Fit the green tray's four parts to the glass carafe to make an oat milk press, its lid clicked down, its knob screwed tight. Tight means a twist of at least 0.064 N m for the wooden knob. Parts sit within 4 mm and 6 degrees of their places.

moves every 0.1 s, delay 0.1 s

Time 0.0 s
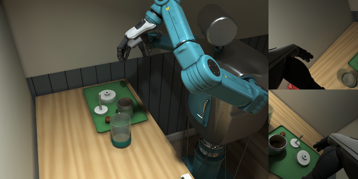C534 R499640532500600500403500474096t515488623i521606624m504606625e526639594 L500594447500600500597500526096t515512623i521394624m504394625e548586398

hold
L500499500
R500501500 L500498500
Re504498502 L501495500e501496501
Re507496503 L501493500e502493501
Re508495504 L501491501e502491501
Re509494505 L500490500e502491502
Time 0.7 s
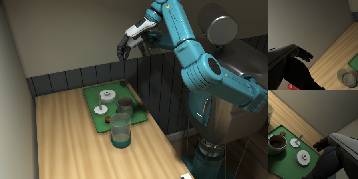C534 R499640532500600500403500474096t515488623i521606624m504606625e527638595 L500592447500600500597500526096t515512623i521394624m504394625e548584398

Re511493506 L500488500e502489502
Re512491506 L500486500e503487502
Re513490506 L501484501e503486503
R500501500e514489507 L500483500e503485503
Re515487507 L500481500e503483503
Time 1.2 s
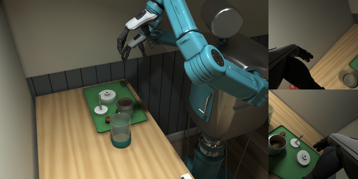C534 R499640532500600500403500474096t515488623i521606624m504606625e534633598 L501584447500600500597500526096t515512623i521394624m504394625e550576400

Re515486507 L500480500e503483503
Re514486506 L500479500e503482504
Re514486505 L500478500e503482504
Re514485505 L500477500e503481504
Re514484505 L500477500e503480504
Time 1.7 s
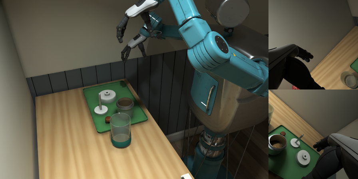C534 R499641532500600500403500474096t515488623i521606624m504606625e540627601 L500574447500600500597500526096t515512623i521394624m504394625e552569401

Re513483505 L500477500e503480504
Re512483504 L499477500e503480504
Re511484503 L499478500e503480503
Re511484503 L500479500e503481502
Re510484503 L500480500e502481502
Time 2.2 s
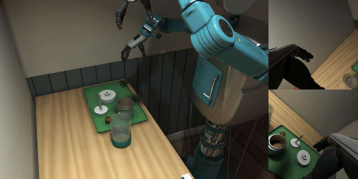C534 R499641532500600500403500474096t515488623i521606624m504606625e547617603 L500561447500600500597500526096t515512623i521394624m504394625e553556404

Re509485502 L500480500e502481503
Re508486501 L499480500e502482503
Re508486501 L499480500e502482502
Re508486501 L500481500e501482501
R500499500e508486500 L500482500e501483500
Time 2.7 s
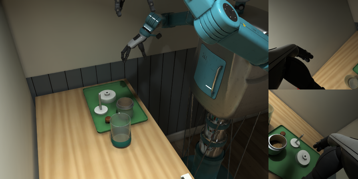C534 R499641532500600500403500474096t515488623i521606624m504606625e552609604 L500550447500600500597500526096t515512623i521394624m504394625e554546405

Re508485500 L500484500e501483499
Re506487500 L499486500e501485499
Re505490500 L499488499e501488500
R500500500e503493500 L500490499e500490501
Re503494500 L500490500e501491501
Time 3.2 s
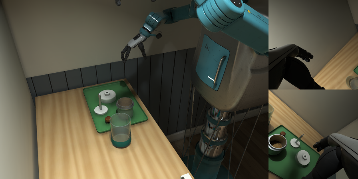C534 R499641532500600500403500474096t515488623i521606624m504606625e555604604 L500543447500600500597500526096t515512623i521394624m504394625e555540405

L500492501e501493501
L500495501
L500497500
R500499500
hold
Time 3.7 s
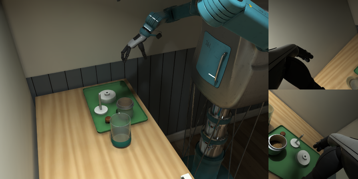C534 R499641532500600500403500474096t515488623i521606624m504606625e556602603 L500540447500600500597500526096t515512623i521394624m504394625e555537406

hold
L500500500
hold
B501501501
B505508509
B512521523
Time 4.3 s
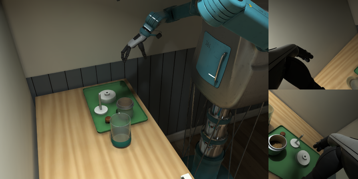C534 R499640532500600500403500474096t515488623i521606624m504606625e555602603 L500540447500600500597500526096t515512623i521394624m504394625e555537406

B520534537
B524541545
B524541544
B519533536
B511519522
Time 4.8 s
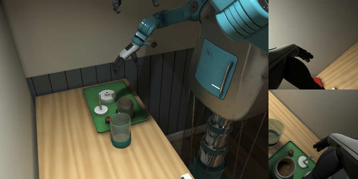C534 R489640496500600500408500461096t515488623i521606624m504606625e536602576 L501540411500600500592500539096t515512623i521394624m504394625e561537380

hold
hold
hold
hold
hold
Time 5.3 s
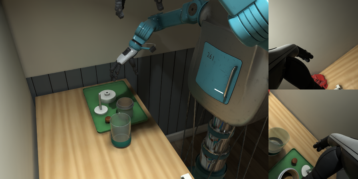C534 R488640488500600500409500458096t515488623i521606624m504606625e531602568 L503540405500600500591500542096t515512623i521394624m504394625e564537373

hold
hold
hold
hold
hold
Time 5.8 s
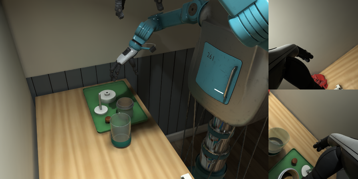C534 R488640487500600500409500458096t515488623i521606624m504606625e531602568 L503540404500600500591500542096t515512623i521394624m504394625e564537373

R500506502
R499515504
R497528507500501500500
R497539509
R497547511500501500500
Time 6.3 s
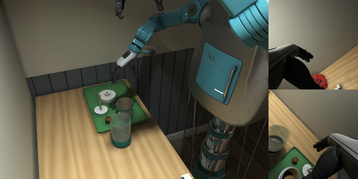C534 R487646489500600500409500458096t515488623i521606624m504606625e533603569 L503540403500600500591500542096t515512623i521394624m504394625e564537372

R497550511500502501500
R498549510
R498545509500501500500
R498534506500501500500
R499521504
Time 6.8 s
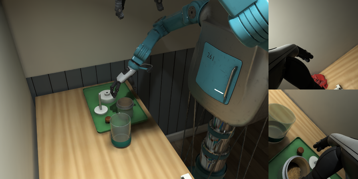C534 R486671494500600500408500460096t515488623i521606624m504606625e540610569 L503540403500600500591500542096t515512623i521394624m504394625e564537372

R500509502
R500503500
hold
hold
hold
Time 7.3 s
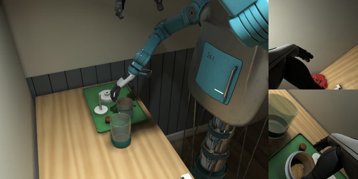C534 R486677495500600500408500461096t515488623i521606624m504606625e541612568 L503540403500600500591500542096t515512623i521394624m504394625e564537372

R500503500i500499500
R500508500t500511503i500493502m500496501
R500514501t500502501i500499501m500498500
R500518501t500507502i500494502m500497500
R500516500t500498500i500501500
R500511500
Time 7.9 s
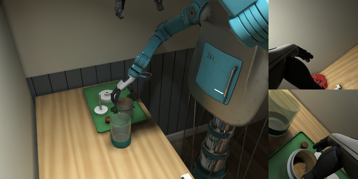C534 R486682495500600500408500461095t515493625i521602626m504604626e542615567 L503540403500600500591500542096t515512623i521394624m504394625e564537372

R500505500i500502499
hold
hold
Rt500504500m500498500
Rt500509500i500498499m500492500
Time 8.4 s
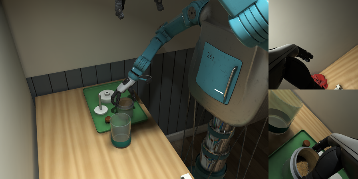C534 R486685495500600500408500461094t515492624i521598627m504603626e543616566 L503540403500600500591500542096t515512623i521394624m504394625e564537373

Rt500511500i500495499m500489500
Rt500505500i500497499m500490500
Rt500503501i500505499m500502500
Rt500510502i500502501m500502500
Rt500517501i500496501m500499500
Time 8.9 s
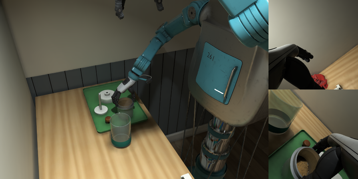C534 R486685495500600500408500461082t515500625i521599626m504595626e543616566 L503540403500600500591500542096t515512623i521394624m504394625e564537373

Rt500516501i500492502m500496500
Rt501515500i500492502m500494500
Rm500493500
Ri499491502
hold
hold
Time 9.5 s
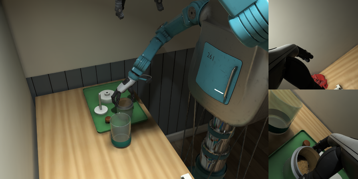C534 R486685495500600500408500461078t515503625i521598627m504596626e543616566 L503540403500600500591500542096t515512623i521394624m504394625e564537372

R500493500
R500483500
R500467499
R500453498
R500445495e485473509
R499444490
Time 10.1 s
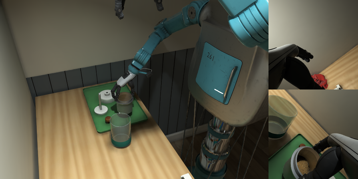C534 R486670495500600500408500461078t515503625i521597627m504595626e539608570 L503540403500600500591500542096t515512623i521394624m504394625e564537373

R499447480
R498453470
R497465459
R497478450
R497490444
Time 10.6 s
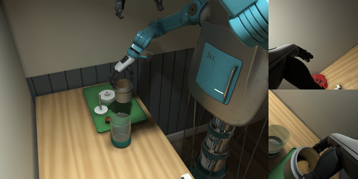C534 R485648483500600500408500461078t515503625i521597627m504595626e530611561 L503540404500600500591500542096t515512623i521394624m504394625e564537373

R497499442
R497504444
R498506449t499515500i500493501
R498505462
R499503476
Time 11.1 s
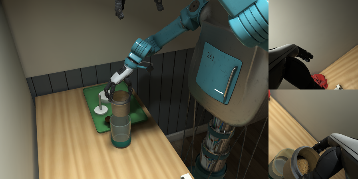C534 R483647452500600501408501461078t515503625i521597627m504595626e520624528 L503540403500600500591500542096t515512623i521394624m504394625e564537373

R500501489
R500500497
R500500500499500500500
hold
Rt502517500m501496500
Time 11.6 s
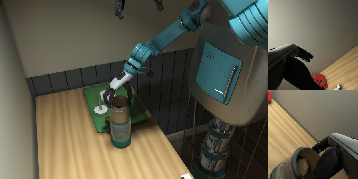C534 R483648448500600500408500461078t514502625i521596627m504594626e520624525 L503540403500600500591500542096t515512623i521394624m504394625e564537373

R500500500499500500500
R499502501497500500500
R499503501496500499500
R499503501495500499500
R499506500496500499500
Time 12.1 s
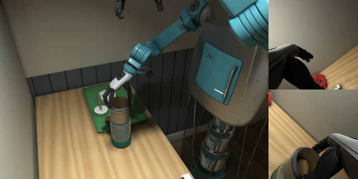C534 R483649448501600496408499461078t515502625i521596627m504594626e521625527 L503540403500600500591500542096t515512623i521394624m504394625e564537372

R500509500
R500513500e503501504
R500518500e504502504
R500522500e506505503
R501523500e507507503
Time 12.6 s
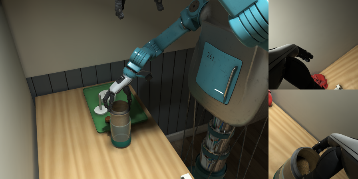C534 R482655447501600493408499461078t515502625i521596627m504594626e523626529 L503540403500600500591500542096t515512623i521394624m504394625e564537372

R501523500
R500522500
R500520500
R500514500
R500509500
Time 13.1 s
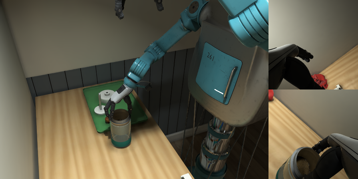C534 R482667448501600493408499461078t515502625i521596627m504594626e527630530 L503540403500600500591500542096t515512623i521394624m504394625e564537373

R500505500
R500503500
hold
hold
Rt501508501i499497501m500498500
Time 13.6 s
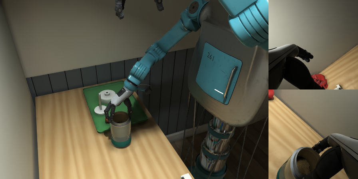C534 R482669447501600493408498461078t515502625i521596627m504594626e528630530 L503540403500600500591500542096t515512623i521394624m504394625e564537373

Rt500499500i500501500m500499500
Rm500501500
Rt500499500i500502499m500502500
Rt500498500i500501500m500503500
Rt500497500m500503500
Rt500490499i500504499m500508500
Ri500506499
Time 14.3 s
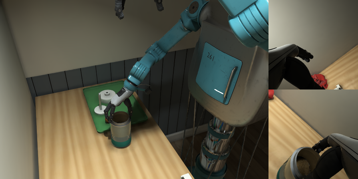C534 R482670448501600493408499461085t515498625i521598627m504598626e528630530 L503540403500600500591500542096t515512623i521394624m504394625e564537373

Rm500505500
R500500500i500504499
Rt500499500i500503499
hold
hold
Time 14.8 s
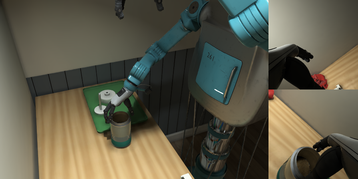C534 R483670448501600493408499461096t515489623i521605625m504605626e528630530 L503540403500600500591500542096t515512623i521394624m504394625e564537373

hold
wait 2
R500493500t500506501i500495501m500496500
R499486502t500512501i500489501m500490500
R495481508t500513501i500487501m500489500
R490483517501501500500i500489500m500489500
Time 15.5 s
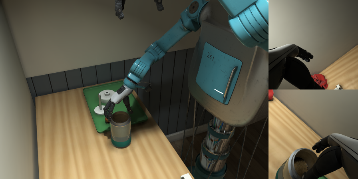C534 R482665449501600493408498461081t515499626i521594626m504596626e526629531 L503540403500600500591500542096t515512623i521394624m504394625e564537373

R483489530i500490500m500489500
R477496541502502500500t500503498i500490499m500488499
R474500548502502500500t500507499i500490499m500488499e500481535
R472500549502502500500t500510500i500489500m500488500e500479535
R472500549501502500500t500511500i500489500m500489500e502478532
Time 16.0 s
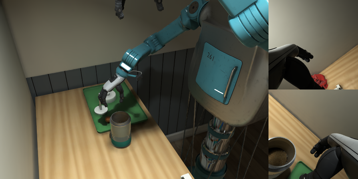C534 R470662470501600496407499464053t515510624i521578625m504578625e525620546 L503540403500600500591500542096t515512623i521394624m504394625e564537373

R472501549501502500500t500511500i500496500m500495500
R472501550502502501500t500510500i500497500m500497500
R473502548502502501500t500502500i500497500m500498500
R474506546502502500500t501500500i500499500
R476509542t500501500i500499500
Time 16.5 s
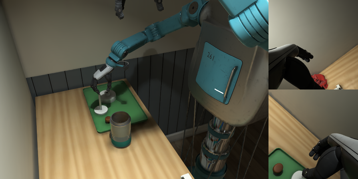C534 R457663493500600498406500467035t515520625i521570625m504571625e527612557 L503540403500600500591500542096t515512623i521394624m504394625e564537372

R483511530501501501500t501509498i500496499m500498499
R490511517501501501500t500502500i500499500m500501500
R496508507t500501500i500501500m500501500
R499503502
hold
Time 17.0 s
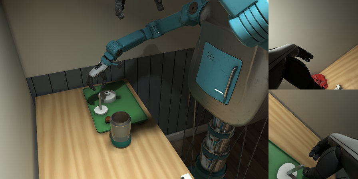C534 R451668504500600500405500468032t515524624i521570625m504571625e528609560 L503540403500600500591500542096t515512623i521394624m504394625e564537372

hold
R500505500t500504500i500496500m500496500
R500511500
R501520500t500504500i500496500m500496500
R500527500t500504500i500496500m500496500
R500531499i500496500m500496500
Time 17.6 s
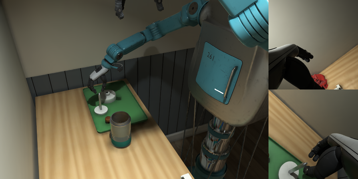C534 R451673504500600500405500468023t516528624i521566625m504566625e528611559 L503540403500600500591500542096t515512623i521394624m504394625e564537372

R500529500t499504500i500496500m500496500
R500523500t499503500i500496500m500496500
R500516500t500504500i500496500m500496500
R500508500t500504500i500496500m500496500
Rt500504500i500496500m500496500
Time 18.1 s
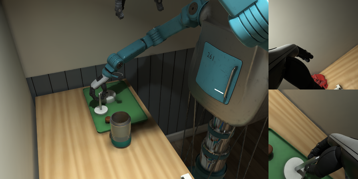C534 R451686504500600500405500468011t515534624i521559625m504559625e530617554 L503540403500600500591500542096t515512623i521394624m504394625e564537372

Rt500502500i500496500m500496500
Rt500499500i500501500m500496500
Ri500501500m500495500
Rm500495500
Rt500503500i500498500m500501500
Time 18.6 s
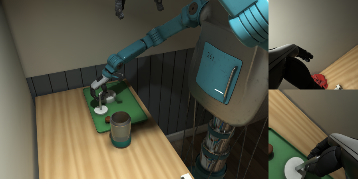C534 R451686504500600500405500468008t515533624i521559626m504553625e530617554 L503540403500600500591500542096t515512623i521394624m504394625e564537372

Rt501507498i500495498m500501499
Rt501510497i499493498m500500499
R500500500
hold
R500496500t501505499i500495498
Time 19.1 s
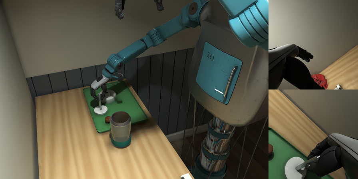C534 R451686504500600500405500468004t515536624i521558626m504553624e530617554 L503540403500600500591500542096t515512623i521394624m504394625e564537372

R500489500
R502478496
R507468488
R511460480
R515457473t501506498e493491502
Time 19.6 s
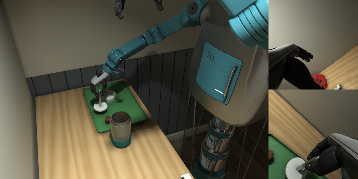C534 R453676501500600500405500468004t515536624i521557625m504553625e529615557 L503540403500600500591500542096t515512623i521394624m504394625e564537372

R517456470t501507498i499495499m500498499e491492498
R517456469e489495494
R518457467i499494498m500497499
R519459466
R520464463
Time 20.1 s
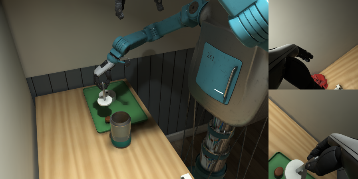C534 R462653485499600500405499468003t515537624i521557625m504553625e525612555 L503540403500600500591500542096t515512623i521394624m504394625e564537373

R523472458
R525482454
R526492452
R526500453
R526505454
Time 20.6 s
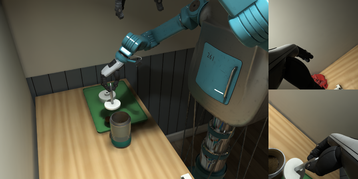C534 R475643460500600500405500468003t515537624i521557625m504552625e518618535 L503540403500600500591500542096t515512623i521394624m504394625e564537373

R522506462
R515504473e498505476
R508502486
R503501495
Rt499507498m501497498
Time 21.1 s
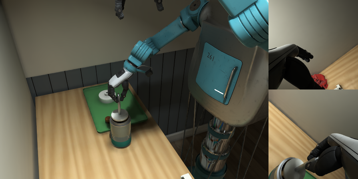C534 R482645447500600500405500468003t515537624i521557625m504552625e517621524 L503540403500600500591500542096t515512623i521394624m504394625e564537373

hold
hold
R500500499
R500500498
R500502498
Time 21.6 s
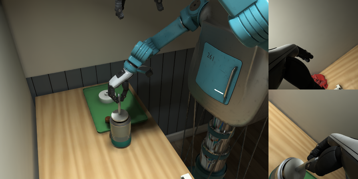C534 R482645447500600500405500468003t515536624i521557625m505552624e517622524 L503540403500600500591500542096t515512623i521394624m504394625e564537373

R500504499
R500508500
R500511501
R500516501
R501520500
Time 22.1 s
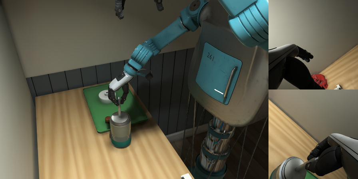C534 R482649447500600500405500468003t515536624i521557625m505552624e518623524 L503540403500600500591500542096t515512623i521394624m504394625e564537373

R501522500
R501522500
R500518500
R500512500
R500507500
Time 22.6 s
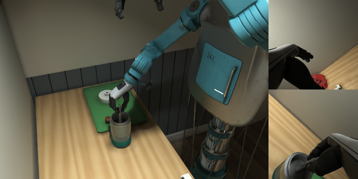C534 R482660447500600500405500468003t515536624i521557625m505552624e522626525 L503540403500600500591500542096t515512623i521394624m504394625e564537373

R500504500
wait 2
Rt500506498i500496499
R500499500t500502500i500499500m500499500
Rt500499500i500501500m500501500
R500498500t500499500i500501500m500501500
R500493500t500498500i500502500m500502500
R500484500t500497500i500502500m500503500
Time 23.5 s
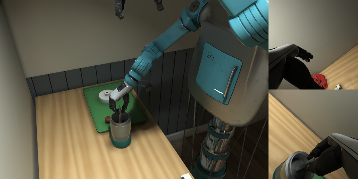C534 R482661447500600500405500468007t515535624i521558626m504554625e522626525 L503540403500600500591500542096t515512623i521394624m504394625e564537373

R500472501t500494500i500505500m500508500
R499465503t500490500i500511500m500514500e488487498
R497470512t500486500i500515500m500517501
R493481523500501500500t500483500i500517500m500519501
R489494536500502499500t500488500m500513500
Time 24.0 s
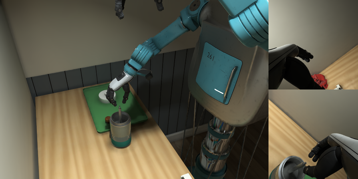C534 R482648449499600500405499468029t515524625i521569626m504568625e518622526 L503540403500600500591500542096t515512623i521394624m504394625e564537372

R486503547
R485511551501502500500
R485516551
R486521550500502500500
R486525549e517481542
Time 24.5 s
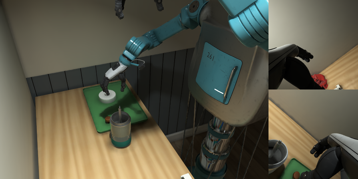C534 R475650472500600500404500471053t515513625i521581626m504581625e523617546 L503540403500600500591500542096t515512623i521394624m504394625e564537372

R486527548500502500500
R486527547500502500500
R486527547500502500500
R486528547
R486528547500502500500
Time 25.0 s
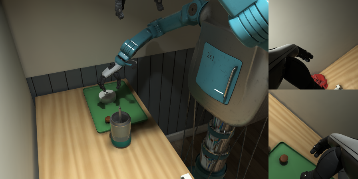C534 R468663497500600500403500474053t515513625i521581626m504581625e532608565 L503540403500600500591500542096t515512623i521394624m504394625e564537373

R486527547
R486528547500502500500
R487529547
R488529543500502500500
R489528538
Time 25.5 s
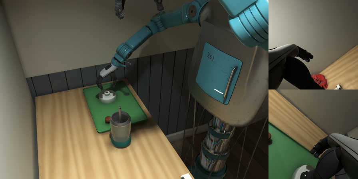C534 R461678521501600500403500477053t515513625i521581626m504581625e536602571 L503540403500600500591500542096t515512623i521394624m504394625e564537373

R492524527
R495517516501501501500
R498508506
R500503502
hold
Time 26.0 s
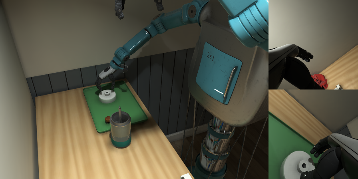C534 R457689534500600500402500479053t515513625i521581626m504581625e536605570 L503540403500600500591500542096t515512623i521394624m504394625e564537373

hold
hold
R500503499t500508500i500494500m500495500
R500508499t500513500i500489500m500489500
R500515500t500514500i500488500m500488500
R499519500t500510500m500489500
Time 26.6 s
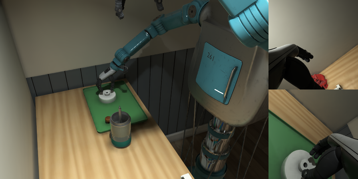C534 R457692534500600500402500479033t515524625i521571626m504571625e536607568 L503540403500600500591500542096t515512623i521394624m504394625e564537373

R500517500t500503499i500497499m500499500
R500511500i500497500m500499500
R501507500t500502499i500498500m500499500
Rt501508499i500495499m500496499
Rt501510498i500494498m500496499
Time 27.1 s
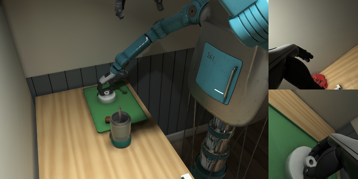C534 R457697533500600500402500479026t515526624i521567625m504568625e536611566 L503540403500600500591500542096t515512623i521394624m504394625e564537373

Rt501511498
Ri499494499m500496499
Rt501512497i499493498
Rt501513497i499492498m500495499
R500497501
R500490501
R501480494
R504472484
R508467472
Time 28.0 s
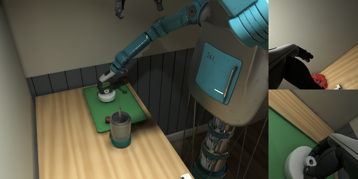C534 R458692532500600500402500479025t515528624i521567625m504567626e537607569 L503540404500600500591500542096t515512623i521394624m504394625e564537373

R511464463500499499500e497488505
R513463458e495491502
R513463456500499500500e494497498
R513464455499499500500
R513464455
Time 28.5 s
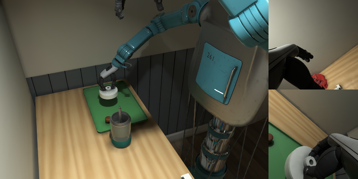C534 R464673512500600500403500478025t515528624i521567625m504567626e535604569 L503540403500600500591500542096t515512623i521394624m504394625e564537373

R513464455500499500500
R513464456
R513464456500498499500
R513463456
R513464455
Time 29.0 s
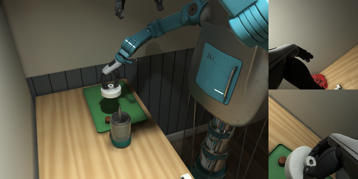C534 R470656491500600500403500476025t515528624i521567625m504567626e529610561 L503540403500600500591500542096t515512623i521394624m504394625e564537373

R513466454500499500500
R514471452
R515478449500499500500
R516487447t500512497m500494498e483508449
R515496448500499500500
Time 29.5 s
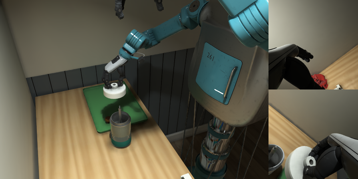C534 R477640466500600500403500475025t515528624i521567625m504567626e518617540 L503540403500600500591500542096t515512623i521394624m504394625e564537373

R513502456500499500500
R509505469
R505504483
R502502494
hold
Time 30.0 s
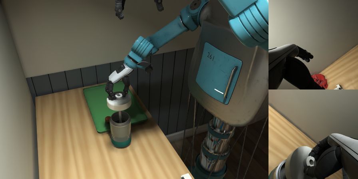C534 R483640447500600500404500474025t515528624i521567625m504567625e515620521 L503540403500600500591500542096t515512623i521394624m504394625e564537372

hold
hold
R501505500501500500500
R501511499502500501500
R501518499
R500521500501500500500
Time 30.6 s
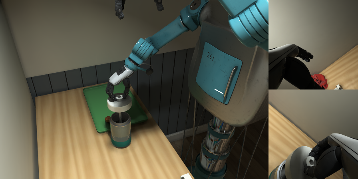C534 R483642447500600501404500474025t515528624i521567625m504567625e516620520 L503540403500600500591500542096t515512623i521394624m504394625e564537372

R500522500
R500521500
R500523500
R499525501
R500527501e506506506
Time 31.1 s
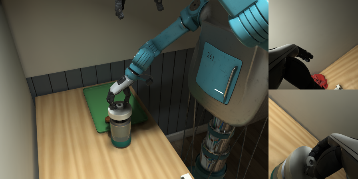C534 R483655447500600502404500474025t515528624i521567625m504567625e520625522 L503540403500600500591500542096t515512623i521394624m504394625e564537372

R500527501e505505505
R499521500
R499514500
R500509500
R501510501
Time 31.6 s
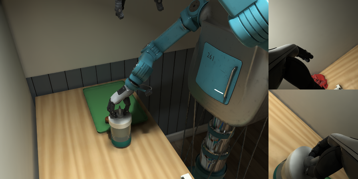C534 R482665447499600502404500474024t514527624i521567625m503567625e522627524 L503540403500600500591500542096t515512623i521394624m504394625e564537373

R501512501
R501513501
Rt502513497m501496499
R501511501
R501507501
R501503501
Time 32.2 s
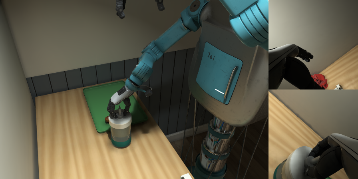C534 R482665447499600502404500474025t514527624i521566625m504567625e522627524 L503540404500600500591500542096t515512623i521394624m504394625e564537372

R501500500
R501497500
hold
R500498500
hold
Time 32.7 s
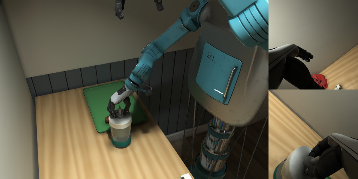C534 R482665447500600502404500474026t515527624i521568625m504568626e522627524 L503540403500600500591500542096t515512623i521394624m504394625e564537373

hold
R500499500t500506499i500496499m500497499
Rt499500500i500499500m500499500
Rt500499500i500501500m500501500
Rt500499500i500502500m500502500
R501493500t500498500i500502500m500503500
R500483500500499500500t500498500i500503500m500503500
R500469500500498500500t500492500i500508500m500508500
R499460501500497500500t501487500i500513500m500512500
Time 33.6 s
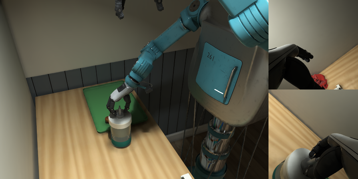C534 R483660447500600502404500473032t514524624i521571625m504571626e521626524 L503540403500600500591500542096t515512623i521394624m504394625e564537373

R497463507500495500500t501488500i500510500m500510499
R493475513500492500500
R488492521500489500500e496486529
R485507525500485499500
R485522527500482499500
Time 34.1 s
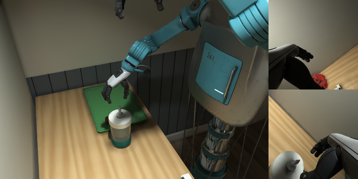C534 R479647453499600502409500459057t515511625i521582625m504583625e517620529 L503540403500600500591500542096t515512623i521394624m504394625e564537372

R486531525499481499500
R487536524499480500500
R487538522499480500500
R487540522499480500500
R487540522499480500500
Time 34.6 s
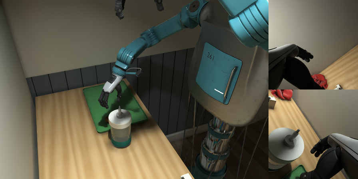C534 R472665466500600501428501430057t515511625i521582625m504583625e521615547 L503540403500600500591500542096t515512623i521394624m504394625e564537372

R488540522500480500500
R488539521500480500500
R488538521500481500500
R489536519499483500500
R492527513499486500500
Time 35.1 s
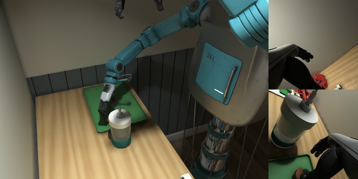C534 R466685477500600501457501410057t515511625i521582625m504583625e521614548 L503540403500600500591500542096t515512623i521394624m504394625e564537372

R495517507500491500500
R498508503500495500500
hold
hold
hold
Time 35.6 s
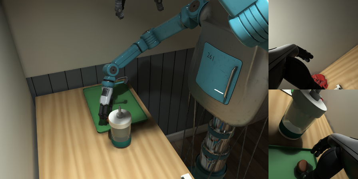C534 R464692480500600500467500405057t515511625i521582625m504583625e521617544 L503540403500600500591500542096t515512623i521394624m504394625e564537373

R501504500t500507500i500494500m500495500
R500508500t500513500i500489500m500489500
R500515500t500513500i500488500m500488500
R500520500t500511500i500488500m500488500
R501518500t500501500i500498500m501500500
R500512500t500506499i500496499m500499500
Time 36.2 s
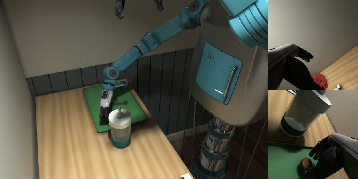C534 R464697480501600500467500405030t515524625i521569626m504570625e521619541 L503540403500600500591500542096t515512623i521394624m504394625e564537373

R500506500t500499500i500499500m500496500
Rt500504499i500496500m500497500
Rt501508498i500493499m500498499
Rt501514497i500491498m500498499
Rt501513497
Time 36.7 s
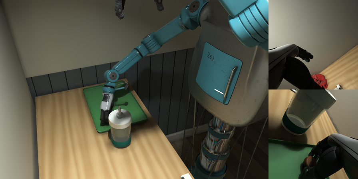C534 R464700480500600500467500405026t515526624i521567626m504568625e522621539 L503540403500600500591500542096t515512623i521394624m504394625e564537373

Rt501513497i499490497m500496499
hold
R500497500500499500500
R500490500500496500500
R499478500500492501500
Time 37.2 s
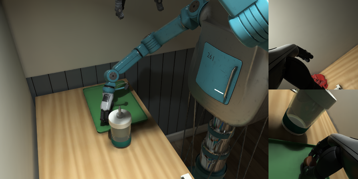C534 R464700480500600500468500405025t515527624i521567625m504567625e522621540 L503540403500600500591500542096t515512623i521394624m504394625e564537373

R499465500500487501500
R500455500500483500500
R500450500500481499500
R500450499500480499500e486477504
R500450498500480500500
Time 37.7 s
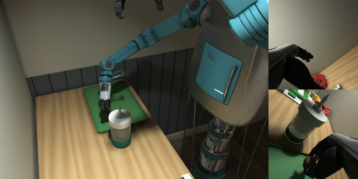C534 R464682480500600500491500400025t515527624i521567625m504567625e518613544 L503540403500600500591500542096t515512623i521394624m504394625e564537373

R501452498500480500500
R501454498500480499500
R501456497500480499500
R502457496500480499500
R502458497500480500500
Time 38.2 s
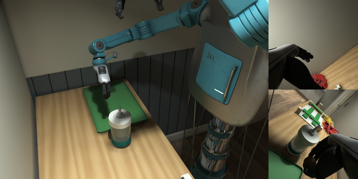C534 R465655479500600500530500405025t515527624i521567625m504567625e510602542 L503540403500600500591500542096t515512623i521394624m504394625e564537373

R502458497500480500500
R502458496501481500500
R502459496501481499500
R502459496500480499500
R502459496500480500500
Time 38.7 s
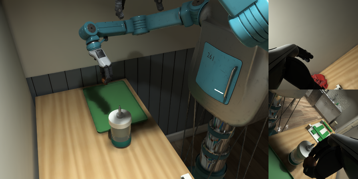C534 R466635477500600500559500419025t515527624i521567625m504567625e505595535 L503540403500600500591500542096t515512623i521394624m504394625e564537373

R502461496500480500500e489475480
R503466494501481500500e490470482
R504474493501482500500e491472482
R504484492500483500500e494480483
R506495489500484500500e495486483
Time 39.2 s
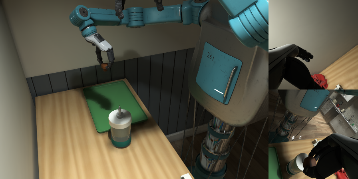C534 R467616474500600500585500447025t515527624i521567625m504567625e499580524 L503540403500600500591500542096t515512623i521394624m504394625e564537373

R508505485500484500500e496491482
R510514481500482500500e498496480
R512523478500481500500e498499477
R513529477500481500500e499504475
R513530476500481500500e501508472
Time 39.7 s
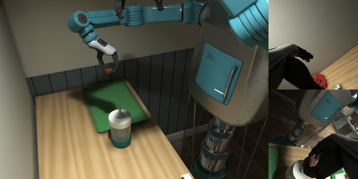C534 R471621466500600500596500474025t515527624i521567625m504567625e498578515 L503540403500600500591500542096t515512623i521394624m504394625e564537373

R514531476500480500500
R514531475500480500500
R513530476500481500500
R513529477500482500500
R511524481500485501500
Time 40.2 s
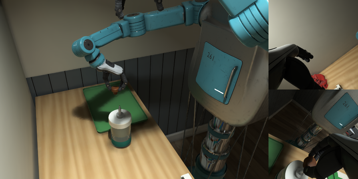C534 R478637454501600500600499509025t515527624i521567625m504567625e500584499 L503540403500600500591500542096t515512623i521394624m504394625e564537372

R508517487500489501500
R504509493500494501500
hold
hold
hold
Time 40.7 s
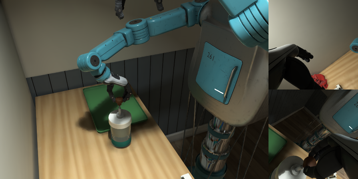C534 R482644448500600500597500526025t515527624i521567625m504567625e502587491 L503540403500600500591500542096t515512623i521394624m504394625e564537372

R500501500
R500503500
R500504500
R500504500
R500504500
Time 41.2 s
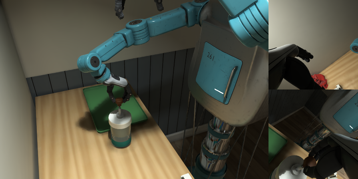C534 R482646448500600500597500525025t515527624i521567625m504567625e503588490 L503540403500600500591500542096t515512623i521394624m504394625e564537372

R500505500t503513497
R500505500
R500504500
R500504500
R500504500
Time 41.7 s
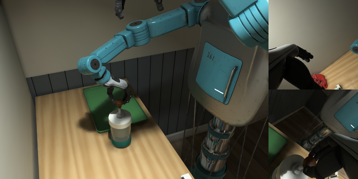C534 R482648448500600500597500525025t516526624i521567625m504567625e503589490 L503540403500600500591500542096t515512623i521394624m504394625e564537372

R499503500
R500500501
hold
hold
Rt501513497m500498500
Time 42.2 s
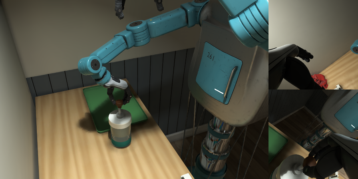C534 R482648448500600500597500525025t516526624i521567625m504567625e503589490 L503540403500600500591500542096t515512623i521394624m504394625e564537372

hold
hold
R499501500500511500500t501515496i499488497m501497499
R499502500500524500500t501520494i499486496m501495498
R500502501500538500500i499485496
R501503501499549500500t502520494
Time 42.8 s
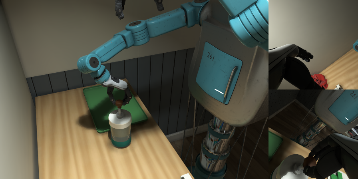C534 R482648448499600500600501495025t515527624i521566625m504567625e502591497 L503540403500600500591500542096t515512623i521394624m504394625e564537372

R501503501499555500500e496511561
R500504501499556499500
R500504500500556499500i500485495
R500504500500555500500
R501504500499553500500e510499548
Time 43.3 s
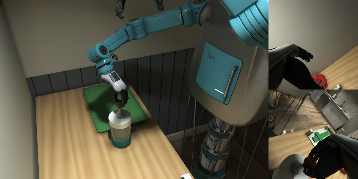C534 R482648448499600501559501420025t515527624i521566625m504567625e502595521 L503540403500600500591500542096t515512623i521394624m504394625e564537372

R500503500499551500500
R501504500499548499500
R501504500499545500500e508503519
R501504500500545500500
R500504500500547500500
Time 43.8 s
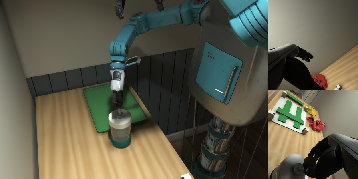C534 R483648447500600501469501405025t514527624i522566625m505567625e506594540 L503540403500600500591500542096t515512623i521394624m504394625e564537372

R500504500500548500500t504520494
R500504500500551500500
R499504500500554500500
R499504499500556500500
R499504500500557501500e499520453
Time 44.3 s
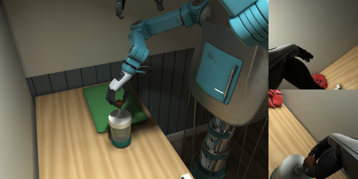C534 R482648447501600500410501457025t515527624i522566625m505567625e507602533 L503540403500600500591500542096t515512623i521394624m504394625e564537372

R499504500501557501500e501517448
R499504500501556500500e502512447
R500504499501553499500e491483452
R500504499501550500500e483455457
R499504501501547500500e486452461
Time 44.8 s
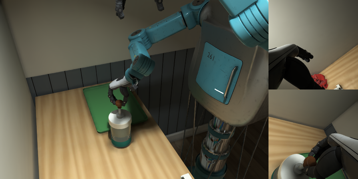C534 R482649446501600499414501551025t515527624i522566625m504567625e505605509 L503540404500600500591500542096t515512623i521394624m504394625e564537372

R499503501501543500500e494465466
R499503501501531500500e499481477
Rt505520494m500495499
hold
hold
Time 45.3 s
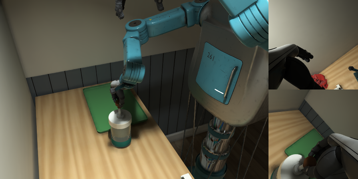C534 R482648447500600500451500587025t515527624i522566625m504567625e502590495 L503540403500600500591500542096t515512623i521394624m504394625e564537372

R500503500
Rt502515496i499490497m500497499
R500501500t500504499i500497499m500499500
R500500500500498500500t500499500i500501500m500501500e499495501
R499500500500488500500t500499500i500501500m500501500e496488506
R499500500500476500500t500498500i500502500m500502500
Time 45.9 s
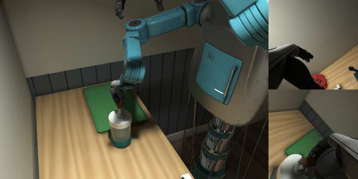C534 R482648447500600500450500587027t516525624i522567625m504567625e501589495 L503540403500600500591500542096t515512623i521394624m504394625e564537372

R500500500500461500500t500498500i500502500m500503500
R501500500500451500500t499494500i500506500m500507500
R501500501500446500500e494483540
R501500501500445500500i499504500
R501499500500445500500
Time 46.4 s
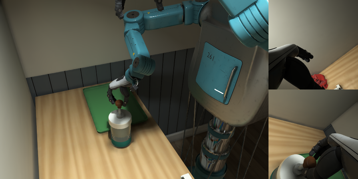C534 R482649447500600500406500534039t516520624i522573625m504574625e498582509 L503540403500600500591500542096t515512623i521394624m504394625e564537372

R501500500500445499500e503487547
R500500500500444499500i500501500
R500499500500445500500e507487539
R500499501499450500500e506484527
R500500501499454499500
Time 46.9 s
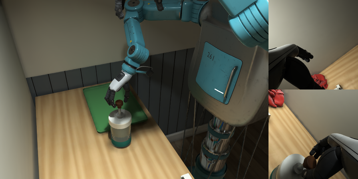C534 R483649447500600501427501432042t515518624i521575625m504575625e501573533 L503540403500600500591500542096t515512623i521394624m504394625e564537372

R499500500499460499500
R498499499499468499500
R497499500499473500500
R497499500500475500500e500505500
R499500500500473500500e500525503
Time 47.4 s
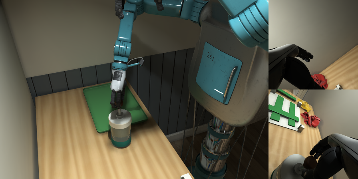C534 R483649447500600500476500403042t515518624i521575625m504575625e501567533 L503540403500600500591500542096t515512623i521394624m504394625e564537373

R500500500500468500500e501537502
R500501501500463500500
R500499501500458500500
R500500500500452500500
R500500500500447500500
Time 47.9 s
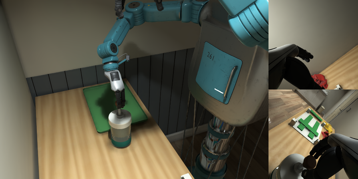C534 R482648448500600501543501410042t515518624i521575625m504575625e500582526 L503540404500600500591500542096t515512623i521394624m504394625e564537372

R500501500500444500500
R499501500500444500500
R499501500500444501500e503497437
R499500499501447501500
R499499499501453502500
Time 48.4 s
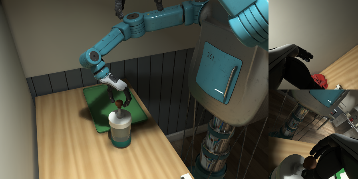C534 R482649448501600499597499477042t515518624i521575625m504575625e499585503 L503540403500600500591500542096t515512623i521394624m504394625e564537372

R499499500501466501500
R498500501501482502500
hold
hold
hold
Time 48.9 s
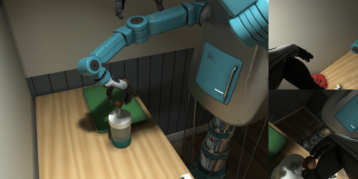C534 R482648448500600499596500526042t515518624i521575625m504575625e502584489 L503540403500600500591500542096t515512623i521394624m504394625e564537372

Rt500502500i500498500m500498500
Rt500508500i500493500m500492500
Rt500506500i500494500m500495500
Rt500506499i500497499m500499499
Rt499500500i500499500m500499500
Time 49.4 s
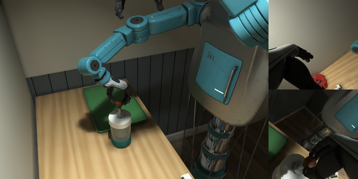C534 R482648448500600500596500526030t515525624i521569625m504570625e502584489 L503540403500600500591500542096t515512623i521394624m504394625e564537372

Rt500503500i500496500m500496500
Rt500498501i500497501
Rt500498500i500501500m500495500
R500500500t500507499i500497499m500499500
Rt501515497i500492498m500497499
R500500500500501500500t501513497
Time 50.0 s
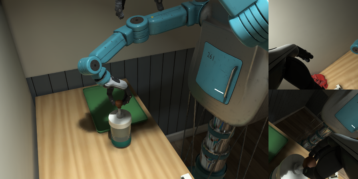C534 R482648448500600500596500526027t515525624i521568625m504567626e502584489 L503540403500600500591500542096t515512623i521394624m504394625e564537372

R500501500500510500500t501512497i499492498m500495498
R500501500500522500500t501513497i499491498e494499517
R500502501500537500500t501515496i499490497m500493497
R500503500500548500500t501517496i499488497
R500503500500554499500t501519495i499487497m501493498e494500558
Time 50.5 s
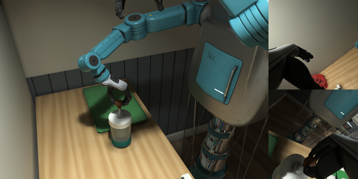C534 R482649448499600500599501488025t515527624i521567625m504566625e500584496 L503540403500600500591500542096t515512623i521394624m504394625e564537372

R500503500499556499500t501520494i499486496m501493498
R500504500499556500500
R500504500499555500500e505492554
R500503500499550500500
R499504500500545500500e505481530
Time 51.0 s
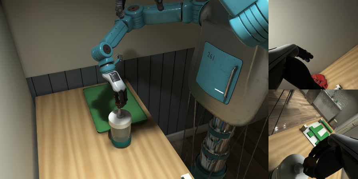C534 R482649447499600501545501411025t515527624i521566625m504566625e499582525 L503540404500600500591500542096t515512623i521394624m504394625e564537372

R499504500500541500500e503477518
R499504500499535500500e501476508
R499504501499530500500e501482504
R500504501500528499500e501495503
R500504501500530499500e502506506
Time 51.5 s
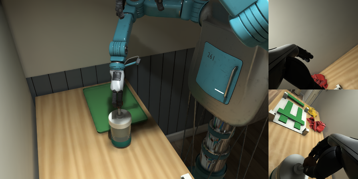C534 R482649447500600500477500403025t515527624i521566625m504566625e501571535 L503540403500600500591500542096t515512623i521394624m504394625e564537372

R500504501501533500500
R499504500501536501500
R499504500500540501500
R498504500500547501500e496519482
R498504500500553500500e493515468
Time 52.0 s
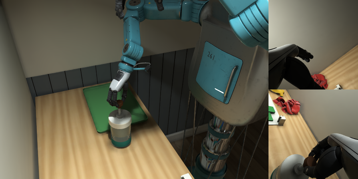C534 R482649447501600500427500432025t515527624i521566625m504566625e501577534 L503540403500600500591500542096t515512623i521394624m504394625e564537372

R498504500501556500500e493514458
R499504501501556500500e495514454
R499504501501556501500
R499504501502556501500
R500504501502556500500e504507451
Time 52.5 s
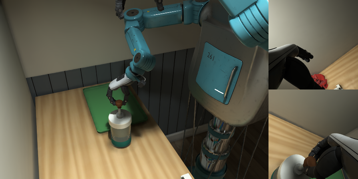C534 R482649447500600499406501533025t515527624i521566625m504566625e499586510 L503540403500600500591500542096t515512623i521394624m504394625e564537373

R500504501501553499500e504492454
R500504501501547500500e504485460
R500503501501536500500e504488470
R500503501501520500500
hold
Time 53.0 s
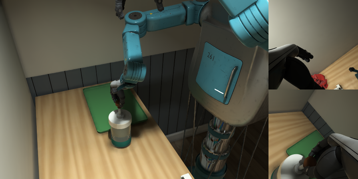C534 R481649447500600499449501586025t515527624i521566625m504566625e500581495 L503540403500600500591500542096t515512623i521394624m504394625e564537372

hold
R501501500t502518495i500489497m500494498e500497498
R501499500501498500500t501507498i500495499m500497499e500492498
R501499500501488500500t500499500i499500500m500501500e498487502
R500500500500477500500i499501500
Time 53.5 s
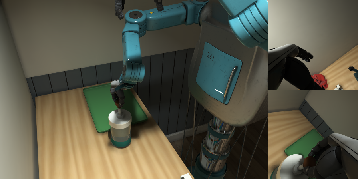C534 R482648447500600500449500586026t515526624i521566625m504566625e500579493 L503540403500600500591500542096t515512623i521394624m504394625e564537372

R500500501500462500500t500499500i500502500m500502500
R500500500500451500500t499498500i500502500m500503500
R500500500500446500500t499496500i500504500m500505500
R500500500500445500500t500493500i500506500m500506500
R501499500500445500500t500495500e499485545
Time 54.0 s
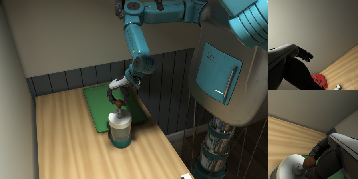C534 R482649447500600500401500516037t515520624i521572625m504572625e498572510 L503540403500600500591500542096t515512623i521394624m504394625e564537373

R501499500500445500500t500498500
R500500500500445500500e505489544
R500500501500445500500
R499500501499446499500e506483526 Le500499499
R500502501499449499500
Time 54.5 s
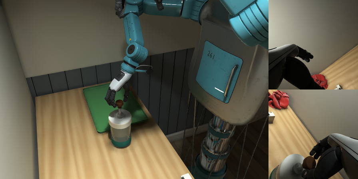C534 R483649447500600501426501433041t515518624i521575625m504575625e499567527 L503540404500600500591500542096t515512623i521394624m504394625e564536372

R498499499499462500500
R498498499499477500500e502471484
R499499499500485500500e502473479
R499499500500487500500e502481484
R498499500500488500500e500496494
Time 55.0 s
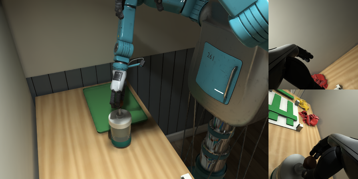C534 R483649447500600500471500404041t515518624i521575625m504575625e501554524 L503540403500600500591500542096t515512623i521394624m504394625e564537372

R498500500500488500500e498513508
R500500500500487500500
R501500500500486500500
R500500501500482500500
R500501501500473500500
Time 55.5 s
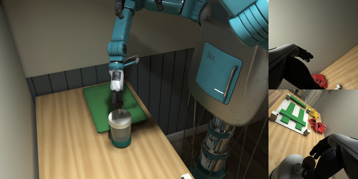C534 R482648447500600500494500400041t515518624i521575625m504575625e500561528 L503540404500600500591500542096t515512623i521394624m504394625e564537372

R499500501500465500500e498533498
R499500501500458500500
R500500500500451500500e495522469
R501501500500446500500
R500500499500444500500e497511444
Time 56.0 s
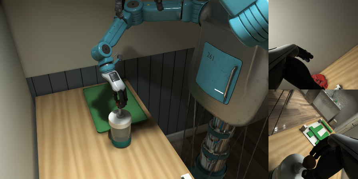C534 R482648448500600500561500421041t515518624i521575625m504575625e499576524 L503540403500600500591500542096t515512623i521394624m504394625e564537372

R500500500500444500500
R499500500501444501500
R500501500501448501500e510503443
R499500500501454501500
R498500500501467502500
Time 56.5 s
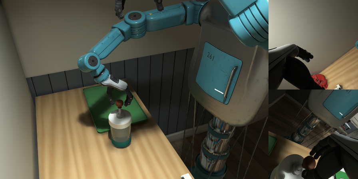C534 R482648447501600498599499512041t515518624i521575625m504575625e501581491 L503540403500600500591500542096t515512623i521394624m504394625e564537372

R499500501502484502500
hold
R499500501501499501500
hold
hold
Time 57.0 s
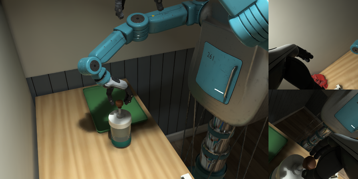C534 R482648448500600500596500526041t515518624i521575625m504575625e502581488 L503540404500600500591500542096t515512623i521394624m504394625e564537372

Rt500504500i500497500m500497500
Rt500510500i500492500m500492500
Rt500503500i500499500m500499500
Rt501509498i500495499m500498499
Rt501500500i500495500m500496500
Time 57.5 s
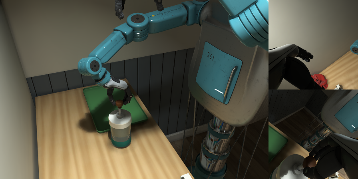C534 R482648448500600500596500526031t515525624i521570625m504571625e502581488 L503540403500600500591500542096t515512623i521394624m504394625e564537372

Rt500499500i500496500m500496500
Ri500501500m500496500
Rt500504499i500497499m501500500
Rt501513497i500492498m500498499
Rt501515497i500489498m500496499
R500500500500502500500m500495498
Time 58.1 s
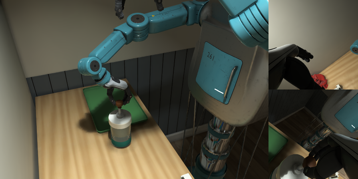C534 R482648448500600500596500526026t515526624i521567625m504567625e502581488 L503540403500600500591500542096t515512623i521394624m504394625e564537372

R500501500500511500500
R500502500500523500500i499490497
R500502500500538500500t502514497i499489497e490497535
R500503500499549500500t502517496i499488497m500495499
R500503501499555500500t502519494i499487496
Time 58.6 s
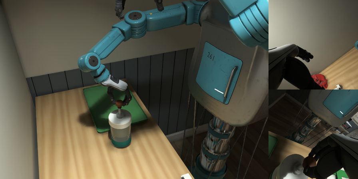C534 R482649447499600500597501477025t515526624i521567625m504566624e499580501 L503540403500600500591500542096t515512623i521394624m504394625e564537372

R500504501499556500500t502520494i499486496m500494498e496494561
R500504500500556499500e501489555
R500504500500555499500m501494498e504488549
R500504500499551500500e505485539
R500504500499546500500e505476526
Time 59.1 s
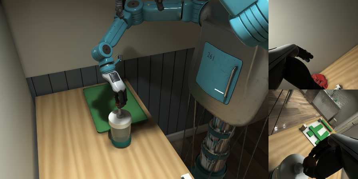C534 R482649447499600501536501407025t515527624i521567625m504566625e499574528 L503540404500600500591500542096t515512623i521394624m504394625e564537372

R500504500499538500500
R500503500499526500500
R500504500500516500500
R500504500500512499500
R500504500500512500500
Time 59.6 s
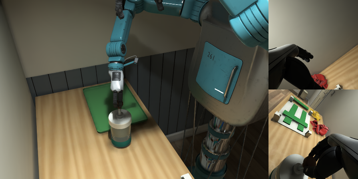C534 R482649447500600500494500400025t515527624i521566625m504566625e500564530 L503540403500600500591500542096t515512623i521394624m504394625e564537372

R500504500500512500500
R500504501501512500500e502474479
R500504501501512499500
R501504501501511499500e500501502
R501504501501514499500e498521517
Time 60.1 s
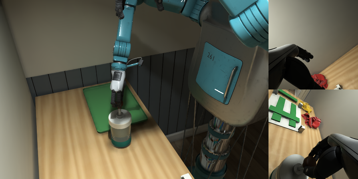C534 R482649447500600500471500404025t515526624i521566625m504566625e501553523 L503540403500600500591500542096t515512623i521394624m504394625e564537372

R501505500501527500500e497541528
R499504501500540500500e498544519 Le500500500
R498504501500549501500e497536501
R498504500500553501500e495525481
R499504500500556501500e494519466
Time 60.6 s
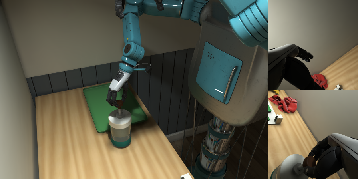C534 R482649447501600500416501445025t515527624i521566625m504566625e499570527 L503540403500600500591500542096t515512623i521394624m504394625e564537372

R499504500500556500500e494513458
R499504501501556500500e497515452
R499504501501556500500e500512451
R499504501501556500500e503511453
R500504501501556500500e505514457
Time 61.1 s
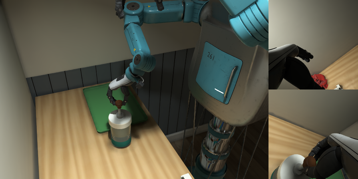C534 R482649447500600499405501531025t515526624i521566625m504566625e498575510 L503540403500600500591500542096t515512623i521394624m504394625e564537372

R500504501501552500500
R500504501501544500500e507513471
R500504501501529500500e505506480
R500504501501513500500
hold
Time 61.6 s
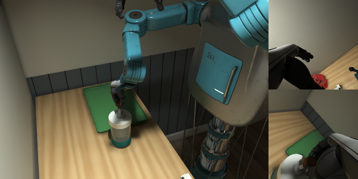C534 R482649447500600499450500587025t515526624i521566625m504566625e500580494 L503540403500600500591500542096t515512623i521394624m504394625e564537373

hold
R500502501t503518495i500488496m500495498
R500500501500498499500t502508498i500494498m500498499
R500500501500489499500t500499500i499500500m500501500
R500500500500477500500i499501500
R500500500500463501500t499499500i500502500m500502500
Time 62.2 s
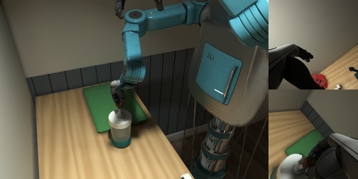C534 R482649447500600499446501584027t515525624i521567625m504566625e500579494 L503540403500600500591500542096t515512623i521394624m504394625e564537373

R500500500500452500500t499498500i500502500m500502500e494484530
R500500500501446500500t499497500i500504500m500504500
R500500500500445500500t500494500i500506500m500506500e497484539
R501500500500445500500m500506500
R501500500500445500500t501497500e502488545
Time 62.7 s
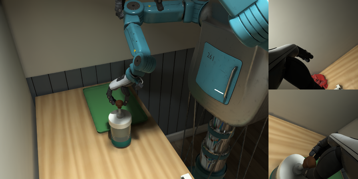C534 R482649447500600500401500516036t514521624i521572625m504571625e498572510 L503540403500600500591500542096t515512623i521394624m504394625e564537372

R500500501500444500500
R500500501499445499500e506485538
R500501501499447499500
R500500500500449499500
R499498499499461500500e503470495
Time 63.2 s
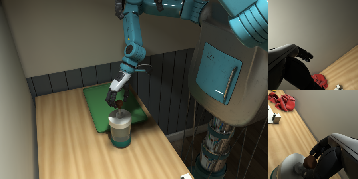C534 R483649447500600501439501420042t515518624i521575625m504575625e500563529 L503540404500600500591500542096t515512623i521394624m504394625e564537373

R498498499498476500500
R499499500499485499500e501477480
R499500500500487499500e501483481
R497499500500487501500
R498500500500487501500e498515509
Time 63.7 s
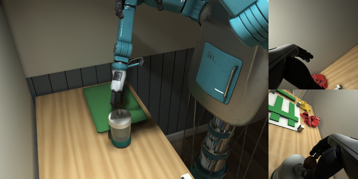C534 R482649447500600500476500403042t515518624i521575625m504575625e501553523 L503540403500600500591500542096t515512623i521394624m504394625e564537372

R500500500500487500500
R501500500500486500500
R500500501501479500500
R499500501501470500500
R500500501500463500500
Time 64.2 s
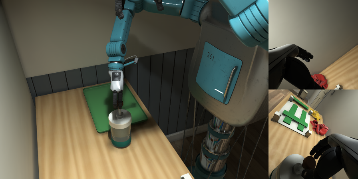C534 R482649447500600501506501400042t515518624i521575625m504575625e500569530 L503540403500600500591500542096t515512623i521394624m504394625e564537372

R500500500499456500500
R500501500499449500500
R500501500500445500500e495515451
R500501500500444500500
R500500500501444501500
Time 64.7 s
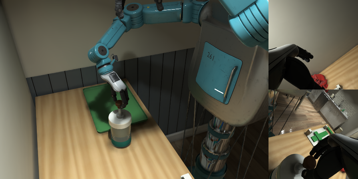C534 R482649447500600499579499439042t515518624i521575625m504575625e498580512 L503540403500600500591500542096t515512623i521394624m504394625e564537373

R500500500501445501500e507503438
R499500500501450501500
R499499500501457501500
R499500500502472502500
R499500500502488502500
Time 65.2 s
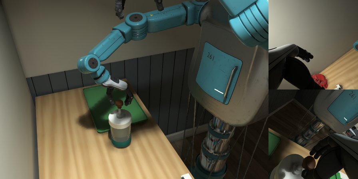C534 R482649447502600498599499515042t515518624i521575625m504575625e501582491 L503540403500600500591500542096t515512623i521394624m504394625e564537372

R498500501501497501500
R499500501
hold
Rt500505500i500496500m500497500
Rt500511500i500490500m500491500
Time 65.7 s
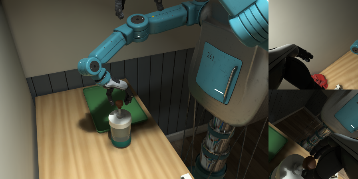C534 R482649448501600500597499526042t515518624i521575625m504575625e502582488 L503540403500600500591500542096t515512623i521394624m504394625e564537372

Rt500508500i500492500m500492501
Rt500505499i500497499m500499500
Rt501511497i500495498m500500499
Rt501518495i500490497m500497498
R500500500500504500500t502518495i499488497
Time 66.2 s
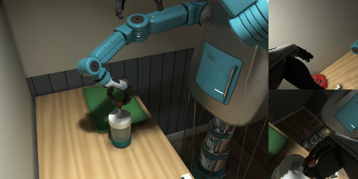C534 R482649448500600500597500526027t515526624i521569625m504569625e502582488 L503540403500600500591500542096t515512623i521394624m504394625e564537372

R500501500500514500500t502518495i499486497m500495499
R501501500500527501500t502518495e492497525
R501502501500541501500i500486496m501495499
R500503500500551500500e490496553
R500503500499555499500
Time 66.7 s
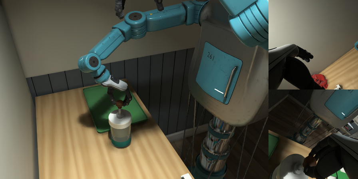C534 R482649447499600500600501490025t515527624i521567625m504567624e500581497 L503540403500600500591500542096t515512623i521394624m504394625e564537372

R500503500499556500500
R500503500499556500500e502491557
R500503500499554500500
R500503500499549500500e505481535
R500503500499545500500
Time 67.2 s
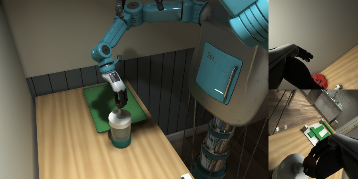C534 R482649447499600501547501412025t515527624i522567625m505567624e499577526 L503540404500600500591500542096t515512623i521394624m504394625e564537372

R500503500499536500500
R500503499499525500500e500474497
R500503499500518500500
R499504500500517500500t503520494
R500504501500516500500e501475485
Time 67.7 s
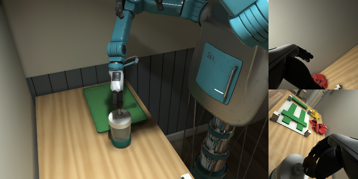C534 R482649447500600500487500401025t515527624i522567625m505567624e500560528 L503540404500600500591500542096t515512623i521394624m504394625e564537373

R501504501501515499500e500491492
R501504500501517499500e499514507
R500504499501527500500e499538522 Le500500500
R499504501501537501500e500546520
R497504501500545501500t505519494e499536504
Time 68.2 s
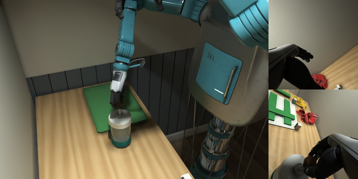C534 R483649447501600501451501413025t514527624i522567625m505567625e500568532 L503540404500600500591500542096t515512623i521394624m504394625e564537372

R498503500500550501500e496524484
R498503499500554501500
R498503500500556501500e494516457
R499503500501556501500
R499504500501556500500e498509450
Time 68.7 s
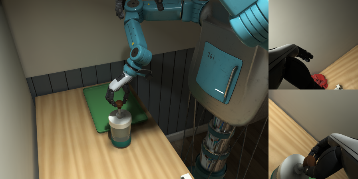C534 R482649447501600499401501486025t516527624i522567625m505567624e498577517 L503540404500600500591500542096t515512623i521394624m504394625e564537372

R499504500501556500500e502511450
R499503500501556500500e505514455
R500504501501553500500
R500504501502546500500e507507466
R500503501502534500500e505496473
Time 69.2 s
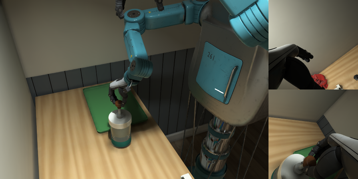C534 R482649447500600499432501574025t516527624i522567625m505567624e500582497 L503540403500600500591500542096t515512623i521394624m504394625e564537372

R499503500501518500500
hold
R500503501
hold
Rt503516496i499490498m500497499
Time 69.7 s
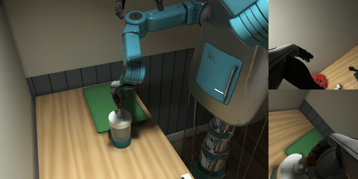C534 R482649447500600499451500587025t516527624i522567625m505567624e501581493 L503540404500600500591500542096t515512623i521394624m504394625e564537372

R499501501t501506499i499496499m500499500e500497499
R499499501500499500500t500499500i500501500m500501500e499492499
R499499501500490500500t500499500m500501500e498487502
R500500500500478500500t500499500i500502500m500502500
R500500500500464500500t500498500i500502500m500503500
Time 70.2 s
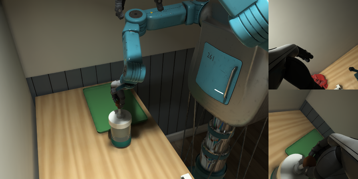C534 R482649447500600500447500585028t516525624i522569625m505568625e500578494 L503540403500600500591500542096t515512623i521394624m504394625e564537372

R500500500501452500500t500495500i500505500m500505500
R500499500500446500500t499494500m500505500
R500500500500445500500i500504500
R500500500500445500500e499488543
R500500500500445500500i499501500
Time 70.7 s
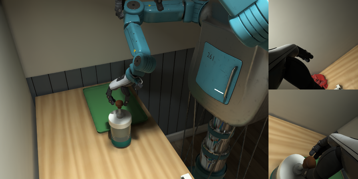C534 R482649447500600500402500518040t515519624i522574625m504574625e498572509 L503540403500600500591500542096t515512623i521394624m504394625e564537372

R501499500499445500500e504486545
R500500501499445499500
R500500501500446499500e507483527
R500500500500447499500
R500499499499460500500
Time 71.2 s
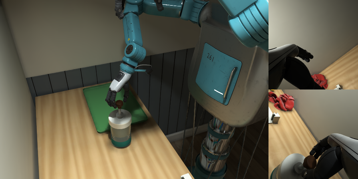C534 R482649447500600501431501427041t515518624i521575625m504574625e500565529 L503540404500600500591500542096t515512623i521394624m504394625e564537373

R498498498498476500500e502474485
R497499499499486500500
R498500501500488500500e502481484
R498500501501489500500
R498499500500488500500e498510504
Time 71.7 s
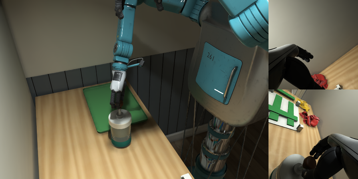C534 R483649447500600500472500404041t515518624i521575625m504574625e501553522 L503540403500600500591500542096t515512623i521394624m504394625e564537372

R500500499500487500500
R501500500500487500500
R500500501500486500500
R500500500500477500500
R500501500500468500500
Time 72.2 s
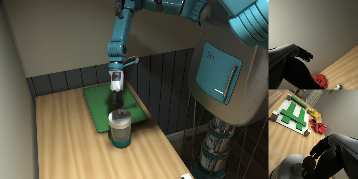C534 R482649447500600500494500400041t515518624i521575625m504574625e500562529 L503540404500600500591500542096t515512623i521394624m504394625e564537372

R500501501500461500500e497530490
R500500501500454500500
R500500500500448500500
R500500500500445500500e496514449
R500500499500444500500
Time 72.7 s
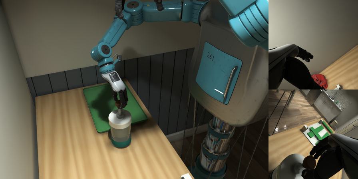C534 R482649448500600500562500422041t515518624i521575625m504574625e498578522 L503540403500600500591500542096t515512623i521394624m504394625e564537372

R499500499500444501500
R500501500501445501500e509504440
R500500500501451501500
R499499500502461501500
R499500501502478501500
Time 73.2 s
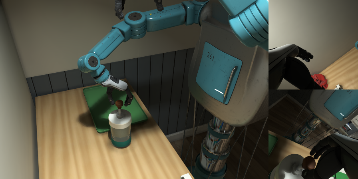C534 R482649447501600498600499506041t515518624i521575625m504574625e501582493 L503540403500600500591500542096t515512623i521394624m504394625e564537372

R498500501501492502500
hold
hold
Rt500501500
Rt500506500i500495500m500495500
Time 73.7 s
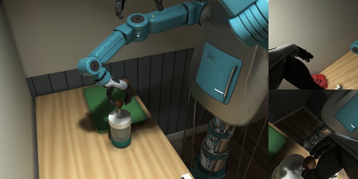C534 R482649448500600499597500526041t515518624i521575625m504574625e502582488 L503540404500600500591500542096t515512623i521394624m504394625e564537372

Rt500511500i500489500m500489500
Rt500503500i500498500m499500500
Rt501510498i500494499m500498500
Rt501517495i500490497m500497498
Rt502520494i500488496m500493498
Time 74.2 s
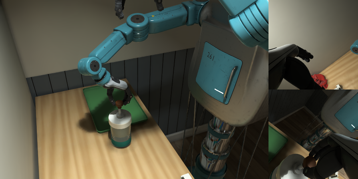C534 R482649448500600500597500526029t515526624i521569625m504570625e502582488 L503540403500600500591500542096t515512623i521394624m504394625e564537372

R501501500500507500500t501512497i500491498m500496499
R501501500500517500500
R500502500500531500500e492498527
R500503500500545500500t501514496i499490497
R500503500500553500500t502516496i499489497m500496499e491495556
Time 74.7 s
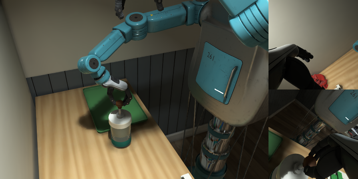C534 R482649447499600500600501502025t515528624i522568625m504568624e501581494 L503540403500600500591500542096t515512623i521394624m504394625e564537372

R501504500499556499500t502518495i499487497m500495499
R500504500499556499500e499491558
R500504500499556500500
R500504500499553500500
R500504500499548500500e505482532
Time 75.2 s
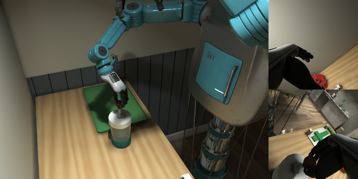C534 R482649447499600501550501413025t515528624i522567625m504567625e499575526 L503540404500600500591500542096t515512623i521394624m504394625e564537372

R500504500499542500500e503473515
R500504500499530499500e501474502
R500504500500519499500e500479497
R499504500500513500500
R499504499500511500500
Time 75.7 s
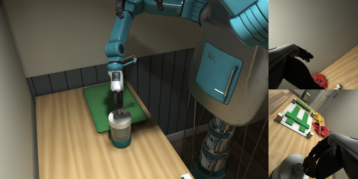C534 R482649447500600500498500400025t515527624i522567625m504567625e500565530 L503540403500600500591500542096t515512623i521394624m504394625e564537372

R500504500500511500500
R500504500501512500500e501474478
R500504501501511500500e502477481
R500504500501511500500e501491492
R500504500500511500500e499510509
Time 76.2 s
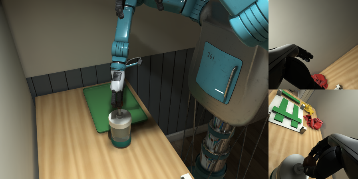C534 R483649447500600500475500403025t515527624i522567625m504567625e501553522 L503540403500600500591500542096t515512623i521394624m504394625e564537372

R500505500500518500500e498529523
R499505501501531500500
R498504500501542500500
R497504500500550501500
R498504500500554501500e494520477
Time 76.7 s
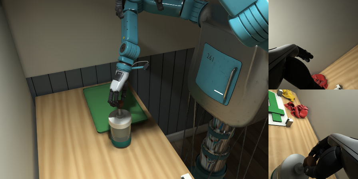C534 R483649447501600501438501422025t514527624i521567625m504567625e500566530 L503540404500600500591500542096t515512623i521394624m504394625e564537373

R498504500500556501500e494515462
R498504500500556500500e496514454
R499504501501556500500t504519494e498515453
R499504501501556500500e501514451
R499504501501556500500e504514453
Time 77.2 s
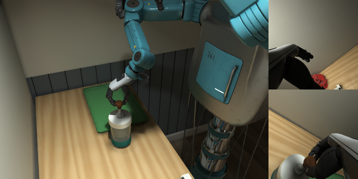C534 R482649447501600499402501518025t515527624i522567625m504567625e498575508 L503540403500600500591500542096t515512623i521394624m504394625e564537372

R499504501501555500500e506514459
R500504501501550500500e507515466
R500504501502541500500
R500504501501524500500
R500504501501509500500
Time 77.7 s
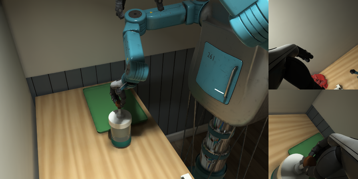C534 R482649447500600499444500583025t515528624i522567625m504567625e500580494 L503540403500600500591500542096t515512623i521394624m504394625e564537372

hold
hold
hold
R499502501t502509498i499494498m500498499
R499500501500498499500t500499500i500499500m500499500e499493500
R500500501500489499500i500501500m500501500e498486503
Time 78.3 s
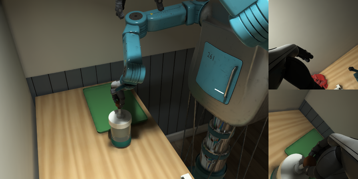C534 R482649447500600500451500587025t515527624i521568625m504567625e501581493 L503540403500600500591500542096t515512623i521394624m504394625e564537372

R500500501500477500500t500499500i500502500m500502500
R500501501500463500500t500499500i500502500m500503500
R500501500500452500500t500498500i500503500m500503500
R500500500500446500500t499494500i500505500m500505500
R500499500500445500500t499493500m500505500
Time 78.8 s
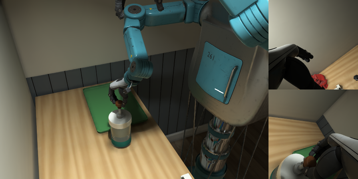C534 R482649447500600500415500553031t516524624i521570625m504570625e499575501 L503540403500600500591500542096t515512623i521394624m504394625e564537372

R500499500500445500500e499488544
R500500500499445500500t500498500
R500500500499444500500e504486544
R500500501500445500500
R500500501500446499500e507481525
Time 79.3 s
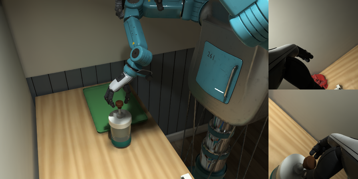C534 R482649447500600501409500458042t515518624i521575625m504575625e498568523 L503540403500600500591500542096t515512623i521394624m504394625e564537372

R500499500499448499500
R499499499499462500500
R498499498499477500500
R498499499500485499500
R499499500500487500500e502481483
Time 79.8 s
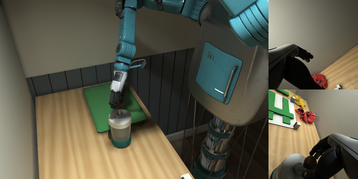C534 R483649447500600501464501407042t515518624i521575625m504575625e500557526 L503540403500600500591500542096t515512623i521394624m504394625e564537372

R498499501500488501500
R499500500500488500500e498514510
R499500500500487500500
R501501500500487500500
R500501501500482500500
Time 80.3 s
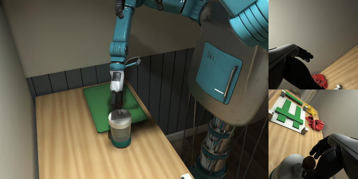C534 R482649447500600500486500401042t515518624i521575625m504575625e500558525 L503540403500600500591500542096t515512623i521394624m504394625e564537372

R500500501500473500500e499534510
R500500501500465500500
R500500500500458500500
R500500500500451500500
R500500500500446500500e495517455
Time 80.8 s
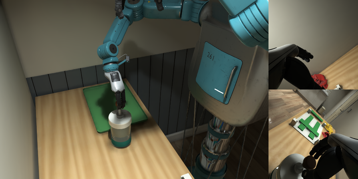C534 R482649447500600501544501410042t515518624i521575625m504575625e499577524 L503540404500600500591500542096t515512623i521394624m504394625e564537372

R500500500500445500500
R500501500500444500500
R500501500501444501500e506505438
R500500500501448501500
R499499500501454501500
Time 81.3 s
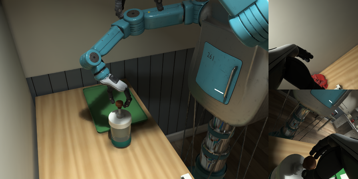C534 R482649447501600499599499488042t515518624i521575625m504575625e500581496 L503540403500600500591500542096t515512623i521394624m504394625e564537372

R499500500501467501500
R498500500502484502500
hold
R499500501
hold
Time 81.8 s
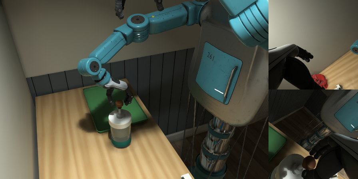C534 R482649447501600500597499525042t515518624i521575625m504575625e503582487 L503540403500600500591500542096t515512623i521394624m504394625e564537372

hold
Rt500503500i500498500m500498500
Rt500508500i500492500m500493500
Rt500506501i500495501m500495501
Rt501506499i500496499m500499500
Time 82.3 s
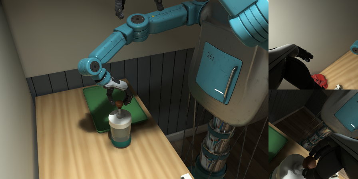C534 R482649447500600500597500525031t515524624i521569626m504570625e502582488 L503540403500600500591500542096t515512623i521394624m504394625e564537372

Rt500500501i500498500m500499500
Rt500499500i500495500m500495500
Ri500501500m500495500
Rm500495500
Rt501510498i499494498m500499499
Rt501518496i499487497m501497498
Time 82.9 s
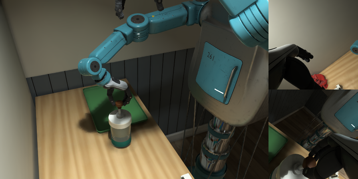C534 R482649447500600500597500525029t515523624i521569625m504566625e502582488 L503540403500600500591500542096t515512623i521394624m504394625e564537372

R500500500500501500500t501515496i499489497
R500501500500511500500t501516496i500488497m500495498
R500502500500523500500t501517495m500495498e494498519
R500502501499537500500
R500503500499549500500t502520494i499486496m500494498
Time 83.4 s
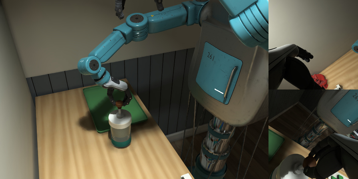C534 R482649447500600500600500510025t515526624i522566625m504566625e501582491 L503540403500600500591500542096t515512623i521394624m504394625e564537372

R500503500500555500500t503522494i499484496m500493498e492495559
R500503500500556500500t503524492i499483494
R500504500499556500500e500491556
R499504500499555500500e504486550
R500503501499551499500i498484495e505482538
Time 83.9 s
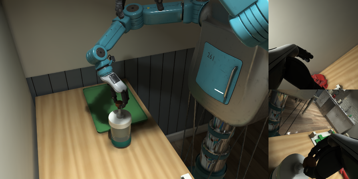C534 R482649447499600501559501420024t514526624i523566625m504565624e499576524 L503540403500600500591500542096t515512623i521394624m504394625e564537372

R500504501499546500500
R500504500499538500500
R500503500499525500500e501477501
R500504500500516499500
R499504500500512500500
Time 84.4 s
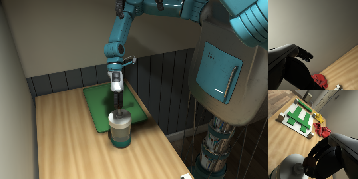C534 R482649447500600500498500400024t514527624i522566625m504566625e500564529 L503540403500600500591500542096t515512623i521394624m504394625e564537372

R500504500500511500500e500478485
R500504500500511500500t504524492i498483494e501474481
R499504501501512500500e502474479
R500504501501511500500e502484488
R501504500501511499500e500500500
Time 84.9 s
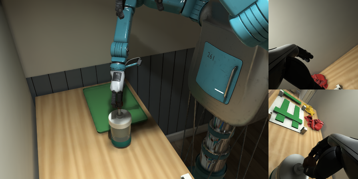C534 R482649447500600500477500403024t515526624i521566625m503565625e501553522 L503540403500600500591500542096t515512623i521394624m504394625e564537372

R500504500500512499500
R501505501501522500500
R500506502501536500500
R498506501500547501500e497536505
R498506501500553501500e495525485
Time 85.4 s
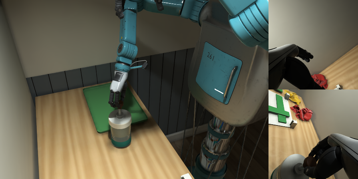C534 R482650447501600500439501421024t514527624i521566625m503565625e500567530 L503540404500600500591500542096t515512623i521394624m504394625e564537373

R499507501500555500500e494520471
R499508501500556500500e495520459
R499509501501556500500e497519453
R500509501501556500500e500519451
R500510502501556500500e502514453
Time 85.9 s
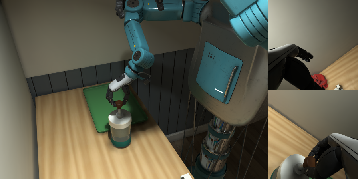C534 R482650447500600499400500496024t513526624i521565625m503565624e498574516 L503540404500600500591500542096t515512623i521394624m504394625e564537372

R500510502501556499500e505516456
R501509502501553499500e507519462
R501509502502547499500e508519469
R502509502502535499500
R502509501501518499500
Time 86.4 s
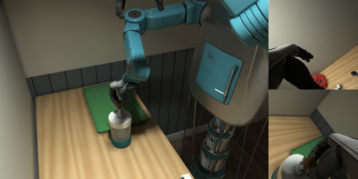C534 R481650447500600499438500579024t512526623i521565624m503566624e500580496 L503540403500600500591500542096t515512623i521394624m504394625e564537372

Rt507525493i499484496
hold
hold
R501510501500502499500
R501510501500505499500
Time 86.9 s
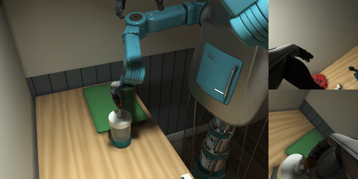C534 R482650447499600500451500587024t511527624i521565625m503566625e501582493 L503540403500600500591500542096t515512623i521394624m504394625e564537372

R501510501501506499500
R501510501501506499500e502501494
R499501500500500500500e500500500
hold
hold
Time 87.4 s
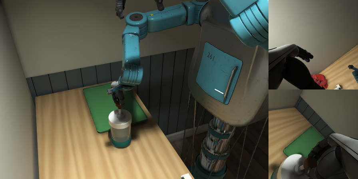C534 R481649447499600500457500590024t510527624i522565625m503567625e501582492 L503540403500600500591500542096t515512623i521394624m504394625e564537372

hold
R500502500
Rt505522493i499485495m501494498
Rt502510498i499493498m500497499
R500501501t500499500i500501500m500501500e500496499
Rt500499500
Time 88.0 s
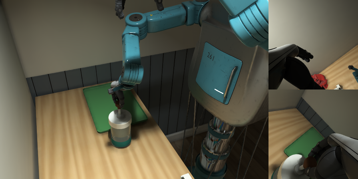C534 R481649447499600499456500590025t511526624i522565625m504566625e501582493 L503540403500600500591500542096t515512623i521394624m504394625e564537372

R500501500t500499500i500502500m500502500
R500497500500498500500t500499500i500502500m500502500e499494500
R500490500500497500500t501497500i500504500m500504500e498484500
R502477502500493500500t503491500i500510500m500509500e497470503
R505466503500489500500t503488500i500514500m500513500e497461509
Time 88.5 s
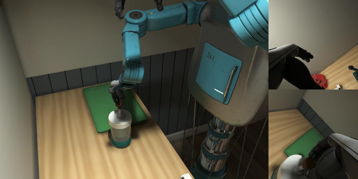C534 R481647447499600499453500588033t511522624i522570626m503571625e500575493 L503540403500600500591500542096t515512623i521394624m504394625e564537373

R511462508500487500500t503491500m501510500e498454514
R518465513500486499500e500458519
R518472514501488499500e501469518
R514482510501491499500t501499500
R507492505
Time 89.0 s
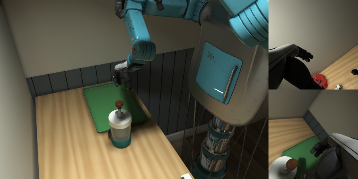C534 R487630451499600499436500577056t514512624i522582626m504582625e500558500 L503540403500600500591500542096t515512623i521394624m504394625e564537372

R501496501500499500500
hold
hold
R500501499500498500500t500502500i499499500m500499500
R499503498500495500500t500506500i499495500m500495500
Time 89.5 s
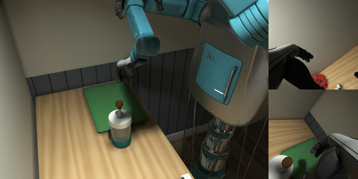C534 R489628453499600499432500573056t515511624i521582626m504582625e500557502 L503540403500600500591500542096t515512623i521394624m504394625e564537373

R497506498500490500500
R495508497500486500500i500495500m500495500
R495510496500484500500t500506500i500496500m500498500
R494511496501483500500t500501500i500499500
R494511496501482500500t500506499i500495499m500498499
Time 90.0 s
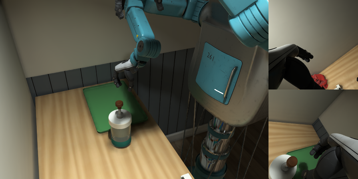C534 R487633451500600500416500555042t515519624i521576626m504576625e499558504 L503540403500600500591500542096t515512623i521394624m504394625e564537373

R494511496500481500500t500498500i500501500m500499500e499500508
R495511495500482500500i500501500
R495510495500482500500m500501501
R494511496500482500500
R494511496500482500500
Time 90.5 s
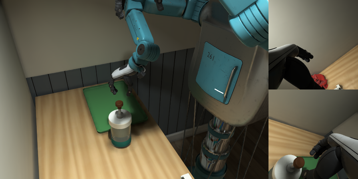C534 R484638449500600501404500528043t515518624i521576625m504576625e499559506 L503540403500600500591500542096t515512623i521394624m504394625e564537372

R495511496500482500500
R496511496499482500500
R497513498499482500500e499504512
R498515499500482500500e499504512
R499515500500483500500e499504511
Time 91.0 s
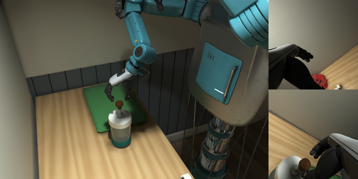C534 R482644447500600500400500495044t515517624i521576625m504576626e498561512 L503540403500600500591500542096t515512623i521394624m504394625e564537372

R500514500500484500500
R500510500500488500500
R501506500500493500500e499507509
R500502500
hold
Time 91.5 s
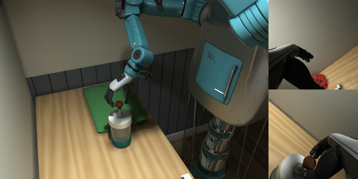C534 R482650447500600501403500474044t515517624i521576625m504576626e498564516 L503540403500600500591500542096t515512623i521394624m504394625e564537372

R499499500499500500500
hold
hold
Rt500506500i500494500m500494500
Rt500511500i500489500m500488500
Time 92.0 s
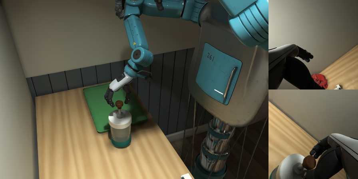C534 R482649447500600500404500474043t515517624i521576625m504576626e498565517 L503540403500600500591500542096t515512623i521394624m504394625e564537373

Rt500509500i500492500m500492500
Rt501507499i500496499m500498499
Rt501514496i500491497m500498498
Rt502523493i500485495m500494497
R500501499500503500500t502523492i499484495
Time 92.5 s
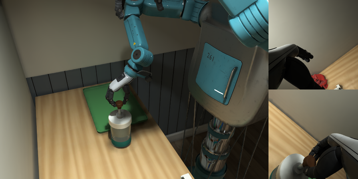C534 R482650447500600500404500474026t515527624i521568625m504567625e498565517 L503540403500600500591500542096t515512623i521394624m504394625e564537373

R500502499500508500500t503523493i499483495m500492498
R500503499500513500500i499483495
R500504500500517500500
R500506500500523499500t505524492
R500506500501529499500e500509476
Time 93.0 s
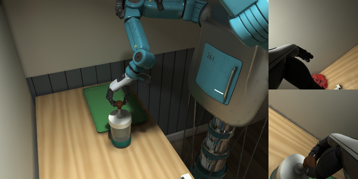C534 R482650447499600500400499494024t512527624i522567625m504566625e498567513 L503540403500600500591500542096t515512623i521394624m504394625e564537373

R500507501501534499500e501510472
R500508501501538500500e503513469
R500508501500540500500t508524492e504516470
R500509501500541499500e505517472
R500509502501540499500
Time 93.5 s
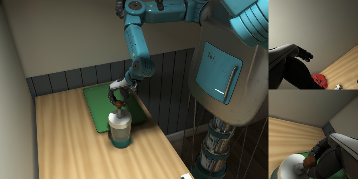C534 R482650447499600499420500561024t511527623i522566625m504566625e499572498 L503540403500600500591500542096t515512623i521394624m504394625e564537372

R500509502501539499500t506524492
R501509501500530499500
R501509501500516499500
hold
hold
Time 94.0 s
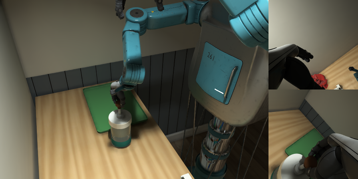C534 R481650447500600500451500587024t509528623i522566625m504567625e501577492 L503540403500600500591500542096t515512623i521394624m504394625e564537372

hold
R501505501t507518495i499489497m500494498
R501502501t502506499i499496499m500498499
R501502501t500499500i500501500m500501500
R501501501t500499500i500501500m500501500
R501496501500499500500t500499500i500502500m500502500
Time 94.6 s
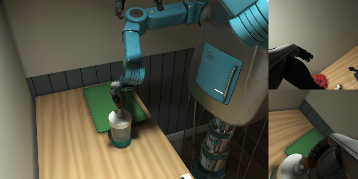C534 R482650447500600500451500587026t508526623i522567625m504568625e501577492 L503540403500600500591500542096t515512623i521394624m504394625e564537372

R501488501500496500500t500498500i500502500m500502500
R503475502500492500500t501494500i500506500m500506500e497481510
R507464504500488500500t504489500i499511500m500511500e497468513
R514462510500486500500t505488501i499511501m500511501e498460516
R519466514500486500500t504492501e501460517
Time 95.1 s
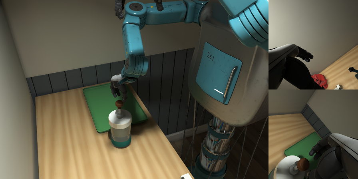C534 R484638448500600500440500580045t511517623i522577625m504577625e500565497 L503540403500600500591500542096t515512623i521394624m504394625e564537373

R516476512501489499500t503496501e502468515
R511485508501493499500i500501500e502481509
R505493504e501492504
Re500499502
hold
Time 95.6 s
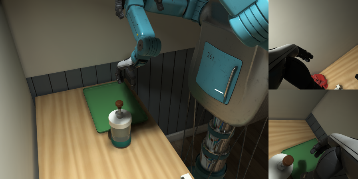C534 R490629453500600500430500571055t515511625i521582626m504582626e500556502 L503540403500600500591500542096t515512623i521394624m504394625e564537372

hold
hold
hold
hold
hold
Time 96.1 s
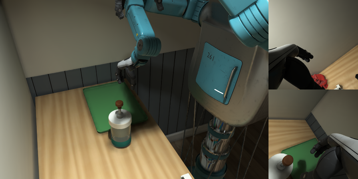C534 R490629453500600500430500571055t515511625i521582626m504582626e500556502 L503540403500600500591500542096t515512623i521394624m504394625e564537373

hold
hold
hold
hold
hold
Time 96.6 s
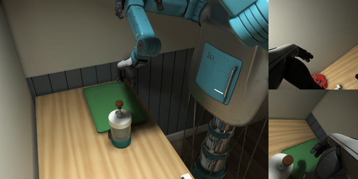C534 R490629453500600500430500571055t515511625i521582626m504582626e500556502 L503540403500600500591500542096t515512623i521394624m504394625e564537373

done
